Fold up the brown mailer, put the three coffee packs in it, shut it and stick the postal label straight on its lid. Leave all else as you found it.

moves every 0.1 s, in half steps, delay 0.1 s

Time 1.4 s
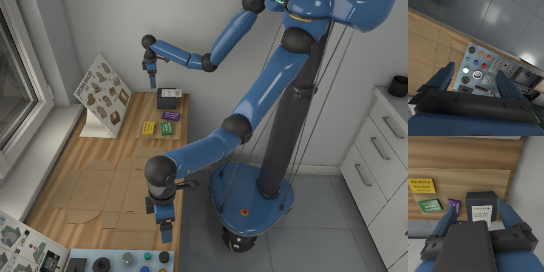C541 R437709598500600500478500598094e514671590 L479684365500600500521500402094e531641423

hold
B500503499
B501509497
L500500498 B501518494
B502527491
B503535488
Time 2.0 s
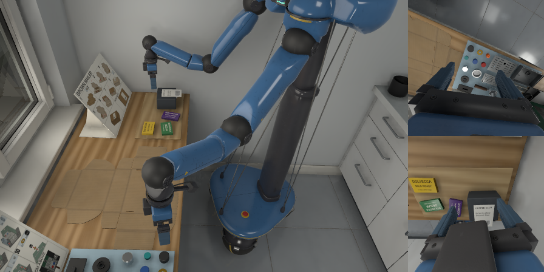C541 R438710595500600500480500598094e515671587 L478683362500600500520500402094e531641420

B504542485
B504549483
B505554481
B505557479
B505560479
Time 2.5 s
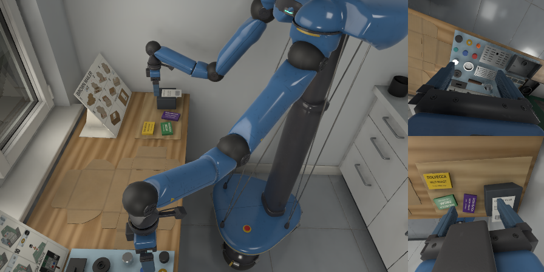C541 R445709578500600500486500599094e521671567 L470684343500600500514500401094e527641399

B505561479
B506561478
B506560479
B505558480
B505553481
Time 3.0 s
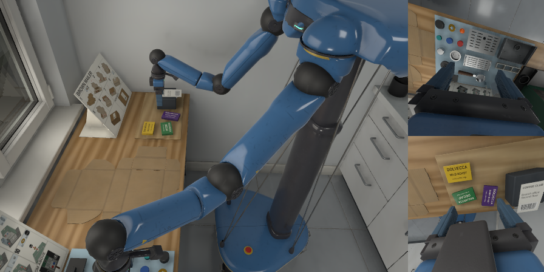C541 R453709556500600500494500600094e527671539 L458684319500600500506500400094e519641371

B504547483
B503541486
B503534488
B502525491
B501517494
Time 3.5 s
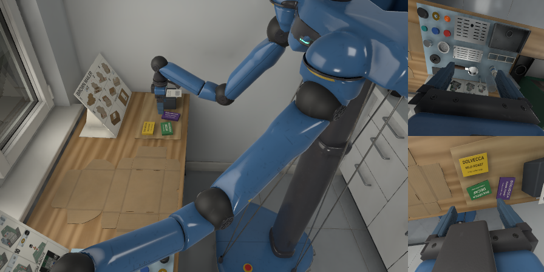C541 R457709540500600500500500600094e530671518 L448684304500600500500500400094e512641351

B500508497
hold
hold
hold
hold
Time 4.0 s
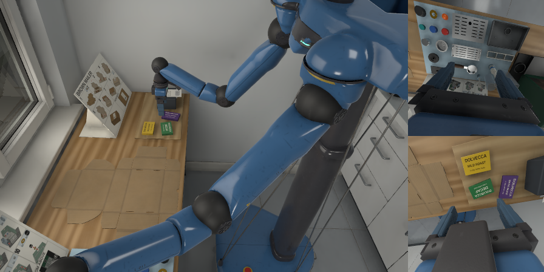C541 R457709539500600500501500600094e531671514 L447684303500600500499500400094e511641348

hold
hold
hold
hold
R467516461500500506460 L491518546498522502460
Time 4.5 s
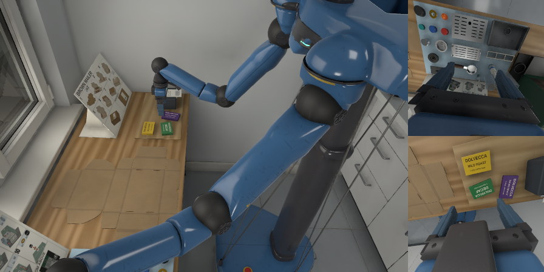C541 R457709539500600500501500600094e531671514 L447684302500600500499500400094e511641348

R434532417500500512460 L480540586496544504460
R422540400500500514460 L474552603494550504460
R422540400500498514500 L472548601494550506460
R424538402498498514500 L476548601494550506460
R424536402498500516460 L478546600496550506460
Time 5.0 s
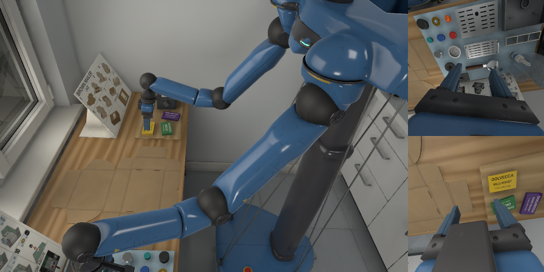C541 R439718516490600500500500600073e525669507 L441695326495600497460495409056e513653361

R424536402500500516460 L478546600496550506460
R430534407500500514460 L476546601494550506461
R457520441498500510463 L476548601494550504500
R484506480 L474548601496550504500
R498500498 L476546603496550506500
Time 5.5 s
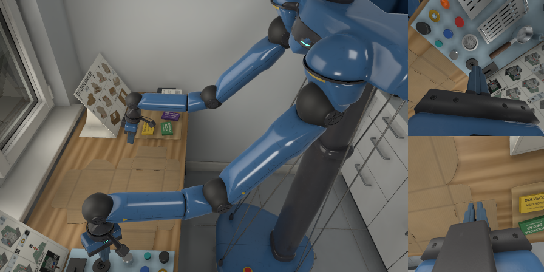C541 R423726495480598500500500600001e515662498 L434709354488599495422488438000e517662376

L478544602494550506500
L478544600494550506500
L476544599496550506500
L476548599496550506500
R500500500 L476544593496546506500
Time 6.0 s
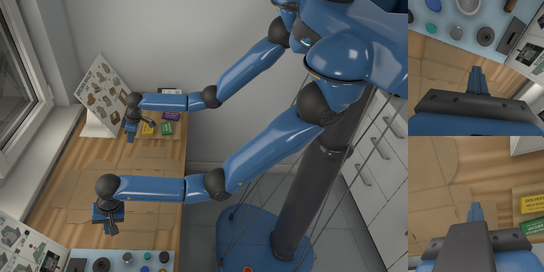C541 R423726496479598500500500600000e515662498 L427722382482598498403481483000e518664387

L485524558498528504500
L496504518
hold
L502500498
hold
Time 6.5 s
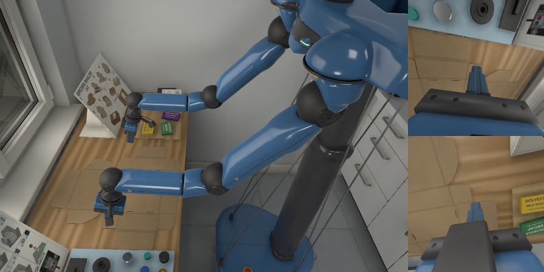C541 R423726496479598500500500600000e515662498 L425726392479598500402479500000e517664392

hold
R500504500 L500504500
R500518500e500518500 L500516500e500518500
R500534500e500536500 L500532500e500536500
R502542500e502544500 L500542500e500544500
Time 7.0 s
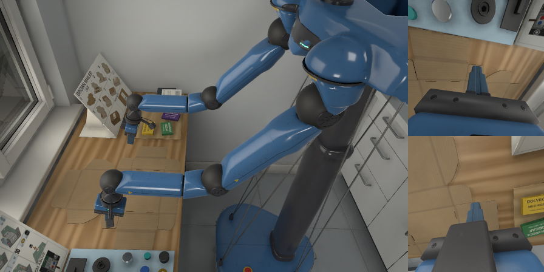C541 R424729496479598500500500600000e515663498 L425729392479598500402479500000e517665392

R500538500e500542500 L500538500e500542500
R500530500e500534500 L500528500e502534500
R500514500e500518500 L502514500e500518500
hold
hold
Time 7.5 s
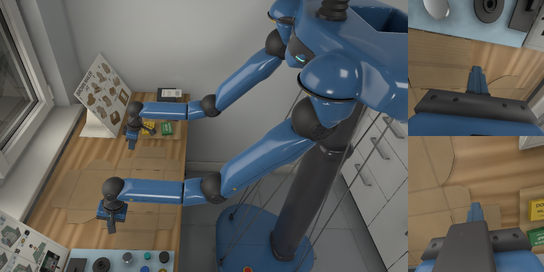C541 R423737496479598500500500600000e515673498 L425737392479598500402479500000e517675392

L500500500
hold
R500504500 L498504500
R494534502 L494534502
R488566504 L488568502
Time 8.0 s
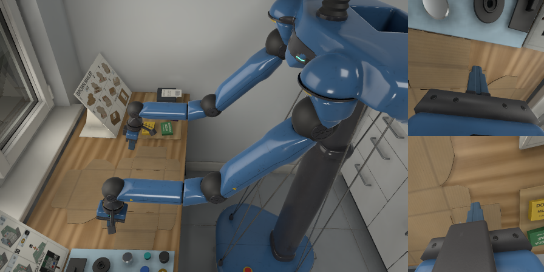C541 R423738495479598500500500600000e515672498 L424738392479598500402479500000e517674392

R492558504 L490562502500502500500
R498534502 L496534502
R506514500 L504512500
R514502500 L514502500
R524498499 L526500499
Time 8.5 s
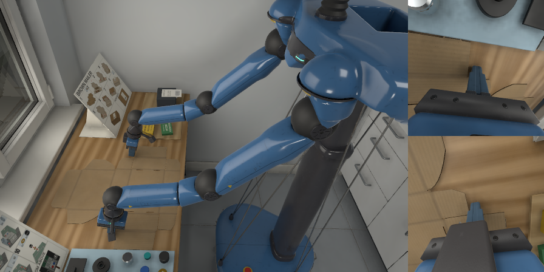C541 R422749496479598500500500600000e511669498 L423749392479598500402479500000e513671392

R532500499 L534500499
R548500501 L550500501
R564500501 L564500501
R578500500500498500500 L578500500500498500500
R584500500 L584500502
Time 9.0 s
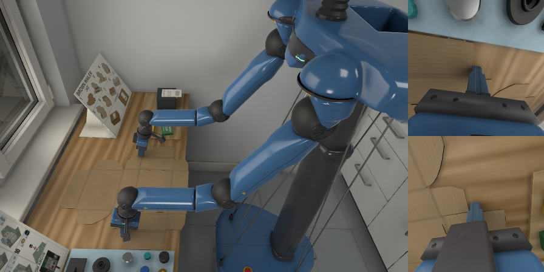C541 R435749496479598500500500600000e525679499 L436749392479598500402479500000e526681392

R580500502 L582502502
R572502500 L574502500
R554502501 L556502501
R536502501 L538502501
R518502502 L520502500
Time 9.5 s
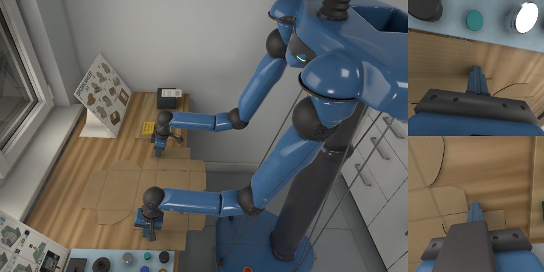C541 R454749497479598499499500600000e545689499 L456749393479598500402479499000e547690392

R506500500
hold
hold
R508498498 L504498498
R512496498 L510494498
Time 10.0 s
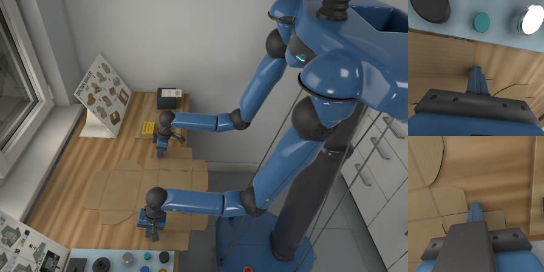C541 R456749497479598499499500600000e548690499 L457749393479598500402479500000e550691392

R508484498488498496500 L510478498
R500470498476496493500 L506464504500500498540
R490472500470496493500 L513464528500500488540
R484484502470496493500 L525474555500500478540
R480494500470496493500 L538488573500500480540
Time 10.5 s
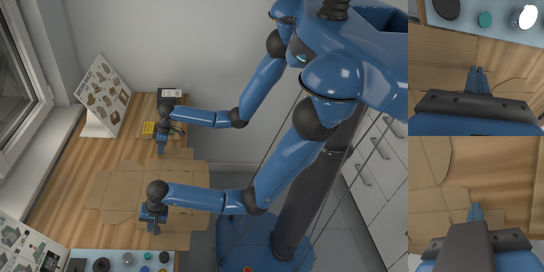C541 R456744496484597482497518598000e546689501 L461742397485599500401485500010e550691393

R482502498470496491500 L546502581500500488540
R488512498470494491500 L550506585500500492540
R492518496472496495500 L550508587502500494540
R496512498482498496500 L548508587502500494533
L548508585502500494500
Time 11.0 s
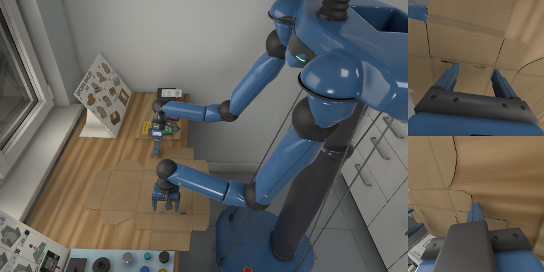C541 R452747496492589455496544590000e535685507 L473743420495600500400495500082e553691398

L548508585502500494500
L546510579502500494500
L527522549
L508534516
L500526502500500508500
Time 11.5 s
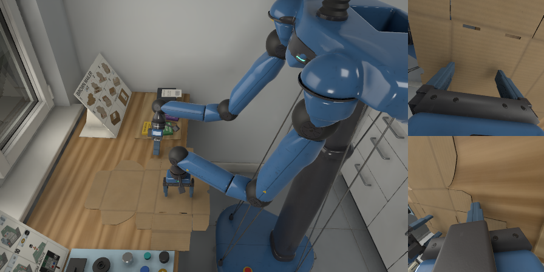C541 R452746496493589454495545589000e534684508 L484747438499600500400499500094e555692401

L500508498500500518500
L500504500501500526500
R500500498498500500500 L500502498501500530500
R500502486488500500500 L500502500501502530500
R499502472478498500500 L500502500499500526500
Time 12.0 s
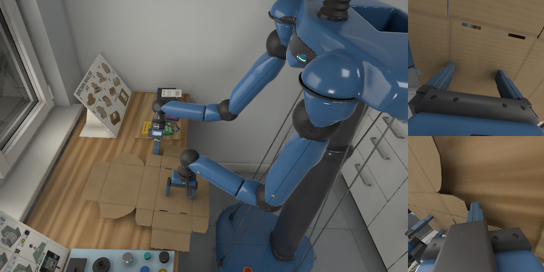C541 R452746495493588453495547588000e534684508 L484748438479598500402479499094e563693398

R499500460472498501500 L498504498500500514500
R499498456470498501500 L498506498
R499492466476498499500 L498510500500500488500
R501488472482498498500 L496512502499500476500
R499480470488498500500 L494514500499500472500
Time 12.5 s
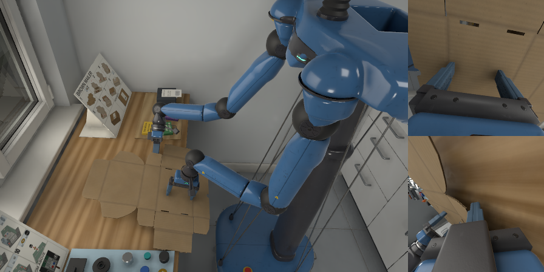C541 R452745487493574434494566575000e532683509 L484748438477597500403477500093e567694396

R497474466492498500500 L496516500501500472500
R497476456500498500500 L496518498501500476500
R495480448508500500500 L496522498500500482500
R495492442516502500500 L498520496500500492500
R493504440522502500500
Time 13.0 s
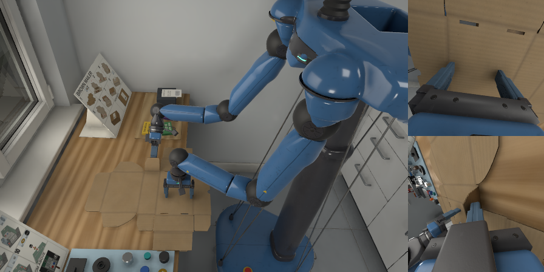C541 R451739475493574433494566575000e533684506 L484749438500600500400500500094e555691402

R495516440524502499500
R495524444522502500500
R497530454516500500500
R501528466510500500500
R528506477
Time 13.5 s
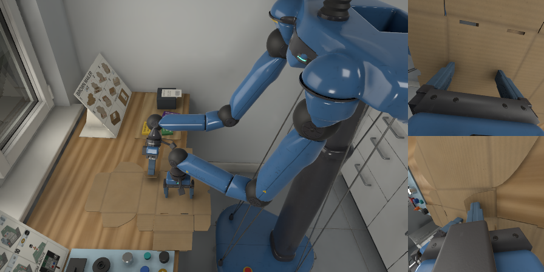C541 R451744461493586449494551586000e534685497 L484749438500600500400500500094e555691402

R558484485
R572484484496500496500
R572496478492500490500 L500514498
R569510473490500486500 L508492498500500514500
R565520473488500488500 L522466496503500528500
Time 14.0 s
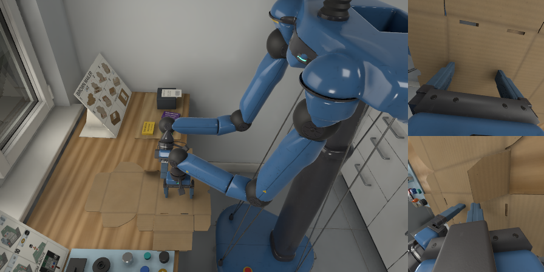C541 R468743455496585447497553585000e548690497 L484749438499600500400499500093e555691402

R550532481490498492500 L540456493505500534500
R532540491 L554466491505502536500
R514528498500500500500 L560480487503502534500
L560490485503500534500
L558494485505502534500
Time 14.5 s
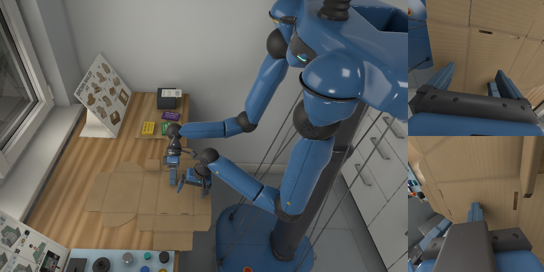C541 R476748452499581442499558581000e555692497 L497741436468595503405468500094e577694389

L560492487505502532500
L562492487503500532500
L558494487503502530500
L534496491502502518500
hold
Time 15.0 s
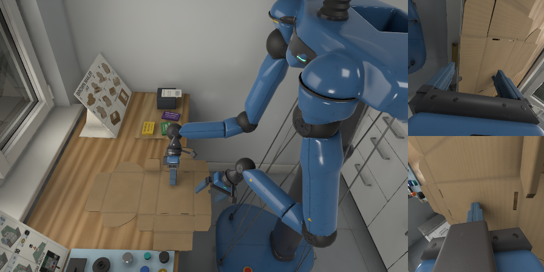C541 R476748452499581442499558581000e555692497 L513739432442581506419442500094e594687365

hold
hold
L500500500
hold
L484524498500500504500
L456564501500496512500
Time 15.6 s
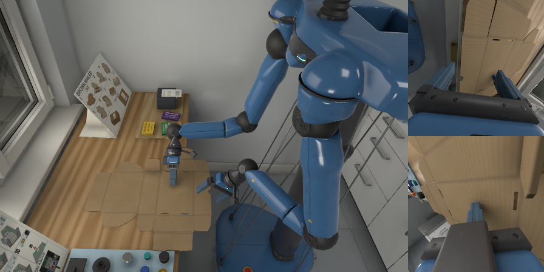C541 R476748452499581442499558581000e555692497 L514739432441581506419441500094e594686363

L444578501500496512500
L448564503500498506500
L462528503
L478484500
L490452498
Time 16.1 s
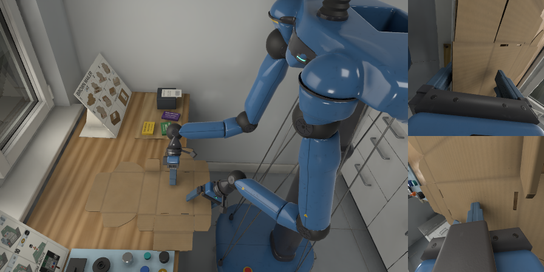C541 R476748452499581442499558581000e555692497 L502754432436576505424436498094e592690372

L492434498
L486432498
L478436498
L470452499500500490500
L466476499501498470500
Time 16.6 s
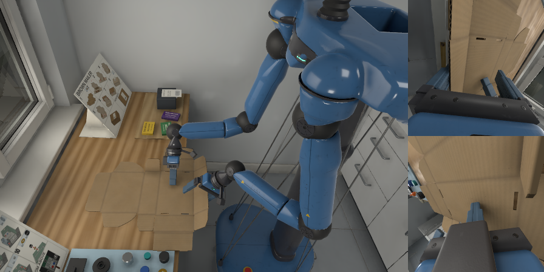C541 R476748452499581442499558581000e555692497 L498738432436576505424436498094e593689373

L464500501501498454500
L464516503501500444500
L468532503503500440500
L474552503503500442500
L484562502501500454500
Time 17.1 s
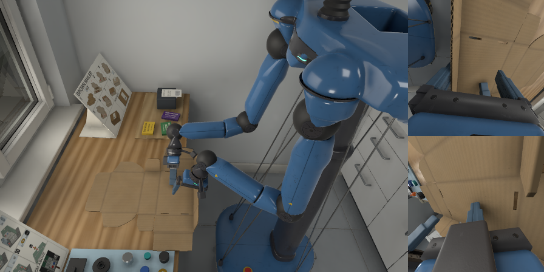C541 R476748452499581442499558581000e555692497 L490739432474596506404474497094e575694391

L492562502501500470500
R508500514 L496550502500500484500
R509472538
R509456564502498500500 L500516500500498496500
R512460580500498506500
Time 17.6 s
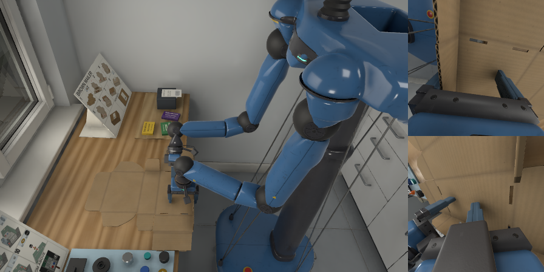C541 R477746456500582442499558582000e556692498 L488749432498600507400498498094e563693397

R520472588500498508500
R526480591500498510500
R526482591500498510500
R524482592500498510500
R532486585500498508500
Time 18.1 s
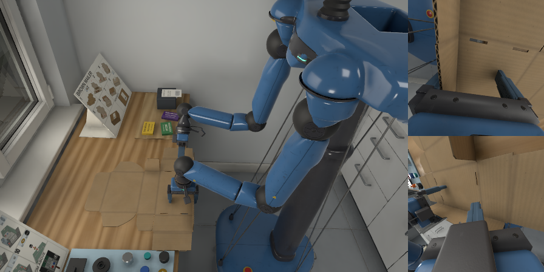C541 R484738479494581442493558581000e566693501 L488749432497600507400498497094e563693397

R546492573502498506500
R561500553
R575508532
R572516500500500500500
R551520461
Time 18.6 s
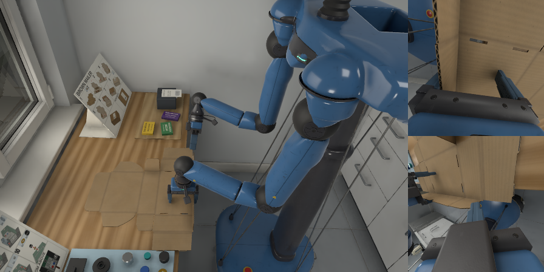C541 R498736496490581442490557582000e577694499 L488749432497600507400498497094e563693397

R511516444
R465510457
R437502469500500496500
R429498472500500492500
R435498463500500490500
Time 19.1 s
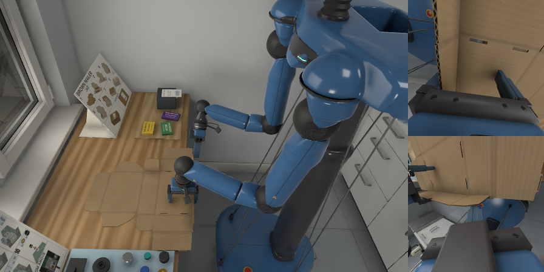C541 R498739485491581442490557582000e580694498 L488749432497600507400497497094e563693397

R445496453500500490500
R457496443500500490500
R473496435500500490500
R497498434500500490500
R523498441500500490500
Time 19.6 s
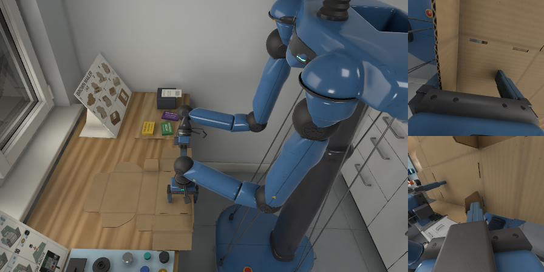C541 R486738472500582443496557582000e565693501 L488749432497600507400497497094e563693397

R539500453500500490500
R539500471500502492500
R522482502
R495450536
R475442551502514494540
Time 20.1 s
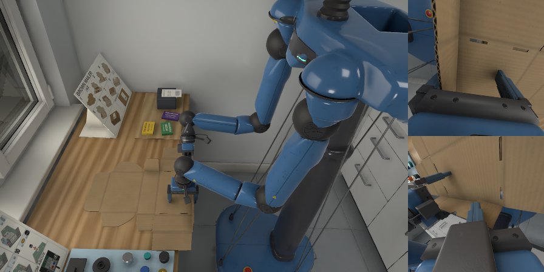C541 R493736462505582443500557582000e569694500 L488749432497600507400497497094e563693397

R459460543508540488540
R453482529514558484540
R446490519516564484540
R440494509516564484540
R438498503516564484540
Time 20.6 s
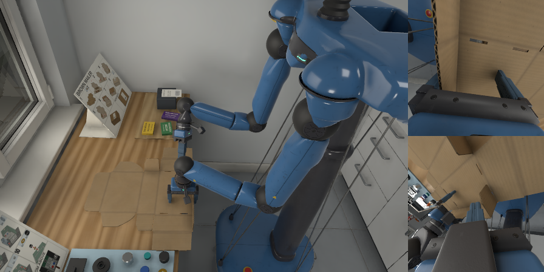C541 R483727472493587451538548579007e565693500 L488749432497600507400497497094e563693397

R434500501516564484540
R434502499516566484540
R436502497516566484537
R436502497514564484500
R438502497514562484500
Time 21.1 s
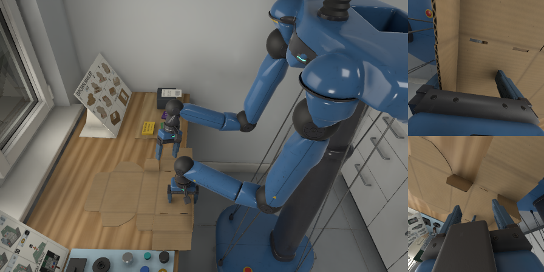C541 R466727472483595473585528545079e552691497 L488749432497600507400497497094e563693397

R442502497514560486500
R456502499512546490500
R474500499506526494500
R488500500502510498500
hold
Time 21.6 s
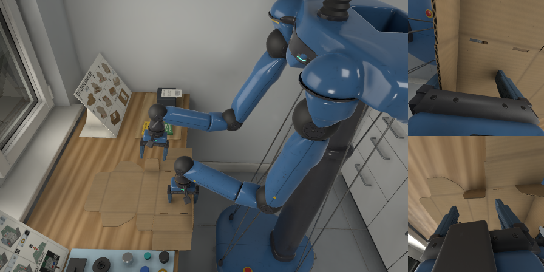C541 R453727471486599490599514504088e537686493 L488749432497600507400497497094e563693397

R498500500500500500500
hold
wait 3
R496504498
hold
hold
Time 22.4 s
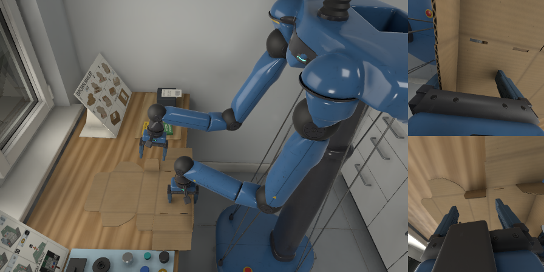C541 R452727471486599491599514503088e537686492 L488749432497600507400497497094e563693397

hold
R492532504
R486564506
R486574506
R488566506500502500500
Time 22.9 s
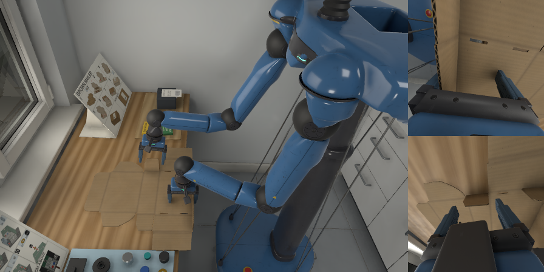C541 R451736472486599491599514503088e536685493 L488749432497600507400497497094e563693397

R502540504
R518510502
R526488501
R526476501
R526472499500500496500
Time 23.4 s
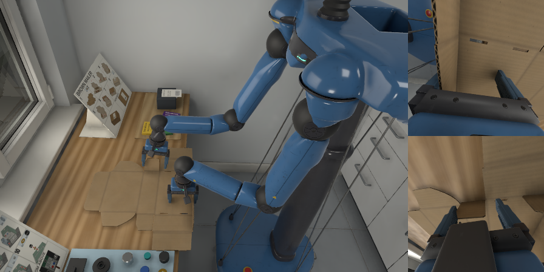C541 R454740473486599491599514502088e540687494 L488749432497600507400497497094e563693397

R532472499500500490500
R538474499502500488500
R544478501502500488500
R550488501500500486500
R552494499500500484500
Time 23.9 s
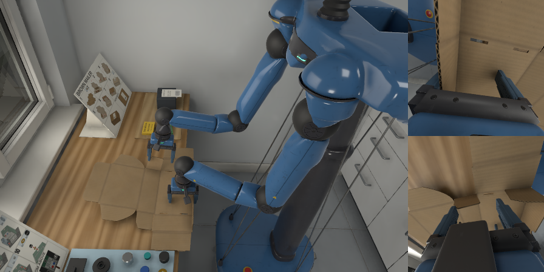C541 R462731473490599491599510502090e544688494 L488749432497600507400497498094e563693397

R554502499500500482500
R554510501500500484500
R552518501500500486500
R546526501
R532532501
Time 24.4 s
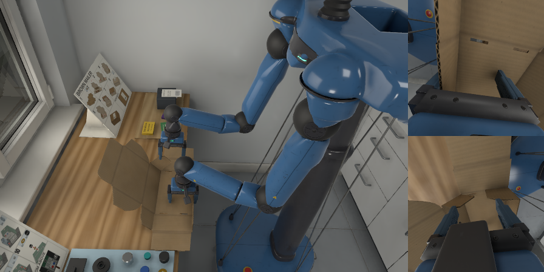C541 R475729473496600491600504502088e551691495 L488749432497600507400497498094e563693397

R518538498
R512540490
R510542482502500488500
R508542478506498488500
R504542478508496488500
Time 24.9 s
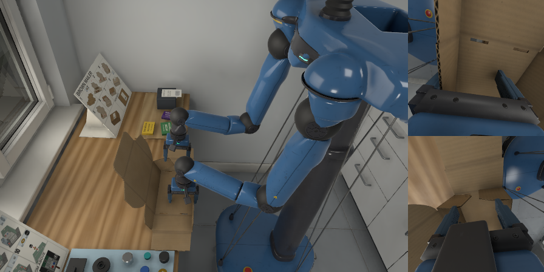C541 R479730471494600493600506500086e556692496 L488749432496600507400497497094e563693397

R502542486506496486500
hold
R498538502
hold
hold
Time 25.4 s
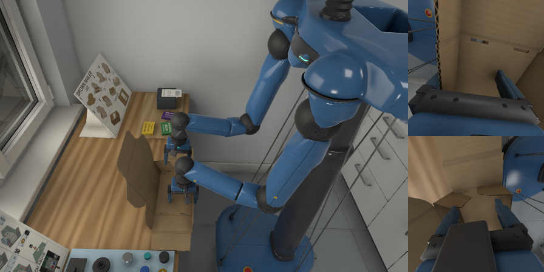C541 R480731468493600497600507502086e556692494 L488749432496600507400497497094e563693397

R496516506 L502518500
R492496508 L502520500
R476474511498500492500
R462460511494502502500
R444470511494502508500
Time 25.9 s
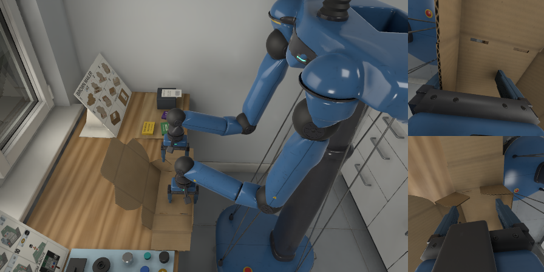C541 R476727470496600496600504502088e553691494 L488749432496600507400497497094e563693397

R430488513496502510500
R426498514496502508500
R432500511496502508500
R456500509498500506500
R480500504
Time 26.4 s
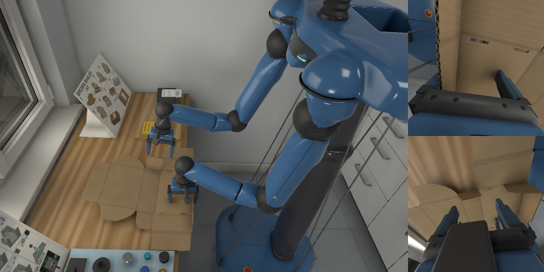C541 R460723473487599492599513500088e542688493 L488749432496600507400496497094e563693397

R490500500500500502500
hold
hold
R488532502
R478562502
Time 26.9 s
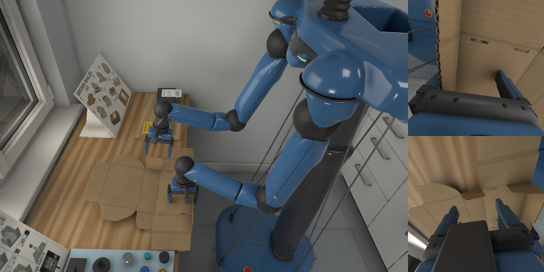C541 R458724473486599492599514501088e541687493 L488749432496600507400496497094e563693397

R474570505
R478564504
R496542502
R514516500
R524498499500500498500
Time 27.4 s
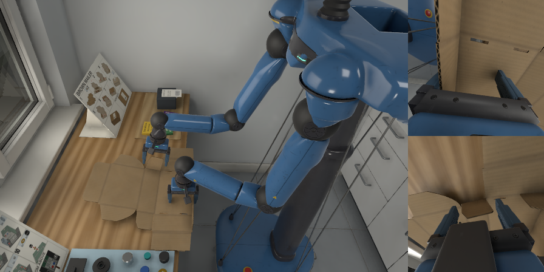C541 R455738474486599492599514501088e540687494 L488749432496600507400496497094e563693397

R526490499500500496500
R528484499500500494500
R534484499500500490500
R538486499500500488500
R540488499500500486500
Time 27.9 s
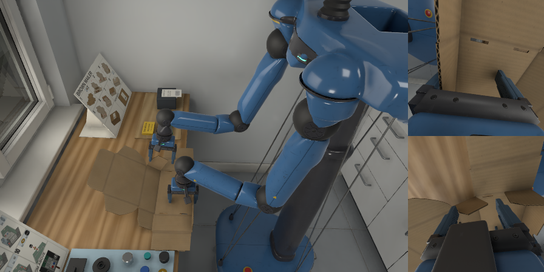C541 R463733474490599491599510500088e545689494 L488749432496600507400496497094e563693397

R542492499500500486500
R544498499500500488500
R546502501500500490500
R544508501500500490500
R534514499
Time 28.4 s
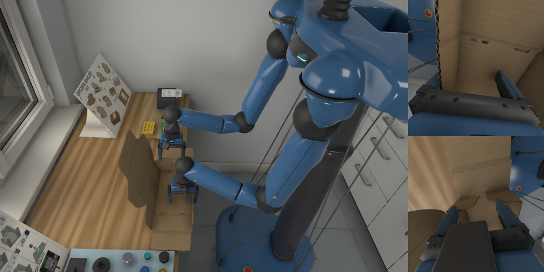C541 R474731474497600491600503500088e551691495 L488749432496600507400496497094e563693397

R526520497
R518522490
R512524482
R512526478506498496500
R512526478512498496500
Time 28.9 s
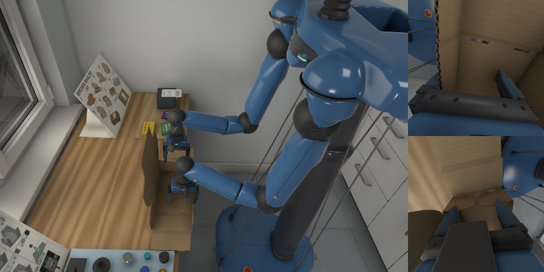C541 R479732471498600491600502500086e555692496 L488749432496600507400496497094e563693397

R510526488
R508526496
hold
hold
L508478492
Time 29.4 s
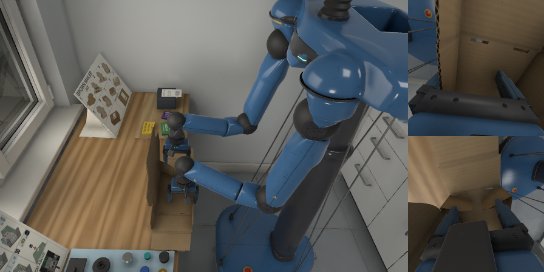C541 R480732469500600496600500501086e554691494 L488749432496600507400496497094e563693397

L514436482504500492500
L511406472516500496500
L509404460528496493500
L499432450532472485500
L485464442530446477500
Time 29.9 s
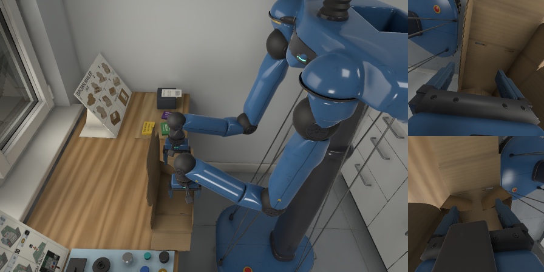C541 R480732469500600496600500501087e554691494 L490730425500598521400501493094e565694394

L477480438525436471500
L471488439525434469460
L459500439525434471460
L449514437525436471460
L441524435525436471500
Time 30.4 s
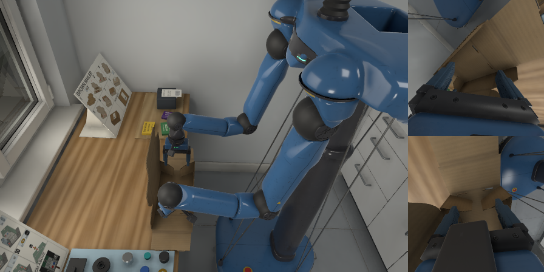C541 R480732469500600496600500501087e554691494 L482726408503588547426534442094e559693391

L435530435523434473460
L431530433523434473460
L429530440523438475460
L421530462518454482460
L420530492510472488460
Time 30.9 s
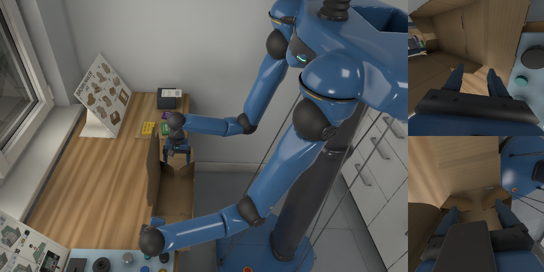C541 R480732469500600496600500501087e554691494 L464734390490575566480563425047e546689382

L439528533502488496460
L467524565
L513514560
L551504541496500504500
L567500533494498508500
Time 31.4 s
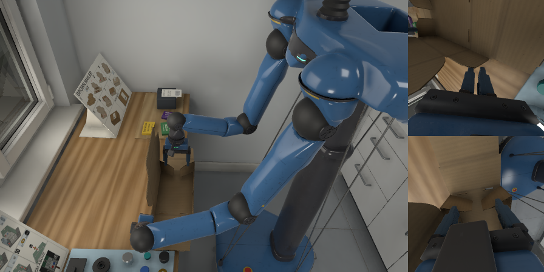C541 R480732469500600496600500501086e554691494 L457739400486574566489565425006e539686382

L567500537492498512500
L559500549490498512500
L547500559488498512500
L533498565488498514500
L515498568488498516500
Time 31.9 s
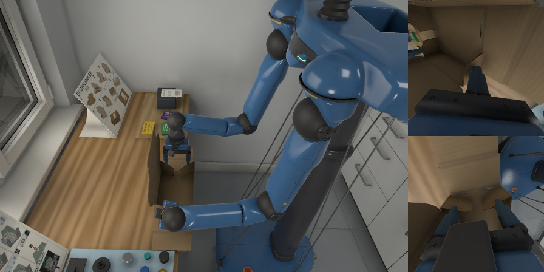C541 R480732469500600496600500501086e554691494 L472739412476577559484557419000e563693390

R504524502502500500500 L487498566488498516500
L465500561490498516500
L461500545492498512500
L469494527494498508500
L492460510
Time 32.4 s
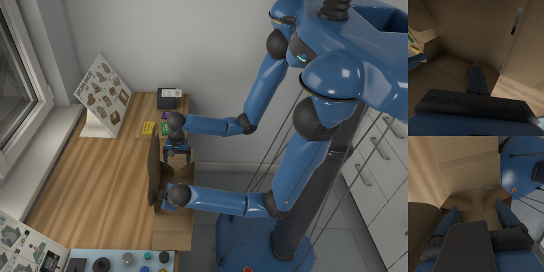C541 R480732469500600496600500501087e554691494 L467738427464579550480546414000e568694393

L520428494502498498500
L547440467508486478500
L565468445515472460500
L573486432519466452500
L578494426519464448500
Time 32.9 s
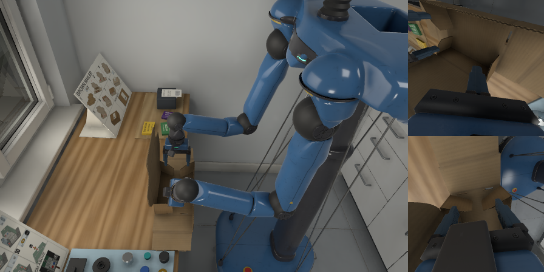C541 R480732469500600496600500501086e554691494 L478725420471581551501554416000e572694392

L580498426519464448500
L581502430517468452500
L583522442509482468500
L579544454504494488500
L559566475
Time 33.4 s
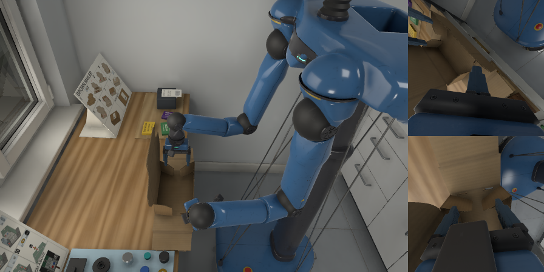C541 R480732469500600496600500501086e554691494 L500727401488581557542556429000e580694394

L528576495
L484552514498500496500
L449518525498498494500
L435502527498492490500
L433498527498488486500
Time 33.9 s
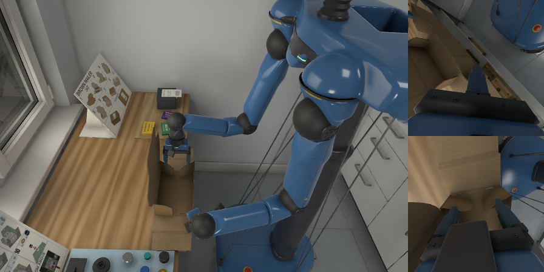C541 R480732469500600496600500501086e554691494 L499739403489582557545555430000e582693396

L435496533498486482500
L443496541500484480500
L465498553500482480500
L487498562498482478500
L505498566497482476500
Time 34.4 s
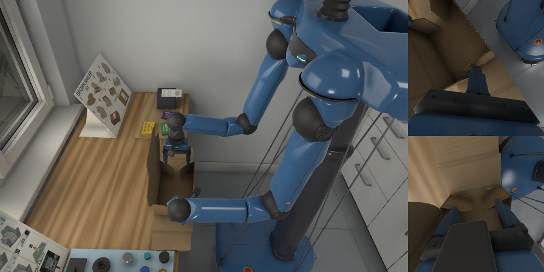C541 R480732469499600496600501501086e554691494 L486739415497584554565543437000e567694392

L515498562497482476500
L525500541500486482500
L526500521500490488500
L518500508
hold
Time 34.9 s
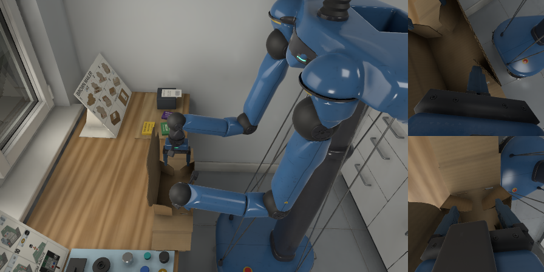C541 R480732469500600496600500501087e554691494 L491738426504585552578530446000e568694392

hold
L498502500
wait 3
L498502500
hold
hold
L490462494498488504540
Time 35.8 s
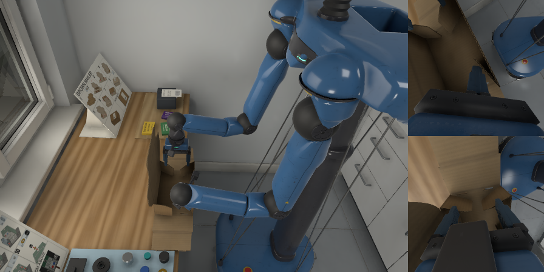C541 R480732469500600496600500501087e554691494 L492738426504585553578530446000e569694392

L486428480494474508540
L505446450498468506540
L528482419506468502540
L542502403510466498540
L544508399514466494540
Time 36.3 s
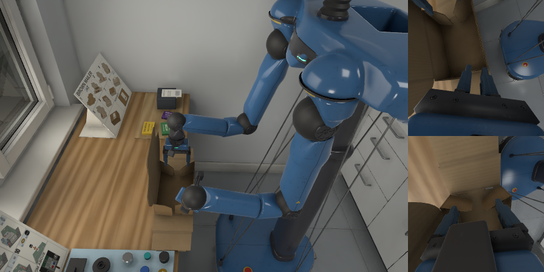C541 R480732469500600496600500501086e554691494 L495728413487584552588534467030e578694393

L540518403520466488528
L534530405524464483500
L524546409528462479500
L516554412529462473500
L512556414533462465500
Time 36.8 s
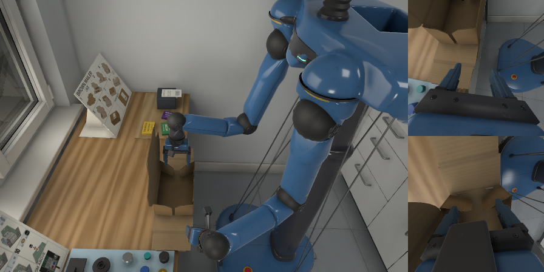C541 R480732469500600496600500501087e554691494 L504735386478573564597523506066e581693398

L510556418533464465500
L505560452522478478500
L500566488506492490500
L496564508
L492556518
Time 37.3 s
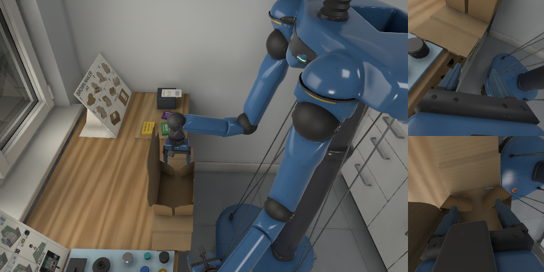C541 R480732469500600496600500501086e554691494 L506752373478564574596500529066e570694389

L489536538
L487514552
L493490542
L497466524498500502500
L494446516492508510500
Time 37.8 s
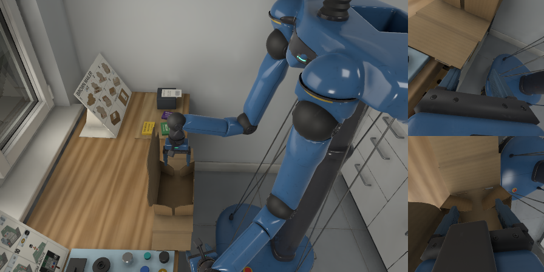C541 R480732469500600496600500501086e554691494 L504756383478565573596500529066e572694392

L490436514484520518500
L478436512475532531500
L466440511467542543500
L454444513459550551500
L446450517455554555500
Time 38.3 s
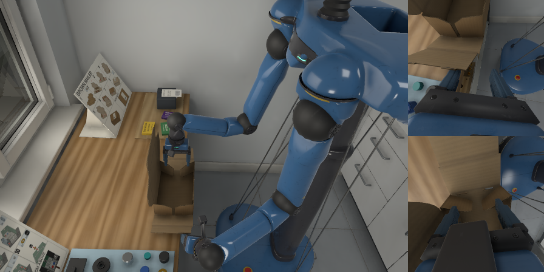C541 R480732469500600496600500501086e554691494 L499739386477575563595531498065e577694395

L442454523455556557500
L443456531453556557500
L445460537453554557500
L447464541455554557500
L453470547457552553500
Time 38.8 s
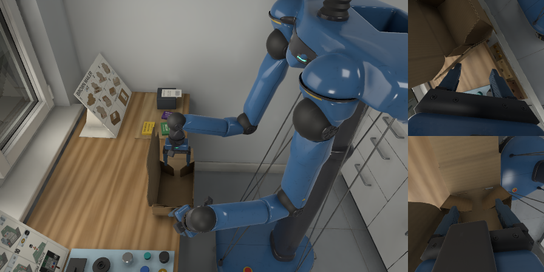C541 R480732469500600496600500501087e554691494 L484727394461582542550557435065e580693395

L461476553459548549500
L469486559469538541500
L475496561477528529500
L481512558484514514500
L485526552490504504500
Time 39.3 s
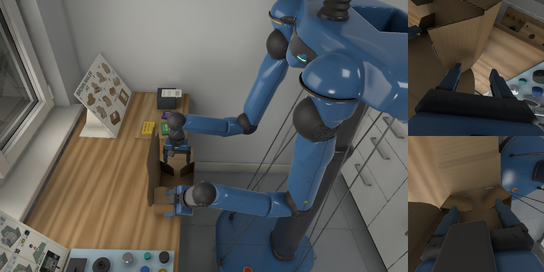C541 R480732469500600496600501501087e554691494 L475722409446577534501541409065e585693393

L487534540486500500500
L487538530480500500500
L488540518474500499500
L492542508468500499500
L492542500466500501500
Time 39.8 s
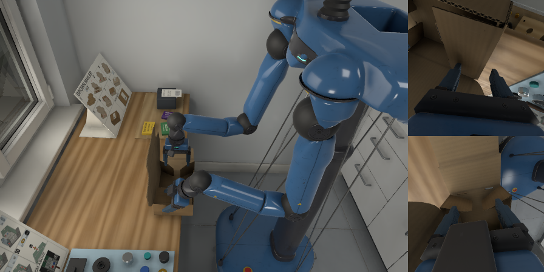C541 R480732469500600496600500500087e554691494 L473732418446582519500523403066e582693391

L490544494468500501500
L492548486476500499500
L494548480484500498460
L496532486492500498460
L498512494496498498460
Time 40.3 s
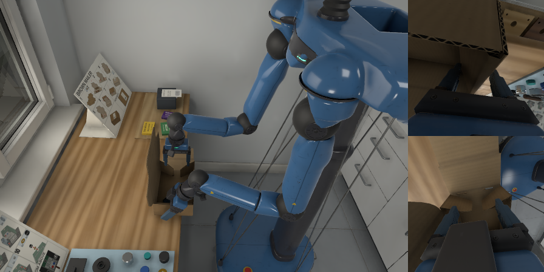C541 R480732469500600496600500500087e554691494 L471743415445584500500500400066e579694390

hold
L498502500500500500500
L498500500500500500460
L498500494498500500460
L496502492498500500471
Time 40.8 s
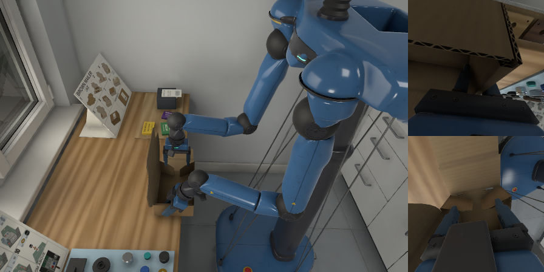C541 R480732468499600496600501501086e554691494 L471744416446584500500500400028e579694390

hold
L496504494
hold
hold
hold
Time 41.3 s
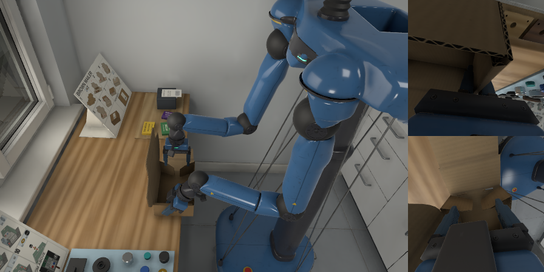C541 R480732468500600496600500501086e554691494 L471743415446584501501501400016e579694390

L496504494
L496504492
L496504492
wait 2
L496504490496500500515
hold
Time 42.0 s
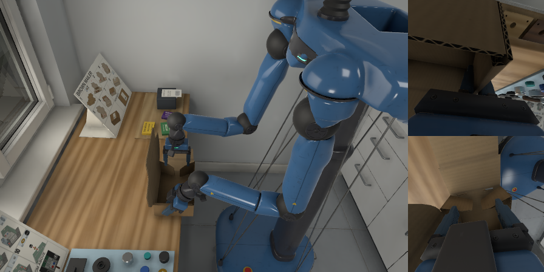C541 R480732468500600496600500501086e554691494 L471743415446584501501501400015e579694390

hold
hold
hold
hold
L498500502500500500470
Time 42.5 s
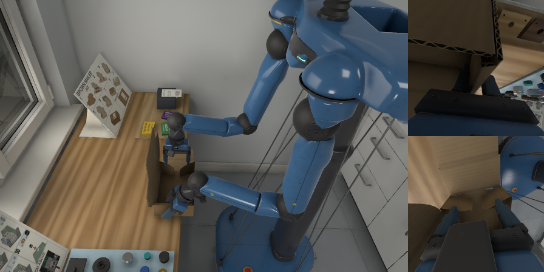C541 R480732468500600496600500501086e554691494 L471744413446584499501500400030e579694390

hold
L498502500
hold
hold
hold
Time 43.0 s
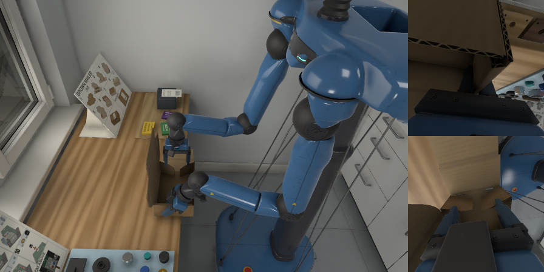C541 R480732468500600496600500501086e554691494 L471744414445584500501500400015e579694390

hold
hold
L498512496500500500497
L498520496
L498530494
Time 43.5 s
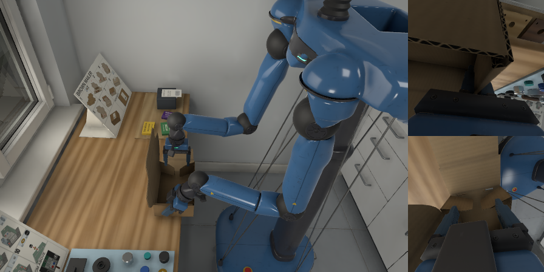C541 R480732468499600496600501501086e554691494 L471744414445584499501500400013e579694390

L498538494500502500508
L498536494
R504520506500500500497 L498540494
R508492518494500506500 L498540494
R513466532488502514500 L496536494498500502500
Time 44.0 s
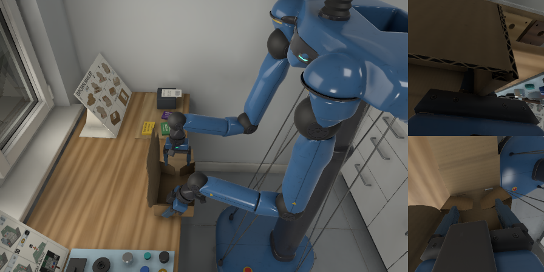C541 R480732469499600494600501500087e554691494 L471746414447585500501500400014e578694391

R529466549472506517500 L496520494498500500500
R551484565458510515500 L496506494500500496500
R562494571452512513497 L494502494
R564498571454510511500 L496500498
R560510573456510507497
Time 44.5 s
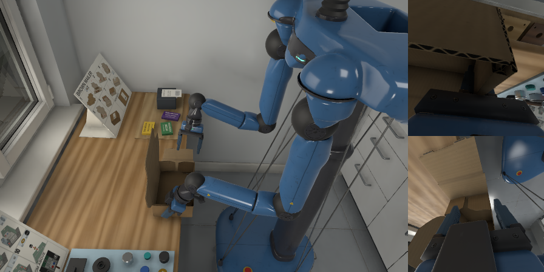C541 R493726485484591462599512489080e576694500 L471746414450587500501500400014e577694391

R550526575458510503500
R534546577462510501497
R522562578466510497500
R518566578468508493497
R516562576470508491500
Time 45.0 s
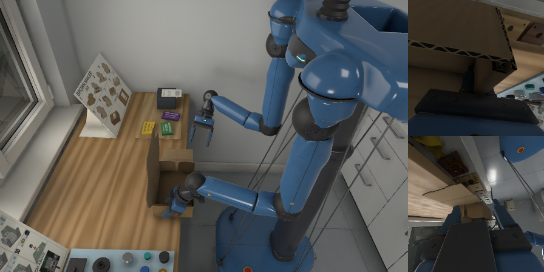C541 R503737506478571433597507476071e581693495 L471746413450586500501500400014e577694391

R509540550482506492497
hold
hold
L500502498
R500502500
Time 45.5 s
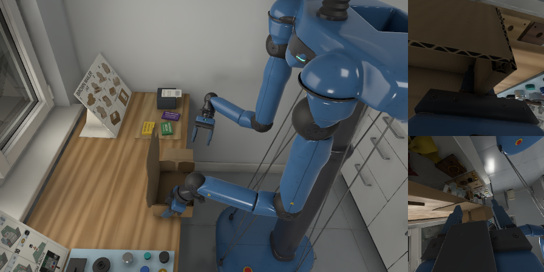C541 R505743514478564426596500472068e573694501 L471746414449586500501500400014e577694391

hold
R502502502500500500497
hold
hold
hold
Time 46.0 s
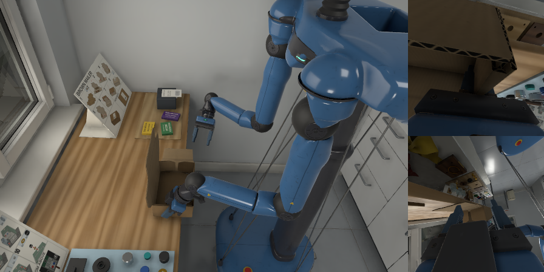C541 R505744515478564427596500472065e573694501 L471746413450586500501500400014e577694391

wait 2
R496530498 L500502500498500500490
R494558494
R492562488
R492554480 L500502500500500502500
R491536462
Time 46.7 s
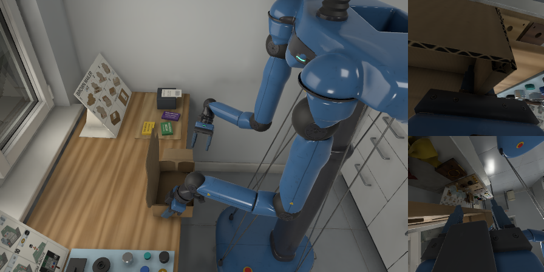C541 R504753513479564426596500472065e571694503 L471746413450587499501499400014e577694391

R491514448
R493488458
R497466476502498502500
R498446486506490510500
R492434486514480520500
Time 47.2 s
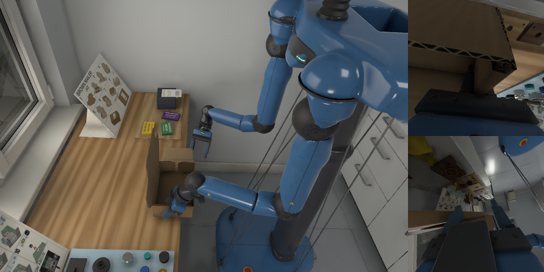C541 R502755503479565427596501473065e575694499 L471746413450586499501499400013e577694391

R482434486527468533500
R468438489535456543500
R456444487539450551500
R448448483543446555500
R445452475545444557500
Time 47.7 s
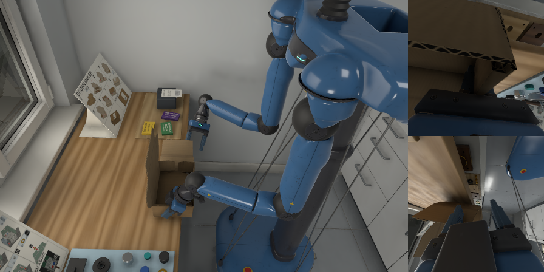C541 R496738500477576439593536510065e579694497 L471746413450586499501500400013e577694391

R445456469545444559500
R447460463543446557500
R451462459543446557500
R457470453543448555500
R463476447539452551500
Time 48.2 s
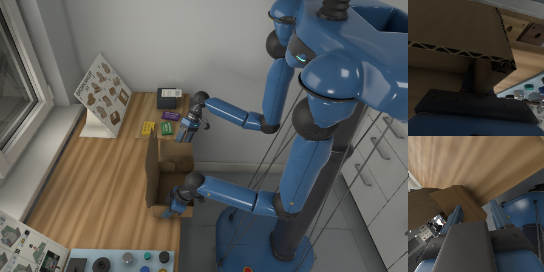C541 R481726491461582458542557571065e581694499 L471746413450587499501500400013e577694391

R471486443531462541500
R477496440523474530500
R485510444514486516500
R489524450510496504500
R489532458514500500500
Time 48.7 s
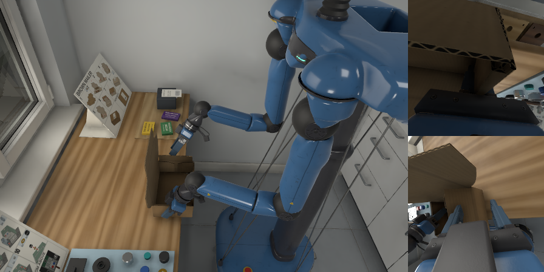C541 R474723475446577465498541591065e584693501 L471746413450587499502500400013e577694391

R489536468520500500500
R492540482526500499500
R494542494532500499500
R492542502534500501500
R492542508532500501500
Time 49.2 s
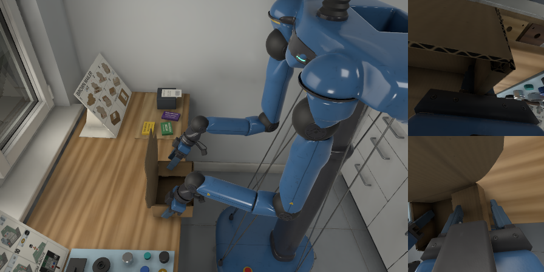C541 R472733468446582482498520598065e579694502 L471746413450587499502499400013e577694391

R494548520524500499500
R497548530516502500460
R499530524508502500460
R500510510504500500460
hold
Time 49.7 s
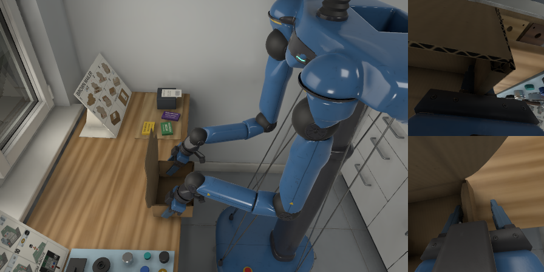C541 R470744473445584499498501600066e577694501 L471746413450587499501500400013e577694391

R500502504502500500460
R498502508502502500460
R500504512504502498465
L500502490
hold
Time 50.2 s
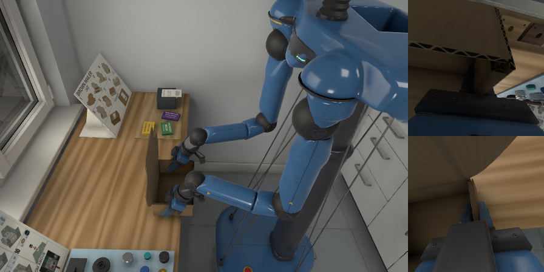C541 R470744472445584497498502600016e577694501 L471746415450587499501500400013e576694391

R500504510
hold
hold
R500500500500500500500
hold
hold
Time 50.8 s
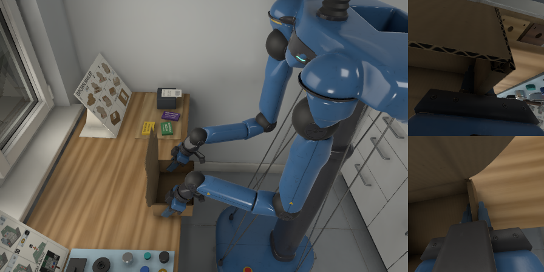C541 R470744472445584497498502600014e577694501 L471746414450587499501500400013e577694391

hold
R500500500
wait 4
R500500500
hold
hold
hold
R500500500500500500517
hold
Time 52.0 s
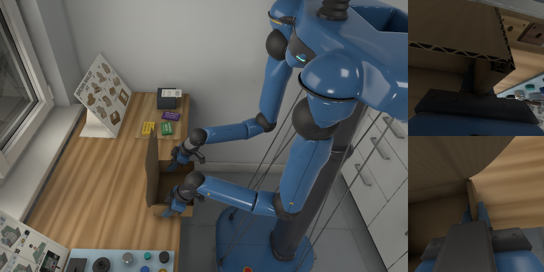C541 R470744471445584498498501600013e577694501 L471746414450587499501500400013e577694391

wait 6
R500500500500500500470
hold
hold
hold
hold
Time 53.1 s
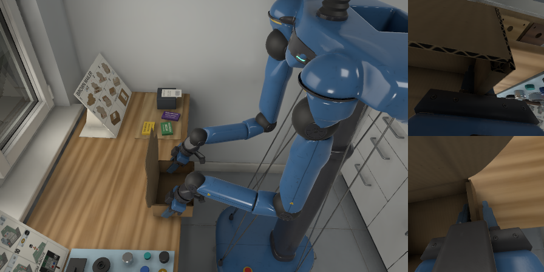C541 R470744471445584498498501600030e577694501 L471746414450586499501500400013e577694391

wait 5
L500500500500500500500
hold
hold
hold
L500500500
hold
hold
hold
R498510508502500500508 L500500500500500500537
R498522514504500500500
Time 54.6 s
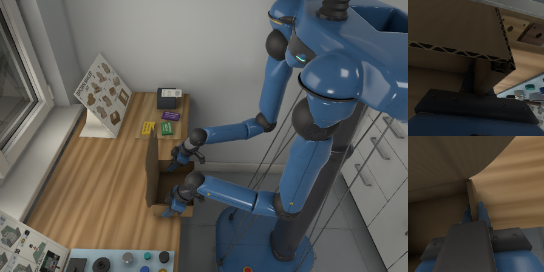C541 R470744471446584498498501600013e577694501 L471746414450587499501500400013e577694391

R500530514
R500536512504502500508 L502492498
R502538508 L520456496506498508500
R500544508 L540418491512494510500
R500542508 L542414491518490508500
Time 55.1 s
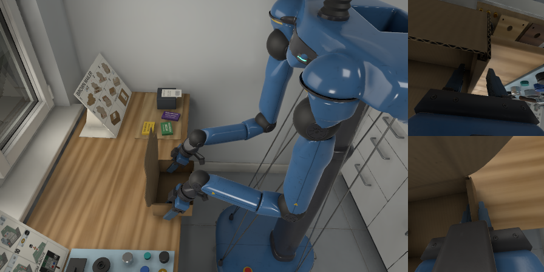C541 R470746472447585499498500600015e576694501 L475739413447585501503503400050e580693390

R500538508504500502500 L532428493526484505500
R498522508504500500500 L522442490544476495500
R498508508504502498500 L518448482560470487500
R496504508502500500500 L517452476566466485500
R496504504 L517456472566464485500
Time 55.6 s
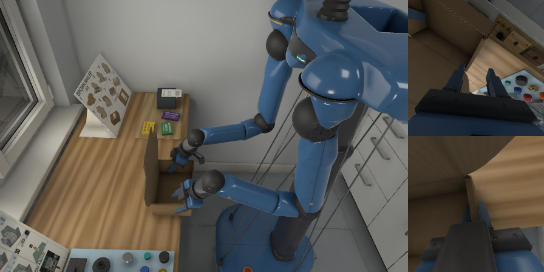C541 R470746473450587500498499600015e575694500 L484721409447582523525541412050e592692390

L511462470566466485500
R500504502 L501468468566466485500
L489476466562468477500
L479482466559472469500
L465484467557474461500
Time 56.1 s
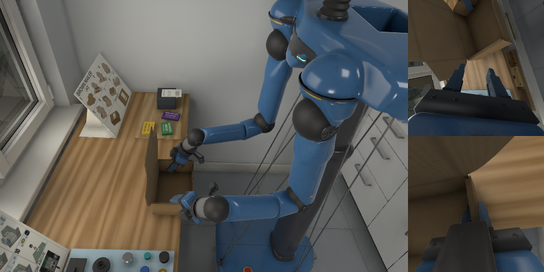C541 R470746473450586500498499600015e575694500 L485712400449567553558573463050e588692398

L455488467555478455500
L445490465555480453500
L435490465555480451500
L427496474551482449500
L422506484547484447500
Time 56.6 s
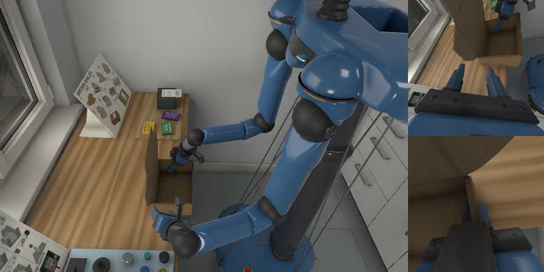C541 R470746473450587500498499600014e575694500 L470709390462552577588546513050e563693386

L414512498541486445500
L406516510535488447500
L419514540523492461500
L444508571510494480500
L471504563502496492500
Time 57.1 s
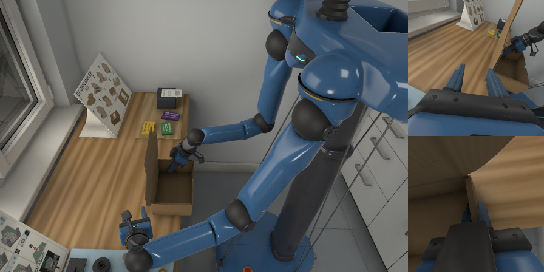C541 R470746473450587500498499600014e575694500 L447712395474539589596497529050e536684375

L491502528
hold
hold
R498500502500500506513
R500494502498500510500
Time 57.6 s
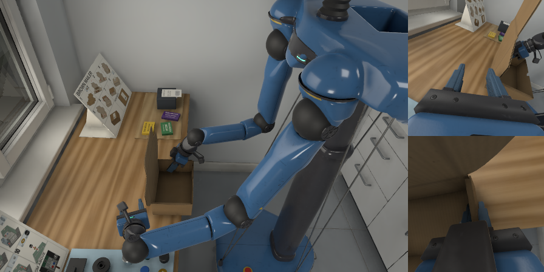C541 R470746473450586500498499600014e575694500 L445712400474539588595495531050e535684377

R500494502498500510500 L500500502
hold
hold
hold
R500502500500500500472
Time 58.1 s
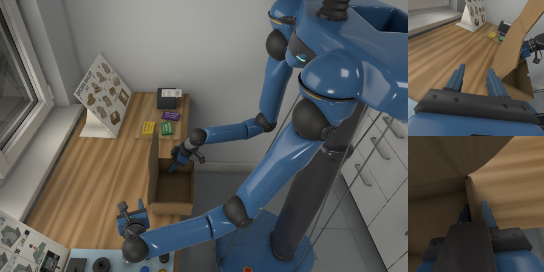C541 R470745473446584499498500600027e577694501 L445712401474539588595495531050e535684378

hold
hold
hold
hold
hold
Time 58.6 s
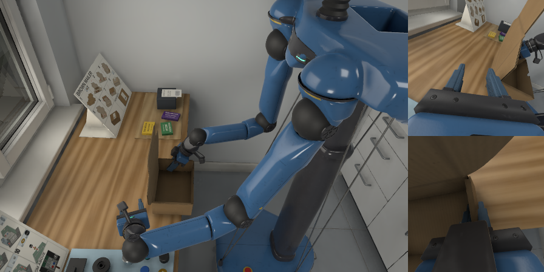C541 R470745473446584499498500600013e577694501 L445712401474539588595495531050e535684378

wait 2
R500510500500500502507
R500518500
R500526500500500502500
R500532500
R502538502
R504540502500500504507
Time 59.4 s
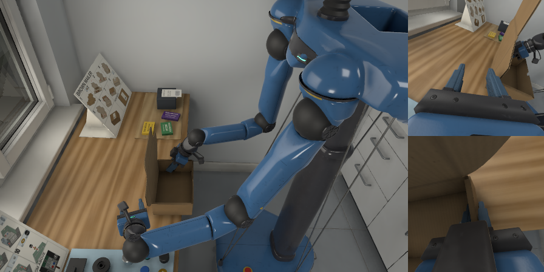C541 R469746473447585499498500600014e575694501 L445712401474539588595495531050e535684378

R504540502
R504536504
R504520504500502502500
R504504504500502498500
R502500502
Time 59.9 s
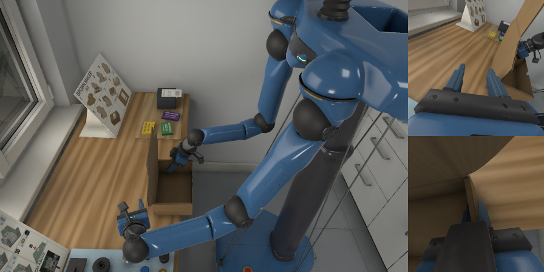C541 R470747473450587499498500600014e574694500 L445712400474539588595495531050e535684378

hold
hold
hold
hold
B505500500
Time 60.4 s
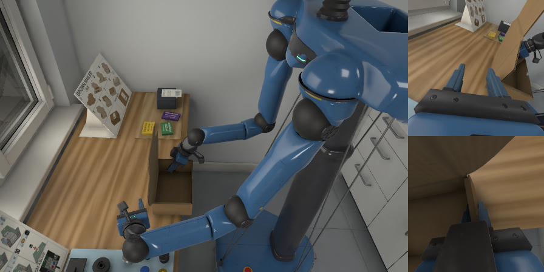C541 R470746473449586499498500600014e575694500 L445712401474539588595495531050e535684378

B514500500
B522501500
B526501500
B526501500
B522501500
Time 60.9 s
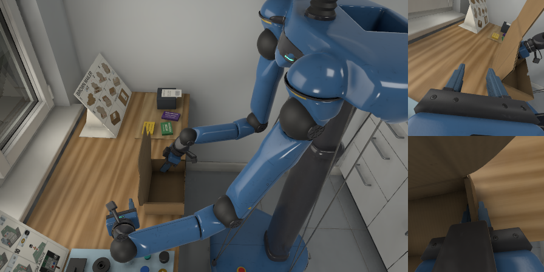C541 R460747473450587499498500600014e567694500 L435712400474539588595495531050e527684377

B514501500
hold
hold
hold
hold
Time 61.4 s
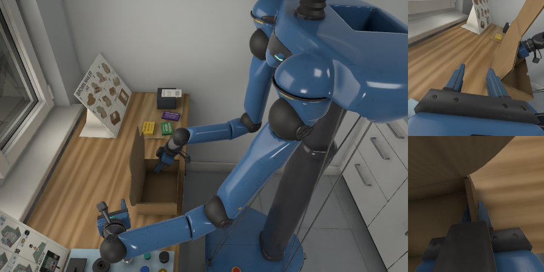C541 R455746473450586499498500600014e560694500 L430712400474539588595495531050e520684377

hold
R498502500500500500490 L528500509500504500500
L560496519502508500500
L569496529502514500500
L561494541502522500500
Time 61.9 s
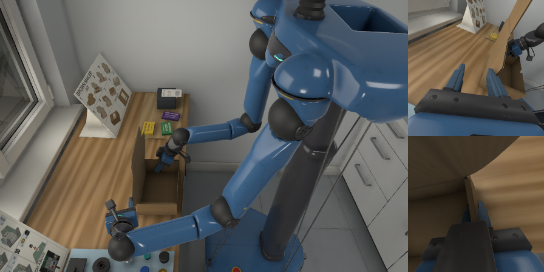C541 R455747473450587499498500600014e560694500 L438712403477539589596495527050e525687379

L543494557502526498500
L526492571502526498500
L512486578502522500500
L504482574502516500470
L491484550502516500500
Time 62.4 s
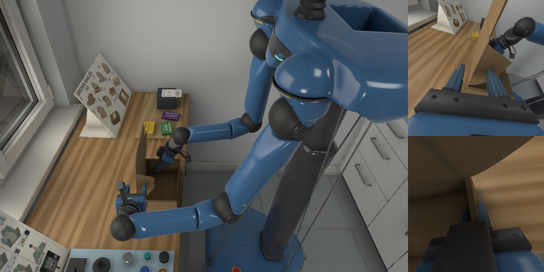C541 R455747473450587497498502600013e561694500 L447709419497538593600495505050e527688383

L479492524502516500500
L482498508502510500500
hold
hold
R500500496502496502537 L500500504498500500490
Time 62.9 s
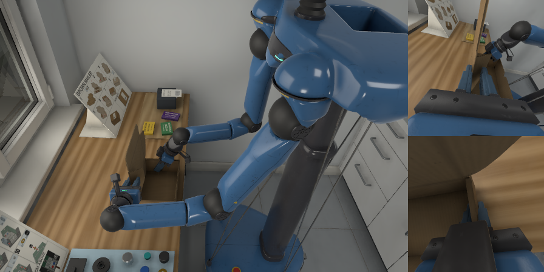C541 R455747473450587498500502600013e560694500 L444707424506537593600495496021e519685384

L500500504498500500490
L500502504500500500494
R498500498504498502500 L500502502500500500494
hold
hold
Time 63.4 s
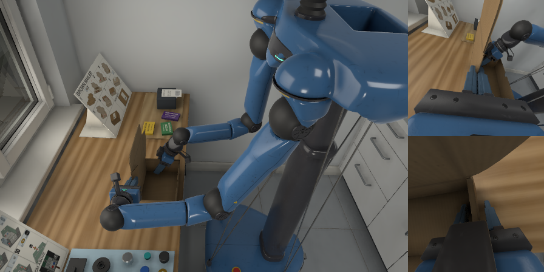C541 R455746473450587498498501600046e560694500 L444707424506537593600495496006e519685384

hold
hold
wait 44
R514450500500500500528
R526402503500502500500
R529400523496514496500 L502500502500498498490
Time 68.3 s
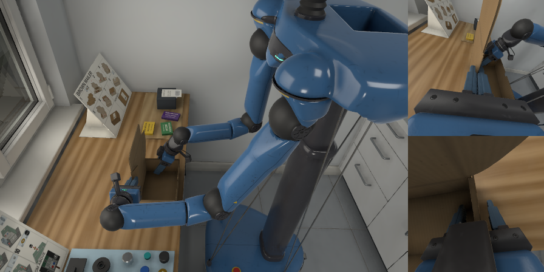C541 R456742473450587498498501600050e561694500 L444707424506537593600495496006e519685385

R527420547490526492500 L502500500
R522446580482544486500 L500500500500500500500
R516468606476558481500
R513480618474564479500
R509484620476566479500
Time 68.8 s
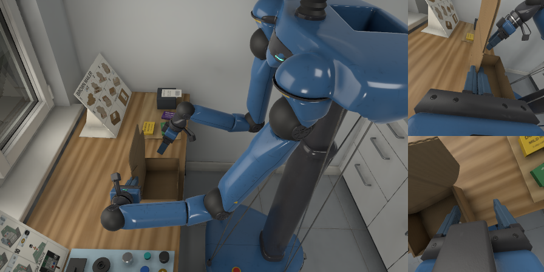C541 R463723489459591501529512595078e563694500 L444707425506537593600494496005e519685385

R501494620482564480500
R493504622488564482500
R489510622490564482500
R487512622490564482500
R486512616492560482500
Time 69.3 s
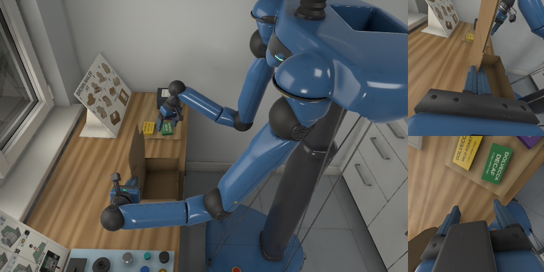C541 R462723522477597504580517558078e549693502 L444707425506537593600494496005e519685385

R488508604494554484500
R493504570496536490500
R497500534498518496500
R500500510500508498500
hold
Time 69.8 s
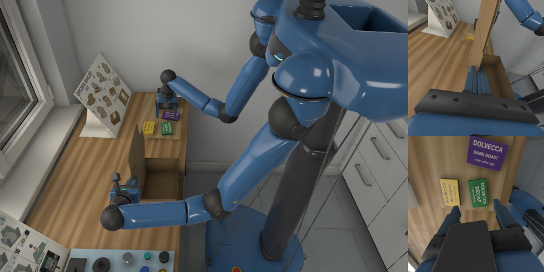C541 R460725544490599504597509521078e535690510 L444707425506537593600494496005e519685385

R500498500
hold
hold
hold
R502498500
hold
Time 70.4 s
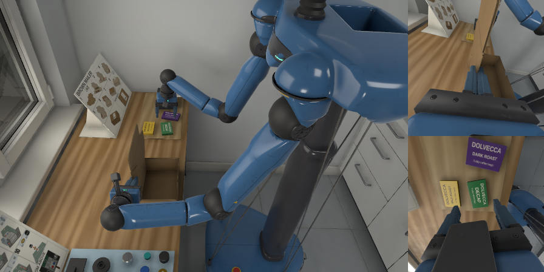C541 R460725545491599504598508520078e535690511 L444707425506537593600494496005e519685385

R502498500
hold
hold
R502538498494500490500
R502576498492500480500
R500590500494500486500
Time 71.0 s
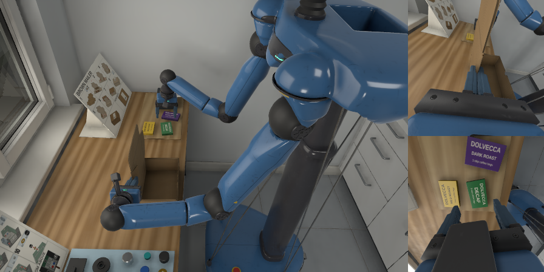C541 R460728544494600502598506520078e534690511 L444707425505537593600495496005e519685385

R500584500498500496468
R502560498
R502530498
hold
hold
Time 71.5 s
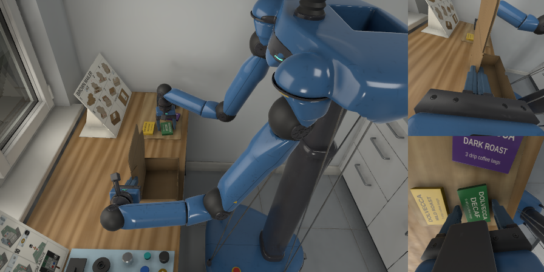C541 R460747544500600500598500519064e533689511 L444707425506537593600494496005e519685385

hold
hold
hold
hold
R502454492496500514500
R502410480495502526500
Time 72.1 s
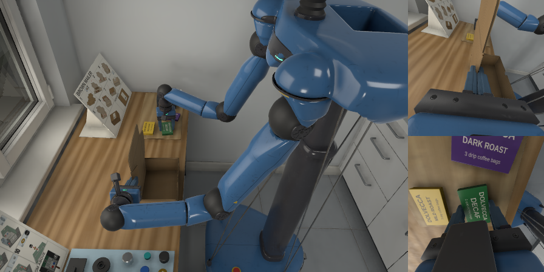C541 R460746544499600499598501519056e533689511 L444707425506537593600494496005e519685385

R503398458495502526500
R505408436494502522500
R508434414494506518500
R510462398492510514500
R512480388492512510500
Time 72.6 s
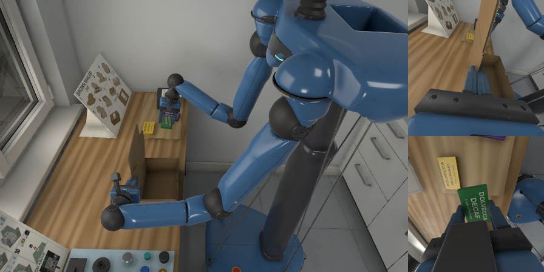C541 R462723527477597496596524515056e545693505 L444707425505537593600495496005e519685385

R514488384492512508500
R512492384494510506500
R505494382496506504500
R499498380496504502500
R497500382498504498500
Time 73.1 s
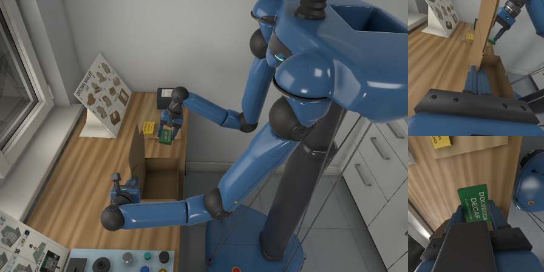C541 R464720495470595494595530505056e556694500 L444707425505537593600495496005e519685385

R497500382500502494500
R497500380500502490500
R495500380500502488500
R496506386502502486500
R498530408502502482500
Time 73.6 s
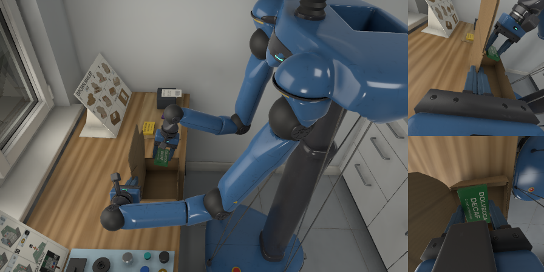C541 R463720463477597495597523503056e547693495 L444707425506537593600494496005e519685385

R499558432502502478500
R499586458503500474500
R499602476505500474500
R500586490504500484500
R502558498
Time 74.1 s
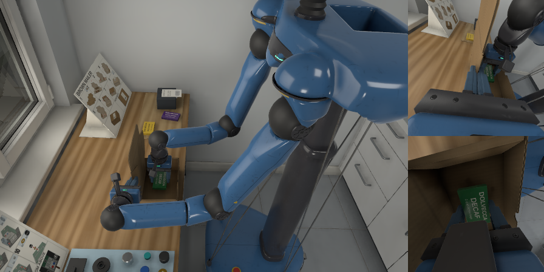C541 R463741449499600500600501502056e535690487 L444707425506537593600494496005e519685385

R502532500
R502516500500500500522
R500508500
R500508500
hold
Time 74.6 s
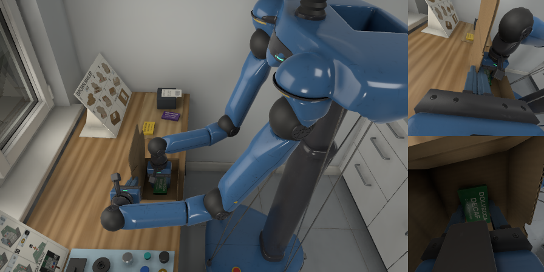C541 R463747449500600500600500503056e534689486 L444707425506537593600495496005e519685385

hold
hold
hold
hold
hold
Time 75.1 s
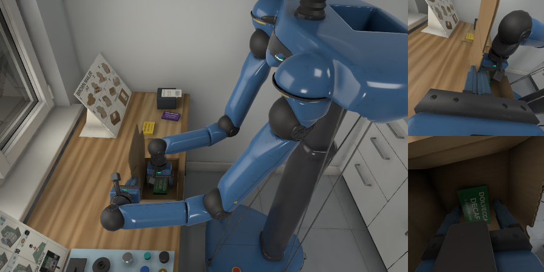C541 R463748449500600500600500503078e534689486 L444707425506537593600494496005e519685385

R500444500502500512500
R500392502507500524500
R502384508509500524500
R502404520508496520500
R499438558510484516500
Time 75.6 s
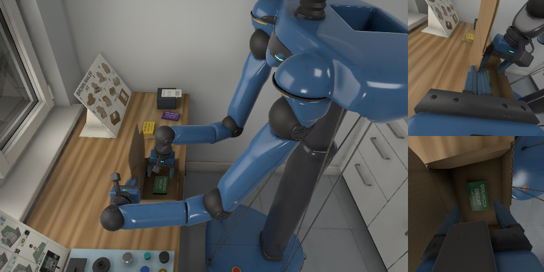C541 R463727450485599504599515503078e538690487 L444707425506537593600495496005e519685385

R498472598512472514500
R501490618512466510500
R501496624512466508500
R501498624512468506500
R501498622514468502500
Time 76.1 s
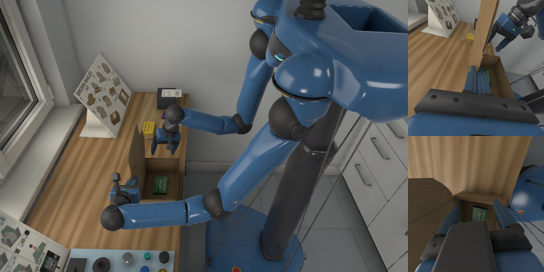C541 R463721478473596508592524532078e549693496 L444707425506537593600495496005e519685385

R501498622514466500500
R501498624512466498500
R501500624510466496500
R501502624512464492500
R501504624512460490500
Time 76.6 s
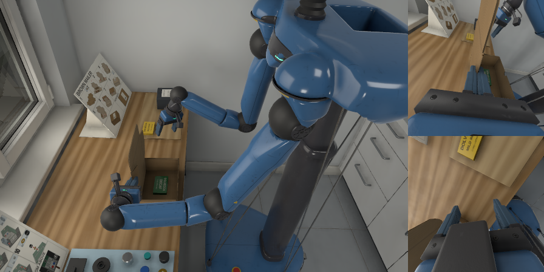C541 R463721512472596508577517562078e555694500 L444707425506537593600495496005e519685385

R499506624510460488500
R499508624508460484500
R501508622506458482500
R501508624504458480500
R501506624502458480500
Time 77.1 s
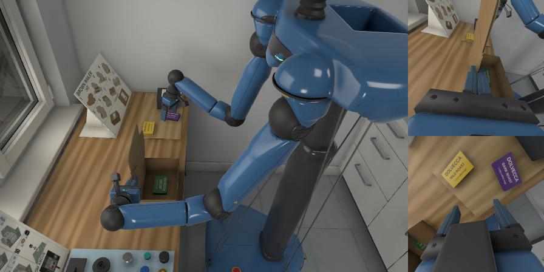C541 R463723546483598505548504588078e543692507 L444707425506537593600494496005e519685385

R500506616500460478500
R500504604497464476500
R499502570498476484500
R501500534500490492500
R500498510500496496500
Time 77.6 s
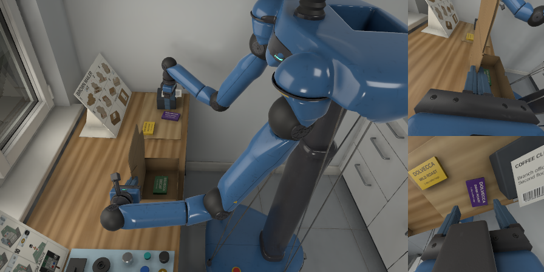C541 R463725571499600500520501598078e526684524 L444707425506537593600494496005e519685385

R500496502
hold
hold
R500540500
R500578500
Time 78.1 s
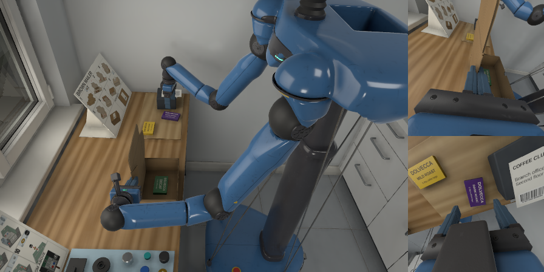C541 R463725572500600500519500598078e525683525 L444707425505537593600494496005e519685385

R502590500
R502584500502500502468
R502560500
R500530500
R500510500500500500500
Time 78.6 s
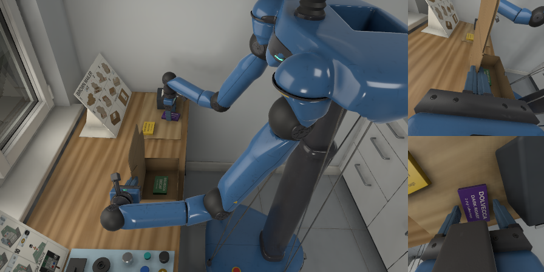C541 R463746572500600500519500598069e527685524 L444707425506537593600494496005e519685385

hold
hold
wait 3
R500454492496500512500
R500410480494498522500
R501398460496496522500
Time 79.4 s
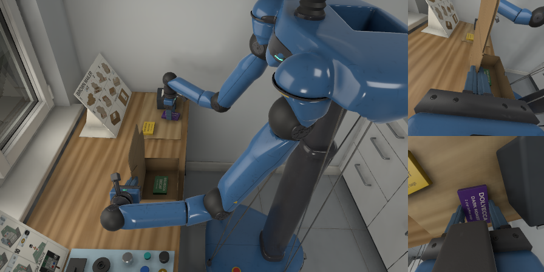C541 R463743571496600499519502598056e529685523 L444707425506537593600494496005e519685385

R501408436496496520500
R500436414496496518500
R500468398496496514500
R500486388496494512500
R500494384496494512500
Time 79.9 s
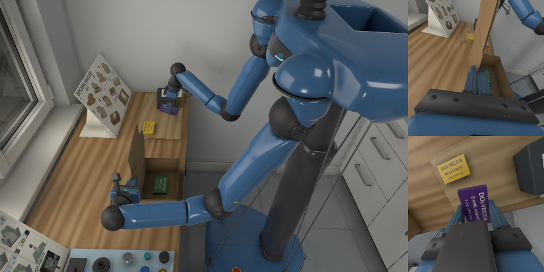C541 R463723552478598496514507599056e539691513 L444707425505537593600495496005e519685385

R502496384498494510500
R502498384498494508500
R499498382498494506500
R499496382500494502500
R500496384500494500500
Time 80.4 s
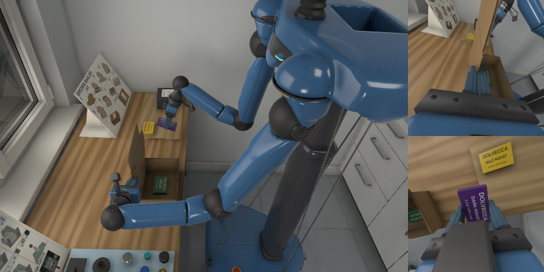C541 R463722520470595494508509599056e552694502 L444707425505537593600495496005e519685385

R500498384500494500500
R500498384502494498500
R499496382502494494500
R499496382502494492500
R499496382502494490500
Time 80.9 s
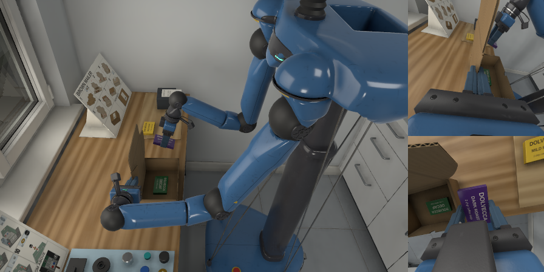C541 R464721488473596495503506600056e554694499 L444707425505537593600495496005e519685385

R499498382502494488500
R500500386502494486500
R500516398504494482500
R500538416504496480500
R499570444504498478500
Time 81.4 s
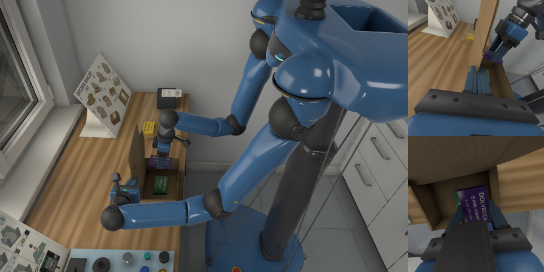C541 R464722457485599497498503600056e540691491 L444707425506537593600495496005e519685385

R499592468504500478500
R500582486502500486500
R500556496
R502532500500500500500
R502516502500500500522
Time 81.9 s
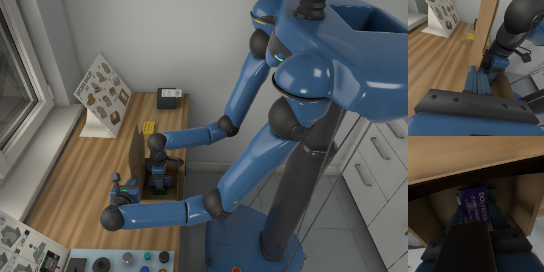C541 R463742449500600500498500600056e534689486 L444707425506537593600494496005e519685385

R500508500
hold
hold
hold
hold
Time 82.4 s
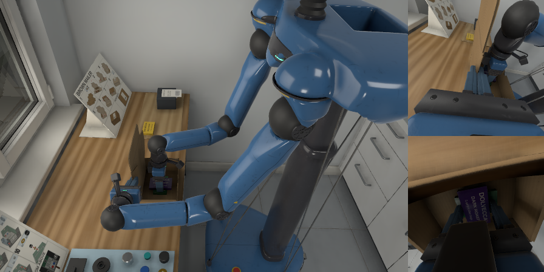C541 R464744449500600500497500600071e534689486 L444707425506537593600495496005e519685385

hold
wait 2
R500444500498500510500
R500390504496500518500
R502392522496492518500
R503420546498484516500
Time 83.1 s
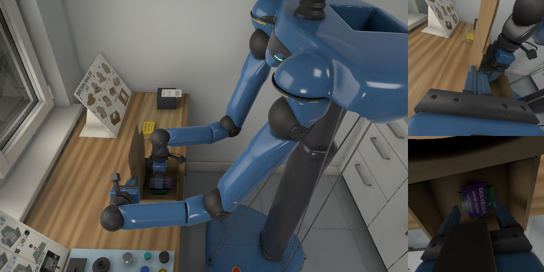C541 R463732449493600498497502600078e536690487 L444707425506537593600494496005e519685385

R502456584502470514500
R502484616506460512500
R503496630506456510500
R505496630508454506500
R505496630510454504500
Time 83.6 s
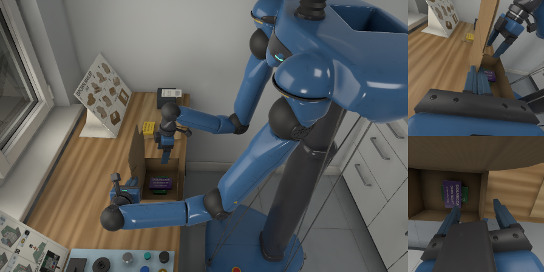C541 R464721473481598495468498595078e547693496 L444707425506537593600494496005e519685385

R503498628512454504500
R489500624512450500500
R473502621512446498500
R450508613514442496500
R432512609516438494500
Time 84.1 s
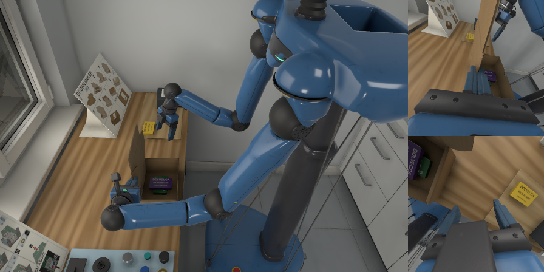C541 R461721507482598495429490569078e546693501 L444707425505537593600494496005e519685385

R424510606514436490500
R424510604512436488500
R430510600510440486500
R438508589510446484500
R459502561506464490500
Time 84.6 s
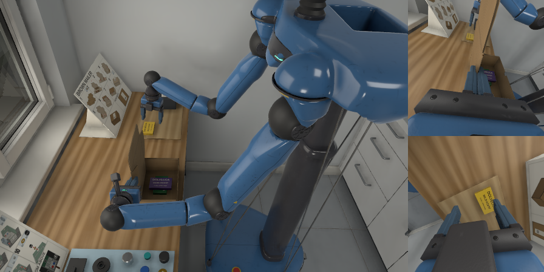C541 R442724535494600497402495517078e519684513 L444707425506537593600494496005e519685385

R481500528504482496500
R494500512
R498498504502498500500
hold
hold
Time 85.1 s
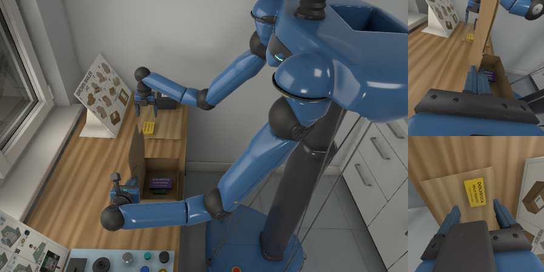C541 R436725544500600500400500498078e510678517 L444707425505537593600494496005e519685385

R498538498
R496576498
R498590498
R498584500500502500468
R500560500
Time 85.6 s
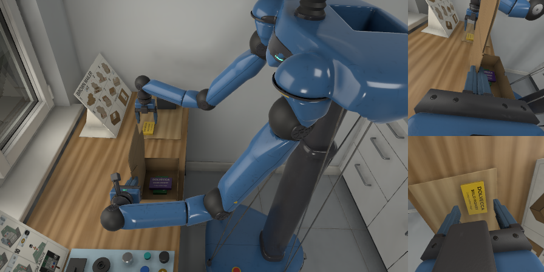C541 R435738544500600500400500498078e511678517 L444707425505537593600494496005e519685385

R502530500500500502500
hold
R502502500
hold
hold
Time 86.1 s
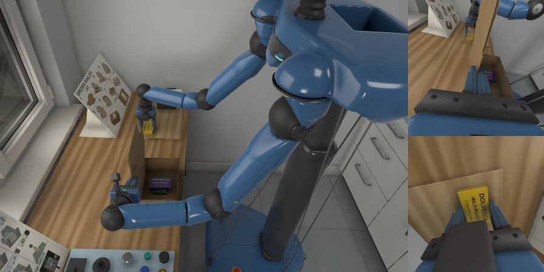C541 R435747544500600500400500499056e510678517 L444707425505537593600494496005e519685385

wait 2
R502458492498500512500
R504414482495500524500
R515400464495500526500
R525404443494500522500
R542430427494498518500
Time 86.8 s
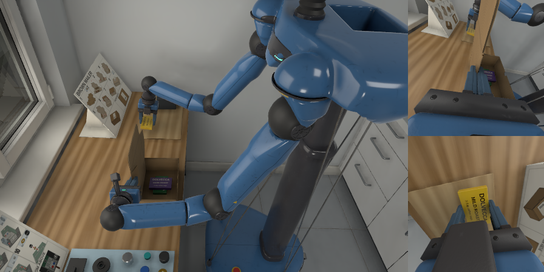C541 R437732539486599498401486499056e520684514 L444707425506537593600494496005e519685385

R560462417494498514500
R572482410496500512500
R578488410498500510500
R578492408498498508500
R572494404
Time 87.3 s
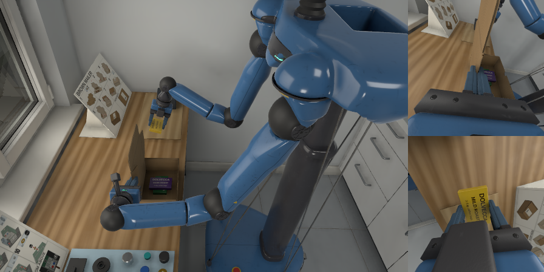C541 R453721517472596495404472500056e543692503 L444707425506537593600494496005e519685385

R550496397
R522498388
R505500382500498494500
R499500380500498490500
R497500378500500488500
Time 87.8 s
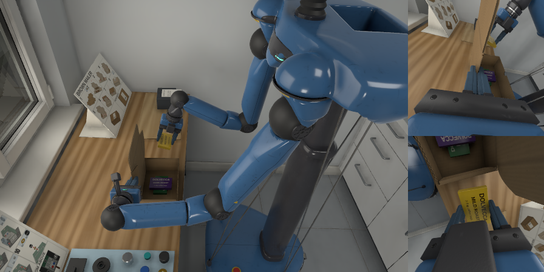C541 R464720488472596495404472499056e555694499 L444707425505537593600495496005e519685385

R495500378502500486500
R497506382504500484500
R498516390504500480500
R498548416503500476500
R499580446503500472500
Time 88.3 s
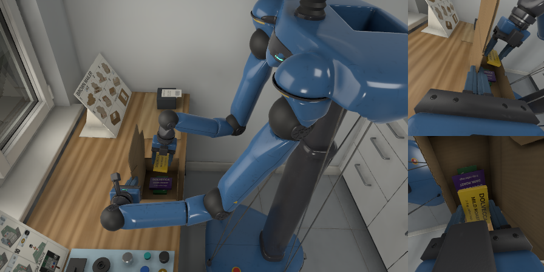C541 R464722456486599498401486498056e540691490 L444707425506537593600494496005e519685385

R501580472502500480500
R500560490
R502538500
R502520502500498500522
R500508500
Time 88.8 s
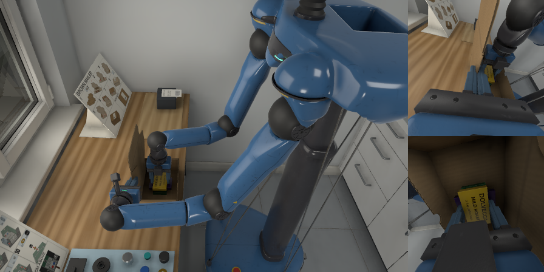C541 R464739449500600500400500498056e534689486 L444707425506537593600494496005e519685385

R500506500
R500506500
hold
hold
hold
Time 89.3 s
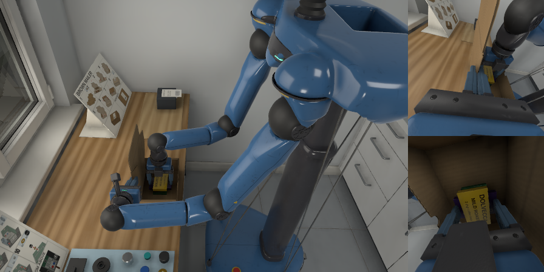C541 R464741449500600500400500497078e534689486 L444707425506537593600494496005e519685385

hold
hold
R502462504496510502500
R504424510492522506500
R509422524484540512500
R513436534476556517500
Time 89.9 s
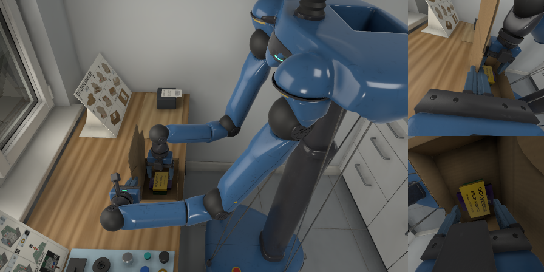C541 R464730450496600496401496509078e535690487 L444707425506537593600494496005e519685385

R513450536472562509500
R511462536468564497472
R509472538466564489500
R509478540466562483500
R509482540464560481500
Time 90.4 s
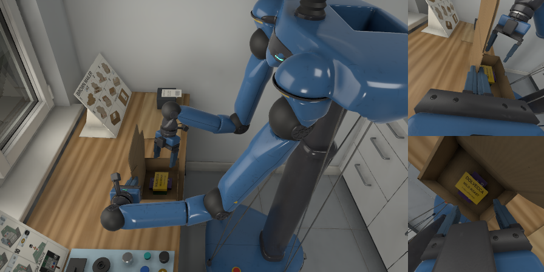C541 R467719461487595473424508564078e546693496 L444707425506537593600495496005e519685385

R507484540464560481500
R505484540466560481500
R503484540466560481500
R501486542464560483500
R499486542464560481500
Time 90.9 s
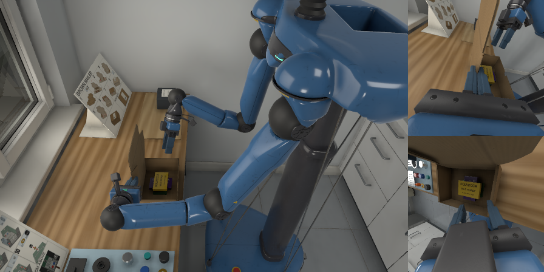C541 R468714472481585450474545586050e553694500 L444707425506537593600494496005e519685385

R493484542466558479500
R487484544465556475500
R479486542463550465500
R471486543461542457500
R465486541461540455500
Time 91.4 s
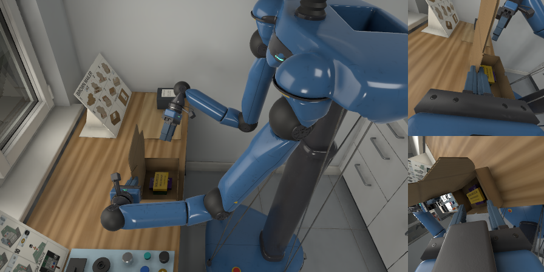C541 R465710484472571435533570563050e556694500 L444707425505537593600495496005e519685385

R463488541461540453500
R459490541461538453500
R453490539461538453500
R451494535461538453500
R447500527463538451500
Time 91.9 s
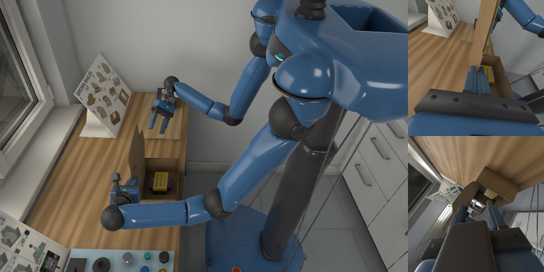C541 R453707495474555421579559516050e541692508 L444707425506537593600494496005e519685385

R438508515467532445500
R432512505467528443500
R424516496467526441500
R424516484471524445500
R441510453483516464500
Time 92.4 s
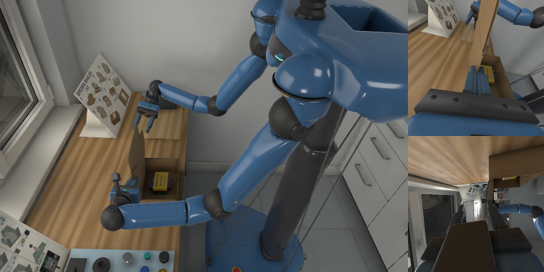C541 R434710497477541412597508478050e523685516 L444707425506537593600494496005e519685385

R470504429494506484500
R517500446498498496500
R555498475500490502500
R568496481500482502500
R561496469498478500500
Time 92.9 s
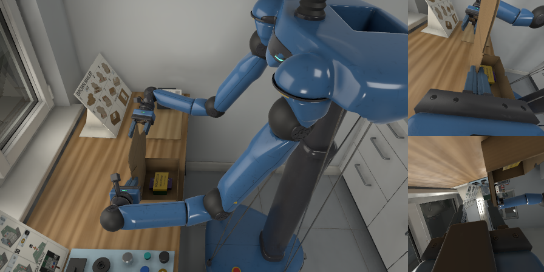C541 R436711485482538409598495479050e521684513 L444707424506537593600494496005e519685385

R547498447498474500500
R530500423498474500500
R520500416500480500500
R510500422500484500470
R493500446498484500500
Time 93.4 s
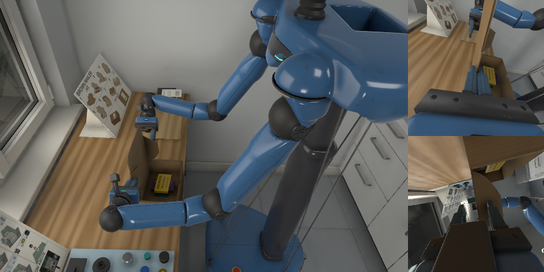C541 R445711470502538407600494500050e523686508 L444707424506537593600494496005e519684384

R479500474498484502460
R484500492500490502460
R494500498500498500460
R498500500500500500466
hold
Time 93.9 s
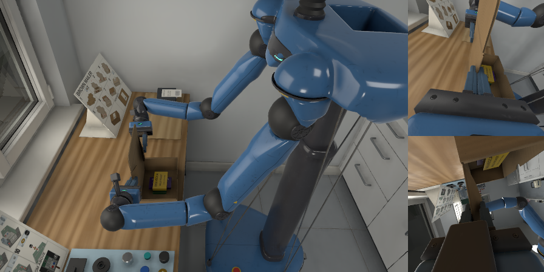C541 R442711464511537408599495510013e515682506 L444707425506537593600494496005e519685385

hold
hold
hold
R500500500500502500522
hold
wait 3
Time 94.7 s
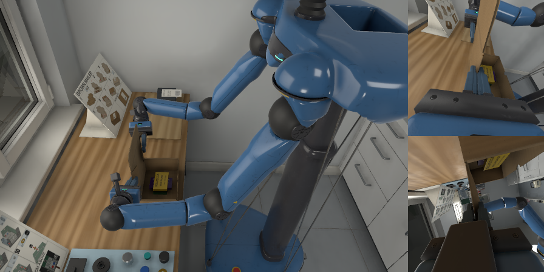C541 R442711464511537408599495510021e515682506 L444707425506537593600494496005e519685385

hold
R498490518504502496528
R491476552512506488500
R489466570516510490500 L506500500500500506500
R493460564518510500500 L516500502500500518500
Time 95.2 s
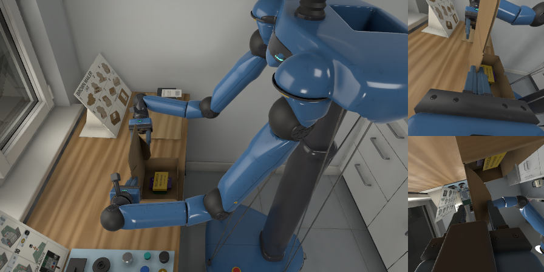C541 R442709470510540409599490507058e514681508 L444707424505537593600494497005e519685385

R493456544518510504500 L522500502499500524500
R486448518518512506500 L524502499499502526500
R484442502518514506500 L524504499499502528500
R488440494516514506500 L522506500499500528500
R502442480514514506500 L520508502499500526500
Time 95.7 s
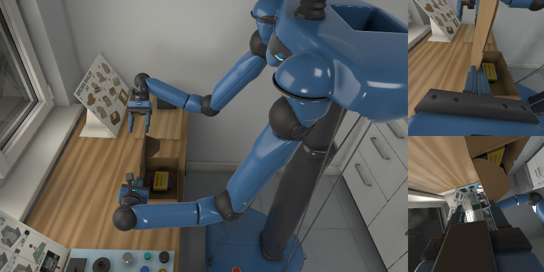C541 R438695480499555417600493494058e514681510 L449708425497538592599516496005e529689386

R521450460514516506500 L522508502499500526500
R541462441514516506500 L522508502499500528500
R554468429512516506500 L522510502499500528500
R570490426508510510500 L520510500499502526500
R589524432506500514500 L516510500498502522500
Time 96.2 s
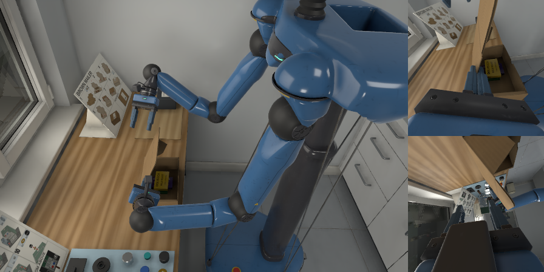C541 R445683467483566427598500478058e523686503 L455710425487537592591541496005e541692388

R595548438506490518500 L514510502498502520500
R583554444506484520500 L516510502500500520500
R565564447509482524500 L514510502501500524500
R549580445511482526500 L512512502501498524500
R529586449513484528500 L514512504501496524500
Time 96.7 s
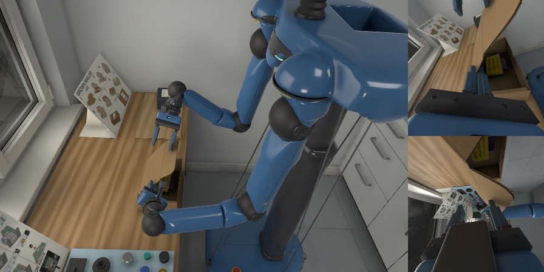C541 R468694451477568430597520487057e551693499 L459714425481534592580560494006e548693389

R509582458513486530500 L516512506501496526500
R497570468511488532500 L518516508501498528500
R490556480507492534500 L516518508501500528500
R490542490503496536500 L516522504501502528500
R494534496501500534500 L516524504501502528500
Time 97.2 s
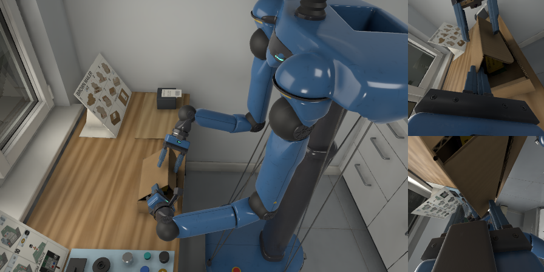C541 R472713441467568434589546503059e565694501 L463718425470528591559580495005e558694392

R498530498499502532500 L514526504501502528500
R504526498497500532500 L514526504499502526500
R514520500498500508503 L510520502498502518500
R530514497499502468500 L508512502
R528508497501502458500 L504508502500502500515
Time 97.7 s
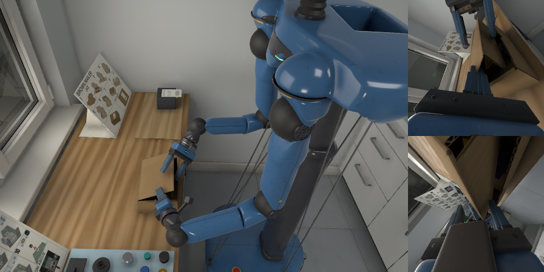C541 R474721441453559434576565503059e577692506 L466724425463520591537593495005e562694393

R512504498501500476500
hold
hold
hold
hold
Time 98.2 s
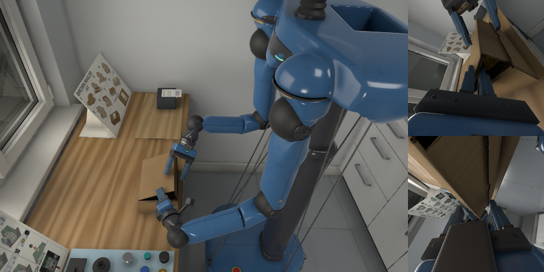C541 R478722441465567435587548503062e573693504 L466725425464520591536593494020e562694393

L508494480
L521488446
R504504502500500490500 L521476438500492482500
R514512506499500474500 L507464460499478452503
R518520508501500462500 L486468494499468430503
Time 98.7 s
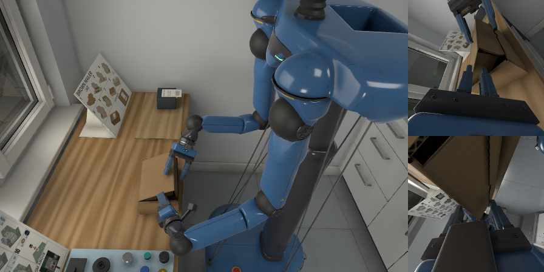C541 R478722441467568434589546503063e572693504 L469722416463522590541591495020e564694394

R516522506501500458500 L469484527500464422503
R510522502501500462500 L459496545500464424503
R508522500501500468500 L455502549500464424503
R508520500501500476500 L455504549500464422500
R506518500502500486500 L455504549500464422500
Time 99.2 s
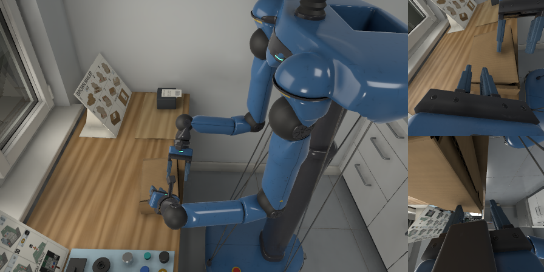C541 R482727442492575435599514503063e563694501 L461718423461551577589542517023e562694393

R502512500502500494500 L467502537499472442500
L486498518499486472500
hold
hold
L500500498500500502500
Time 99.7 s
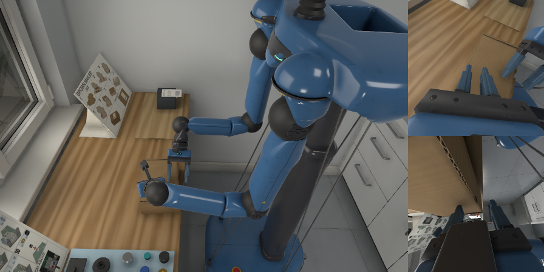C541 R482730442497576436600507503062e561694500 L454719431472566570594503535023e550693392

R500500500
hold
hold
hold
L502498502
L504498502
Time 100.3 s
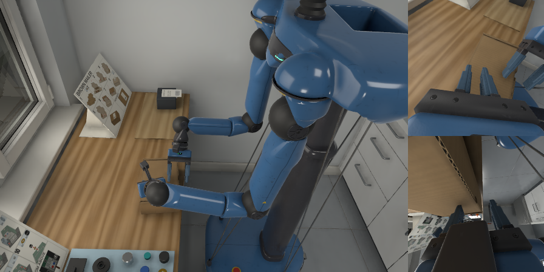C541 R482730442497576436600507503062e561694500 L454719430471565570593503535023e550693392

L502498500
hold
hold
R503458524500502510460 L502460504500498500500
R503422552502504522460 L504420506500496500500
R498428584503504528460 L506404506500496500500
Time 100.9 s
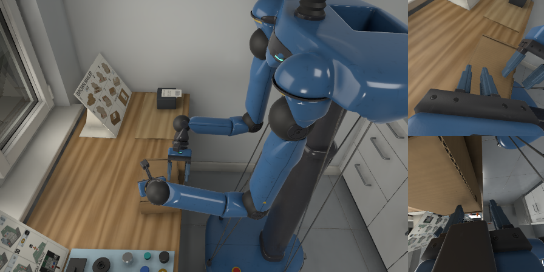C541 R482727444494576436599510503062e563694501 L455715431471565570593503536023e550693392

R490450610501504528500 L506406508500496500500
R485460620501504528500 L504408508500496500500
R481464620501504526500 L504408508500496500500
R481464618499504526500 L504408508500496498500
R481464620499504526460 L504416506502496498500
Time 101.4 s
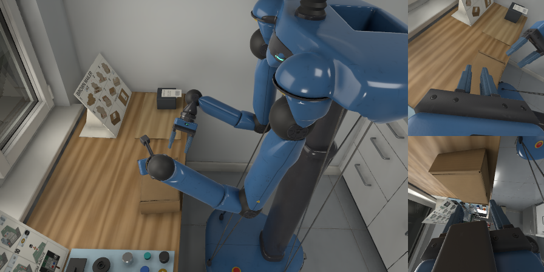C541 R480711473472572436593536499060e572693498 L457689433467566568592504540023e544693392

R483464620499504524500 L502448504502498500500
R483464620499504524500
R487464622499504526500
R493464622501506528500 L500500500
R499464622503510532500
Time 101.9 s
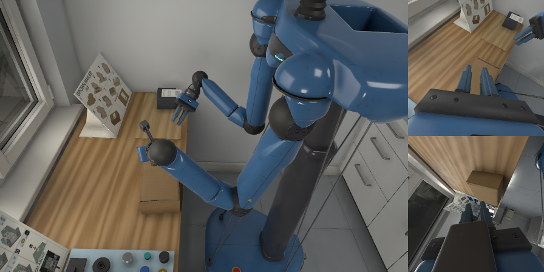C541 R475701506453561436582557494020e562694497 L457677433467565568591503542023e537691392

R503464622503512534500
R505464622503512534500
R507464624505514534500
R507464624503514534500
R507462624503514532500
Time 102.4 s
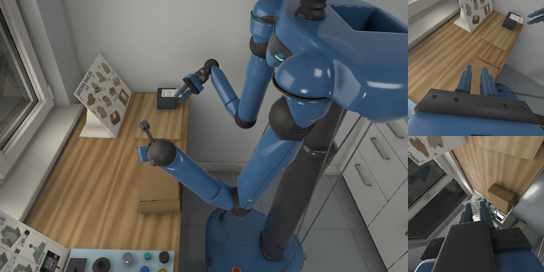C541 R476691539430543444559580488020e555693507 L457677433467565568591503542023e537691392

R509462622503516532500
R515464622505518532500
R525464620513524532500
R535464617519530530500
R541466617521534530500
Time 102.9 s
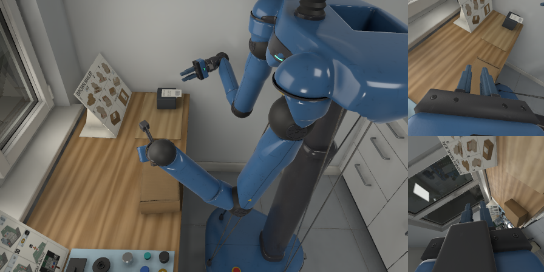C541 R480681573412521458530594485020e552690523 L457677434467565568591503542023e537691392

R541466617521534530500
R541466617521534526500
R538468609516532522500
R523480570510522514500
hold
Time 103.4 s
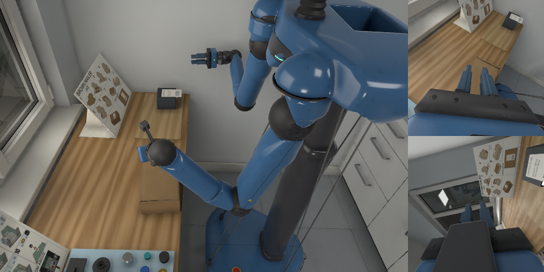C541 R491672604401502489502600498020e556688532 L457677433467565568591503542023e537691392

R500498504
hold
R500500500
R500506500e500506498 L500506500e500506500
R500518500e500518500 L500516500e500518500
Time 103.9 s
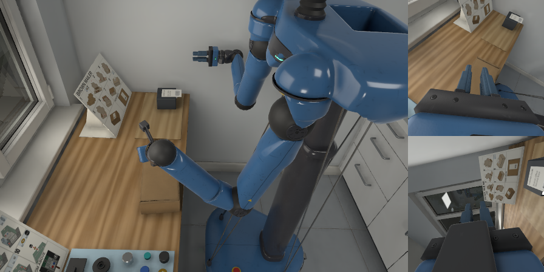C541 R492671607400500493500600500020e556687533 L457677433467565568591503542023e537691392

R500530500e500530500 L500528500e500530500
R500538500e500538500 L500538500e502538500
R500546500e500540498 L500548500e506542500
R500550500e500542498 L500550500e508542500
R500544500e500540498 L502544500e504540500
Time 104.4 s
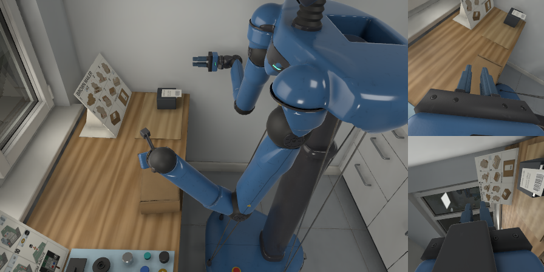C541 R492680607400500493500600500020e556696533 L457686433467565568591503542023e538700392

R500538500e500540500 L502540500e500540500
R500538500e500540500 L500538500e500540500
R500536500e500540500 L500536500e498540500
R500536500e500540500 L500538500e498540500
R500538500e500540500 L500540500e498540500
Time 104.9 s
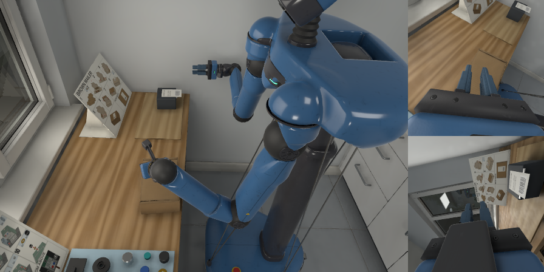C541 R492692607400500493500600500020e556707533 L457698433467565568591503542023e538711392

R500540500e500540500 L500540500e500540500
R500542500e500540500 L500540500e500540500
R500540500e500540500 L500538500e500540500
R500538500e500540500 L500538500e500540500
R500538500e500540500 L500538500e500540500
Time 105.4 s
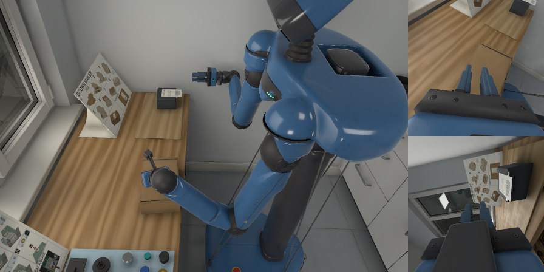C541 R491704607400500493500600500020e556718533 L457709434467565568591503542023e538722392

R500538500e500540500 L500540498e500540500
R502534498e500540500 L500536498e498540500
R502526498e500540502 L500526500e490538500
R500514500e500524502 L500512500e492524500
hold
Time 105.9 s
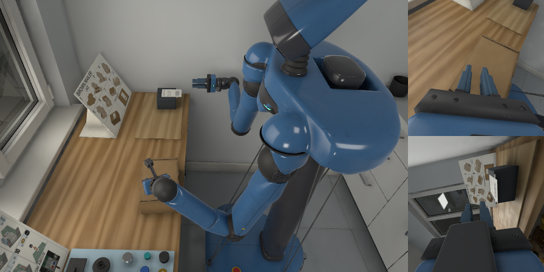C541 R492713607400500493500600500020e556729533 L457719433467565568591503542023e537733392

hold
hold
hold
hold
R488532498
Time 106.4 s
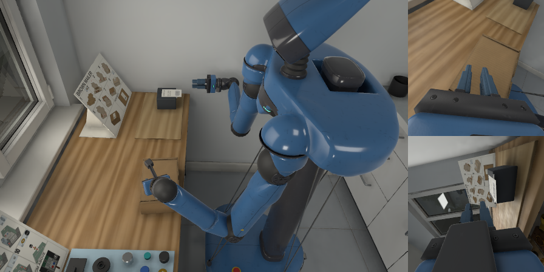C541 R492714607400500493500600500020e556730533 L457720433467565568591503542023e537734392

R476562497
R468566497
R462558499
R448538497
R438516495
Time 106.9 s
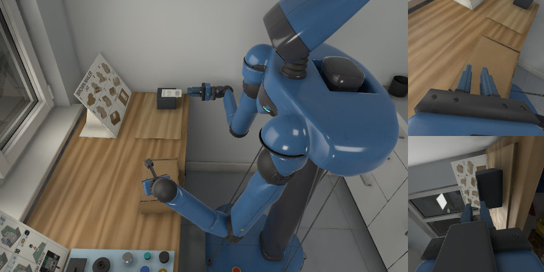C541 R483728606400500493500600500020e555730531 L457720433467565568591503542023e537734392

R448504497
R468500499
R486498498
hold
hold
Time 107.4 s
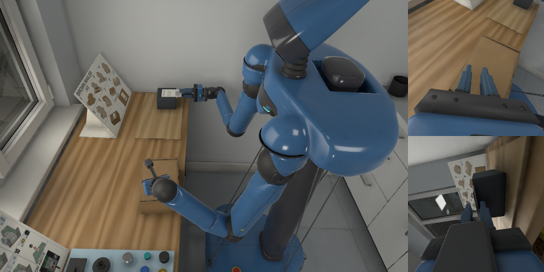C541 R473729605400500493500600500020e551730532 L457720433467565568591503542023e537734392

R502500500500500502480
hold
R500500500
hold
hold
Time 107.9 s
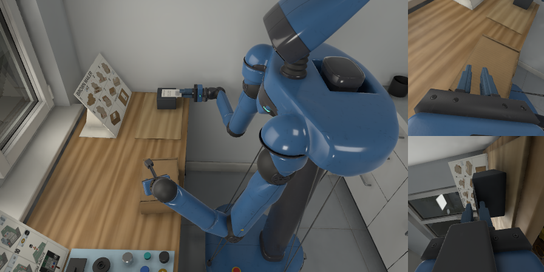C541 R473729605400499493499600500010e551730532 L457720433467565568591503542023e537734392

hold
hold
hold
R504488502
R512474502
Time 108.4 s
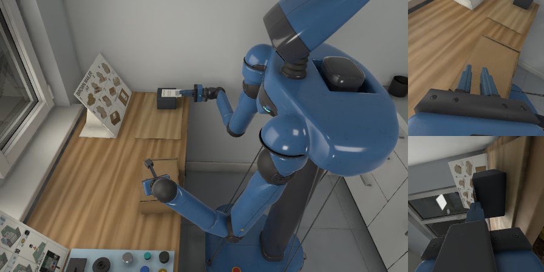C541 R473729605400499493499600500000e551730532 L457720433467565568591503542023e537734392

R528460501
R540450501
R550442497
R548442485
R505460454
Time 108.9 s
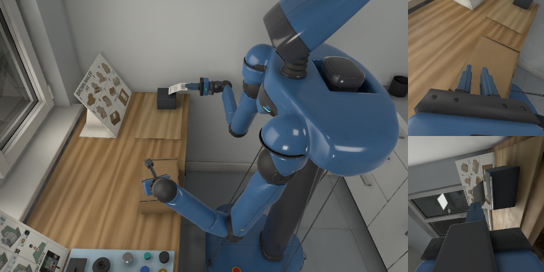C541 R483716605400500493500600500000e554730532 L457720433467565568591503542023e537734392

R456478423
R430490407
R426494406
R428494404500498500500
R432494401
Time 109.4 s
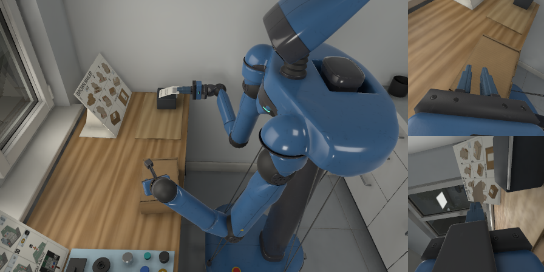C541 R469711583400500493500600500000e554735517 L457720433467565568591503542023e537734392

R434496399
R436496397
R442496395
R448498393
R454498389500498500500
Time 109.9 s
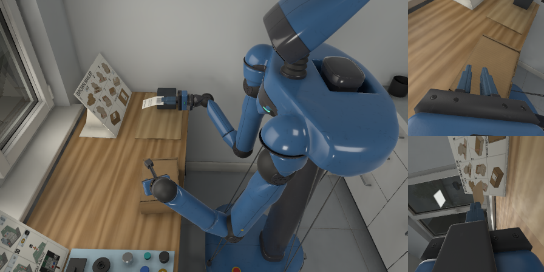C541 R452710555400500493500600500000e558736502 L457720433467565568591503542023e537734392

R462498385
R473500383
R483502380
R495504380500498500500
R507504380
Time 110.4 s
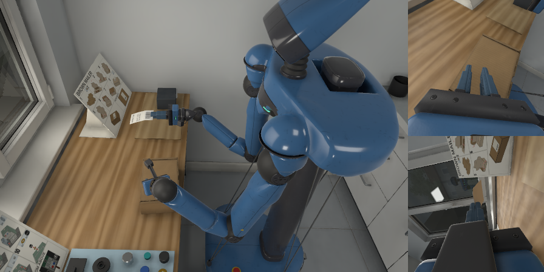C541 R444710522400500492500600500000e569736494 L457720433467565568591503542023e537734392

R520504390
R526506399
R528506413
R528504429500496500500
R527504439
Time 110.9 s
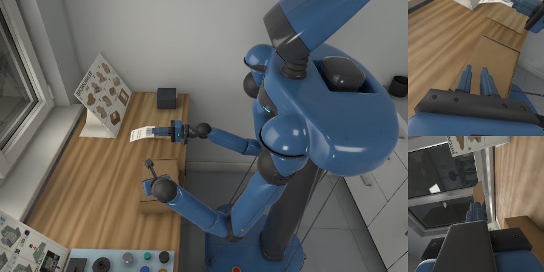C541 R450711495400500491500600500000e585733498 L457720433467565568591503542023e537734392

R527504441
R531504441
R533504443
R533504443
R537506441
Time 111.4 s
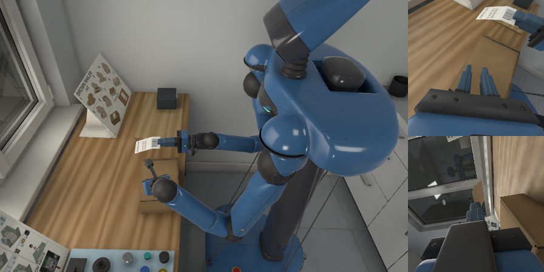C541 R459712479400501490500600500000e591730509 L457720433467565568591503542023e537734392

R547506431
R554506423
R546514425498498502500
R531526433
R517528448 L500500500
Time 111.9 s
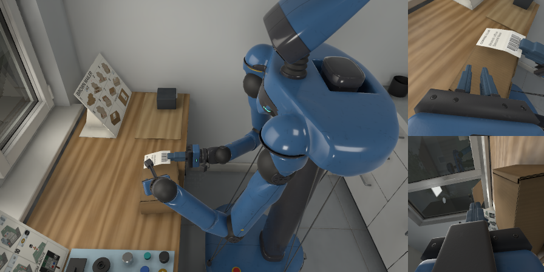C541 R471715460401500490500600499000e583730525 L457720433467565568591503542023e537734392

R509520464
R506512480
hold
hold
R500518496502500492500
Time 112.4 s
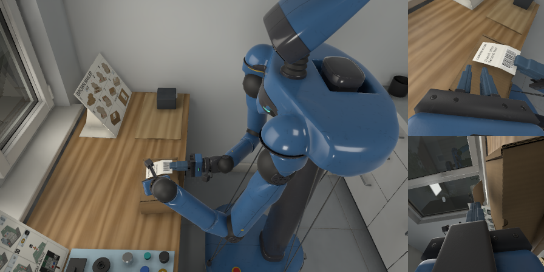C541 R473719453401499490500600499000e576731525 L457720433467565568591503542023e537734392

R502534492502500484500 L500502506
R502530494502500482500 L495508538500500498500
R502522500502500482500 L492514574502500496500
R502518502502500482500 L490518590502500494500
R504516500502500482500 L492520584502500494500
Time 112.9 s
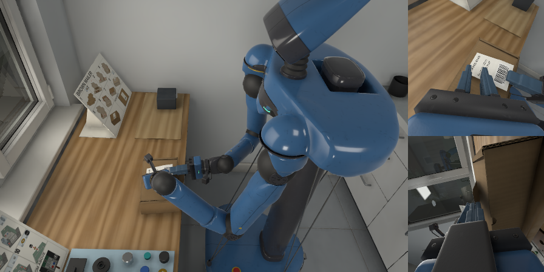C541 R474726452401514490514599501000e575732524 L456722444468566568591501542023e536734394

R502510498 L495532550
R500502500502500496514 L498542516
L500528500
L502512498
hold
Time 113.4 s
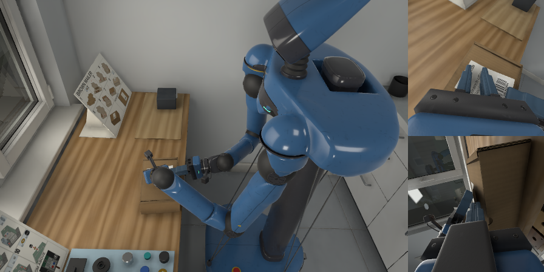C541 R474728452403521490521598502004e575732523 L455728454469565569591499542023e538734397

R500500500
hold
R500502500
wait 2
R506498500 L502510500494498508500
R514492502 L502510500488498516500
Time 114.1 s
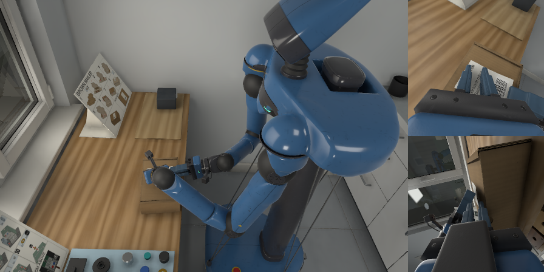C541 R474728452403521490521598502014e575732523 L455728453468565569591501542023e538734397

R522488510500498498500 L502510500490500510500
R522484520500498496500 L500508500
R511478544500500492500 L502494500500500496500
R493470568500502492500 L508480500502500492500
R472472577502500494500 L534476503504500492500
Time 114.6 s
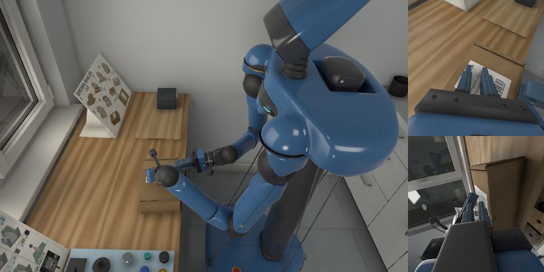C541 R479723459404525489525597502014e578730528 L455727454464565567590506542023e540734397

R456478575502500496540 L560486505504500490500
R448480573500500498540 L566500505504500492500
R444482573500500498540 L556514505502502494500
R440482573500502498540 L534524503
R438482575500502498540 L514528502
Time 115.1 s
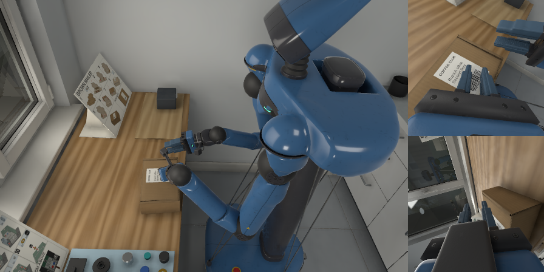C541 R465717480405529490528596503034e592729513 L470727455469566568591499542023e548736395

R438484577500500496540 L504522502500500502500
R440484575500500496540 L502510502496500508500
R457488553 L500510500492500510500
R482496520502500500500 L500508500492500510500
L500488500494500508500
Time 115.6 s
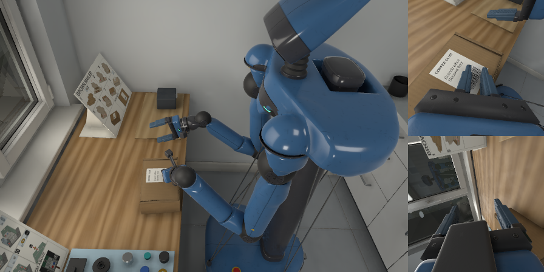C541 R451713498405530490530595503090e576735498 L471729455464565567591506542023e553736394

L500460498496500506540
R500500500 L493450468498500510540
L484462424498500514540
L482472398498500516540
L482474392496500518540
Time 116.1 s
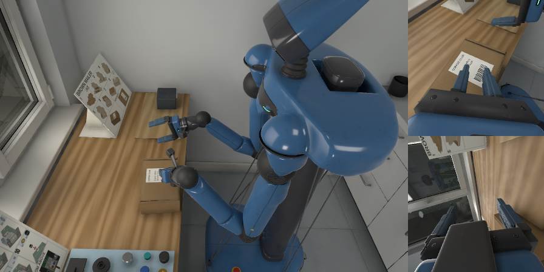C541 R451713498405530490530595503094e576735498 L469720444458563565589517542040e552736394

L480474392496500518540
L478474392498500518533
L480476392498500518500
L480476394496498518500
L486482424498498512500
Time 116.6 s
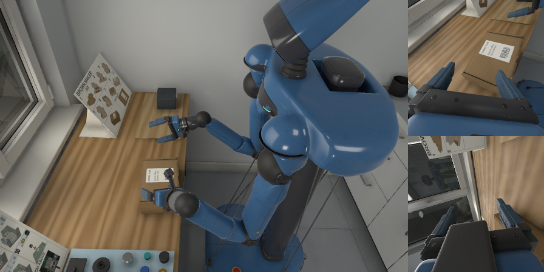C541 R451713497405530490530595503094e576735498 L464713414448556564585533541094e551736390

L495492470
L498498496
hold
hold
hold
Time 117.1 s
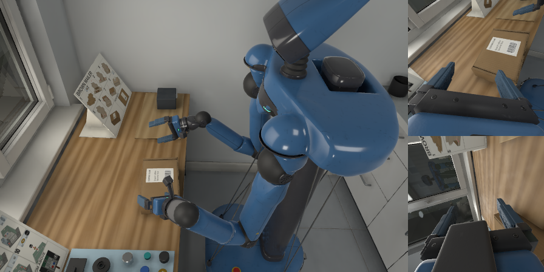C541 R451713497405530490530595503094e576735498 L462711408445554564584536541094e548736388

hold
hold
hold
L500500500
hold
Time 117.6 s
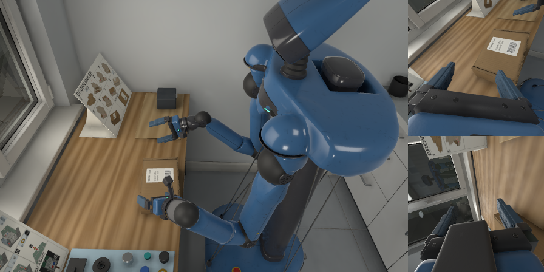C541 R451713497405530490530595503094e576735498 L462711408445554564584536541094e548736388

hold
hold
hold
hold
hold
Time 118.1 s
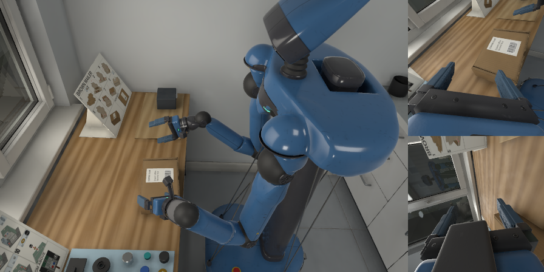C541 R451713497405530490530595503094e576735498 L462711408445554564584536541094e548736388

done
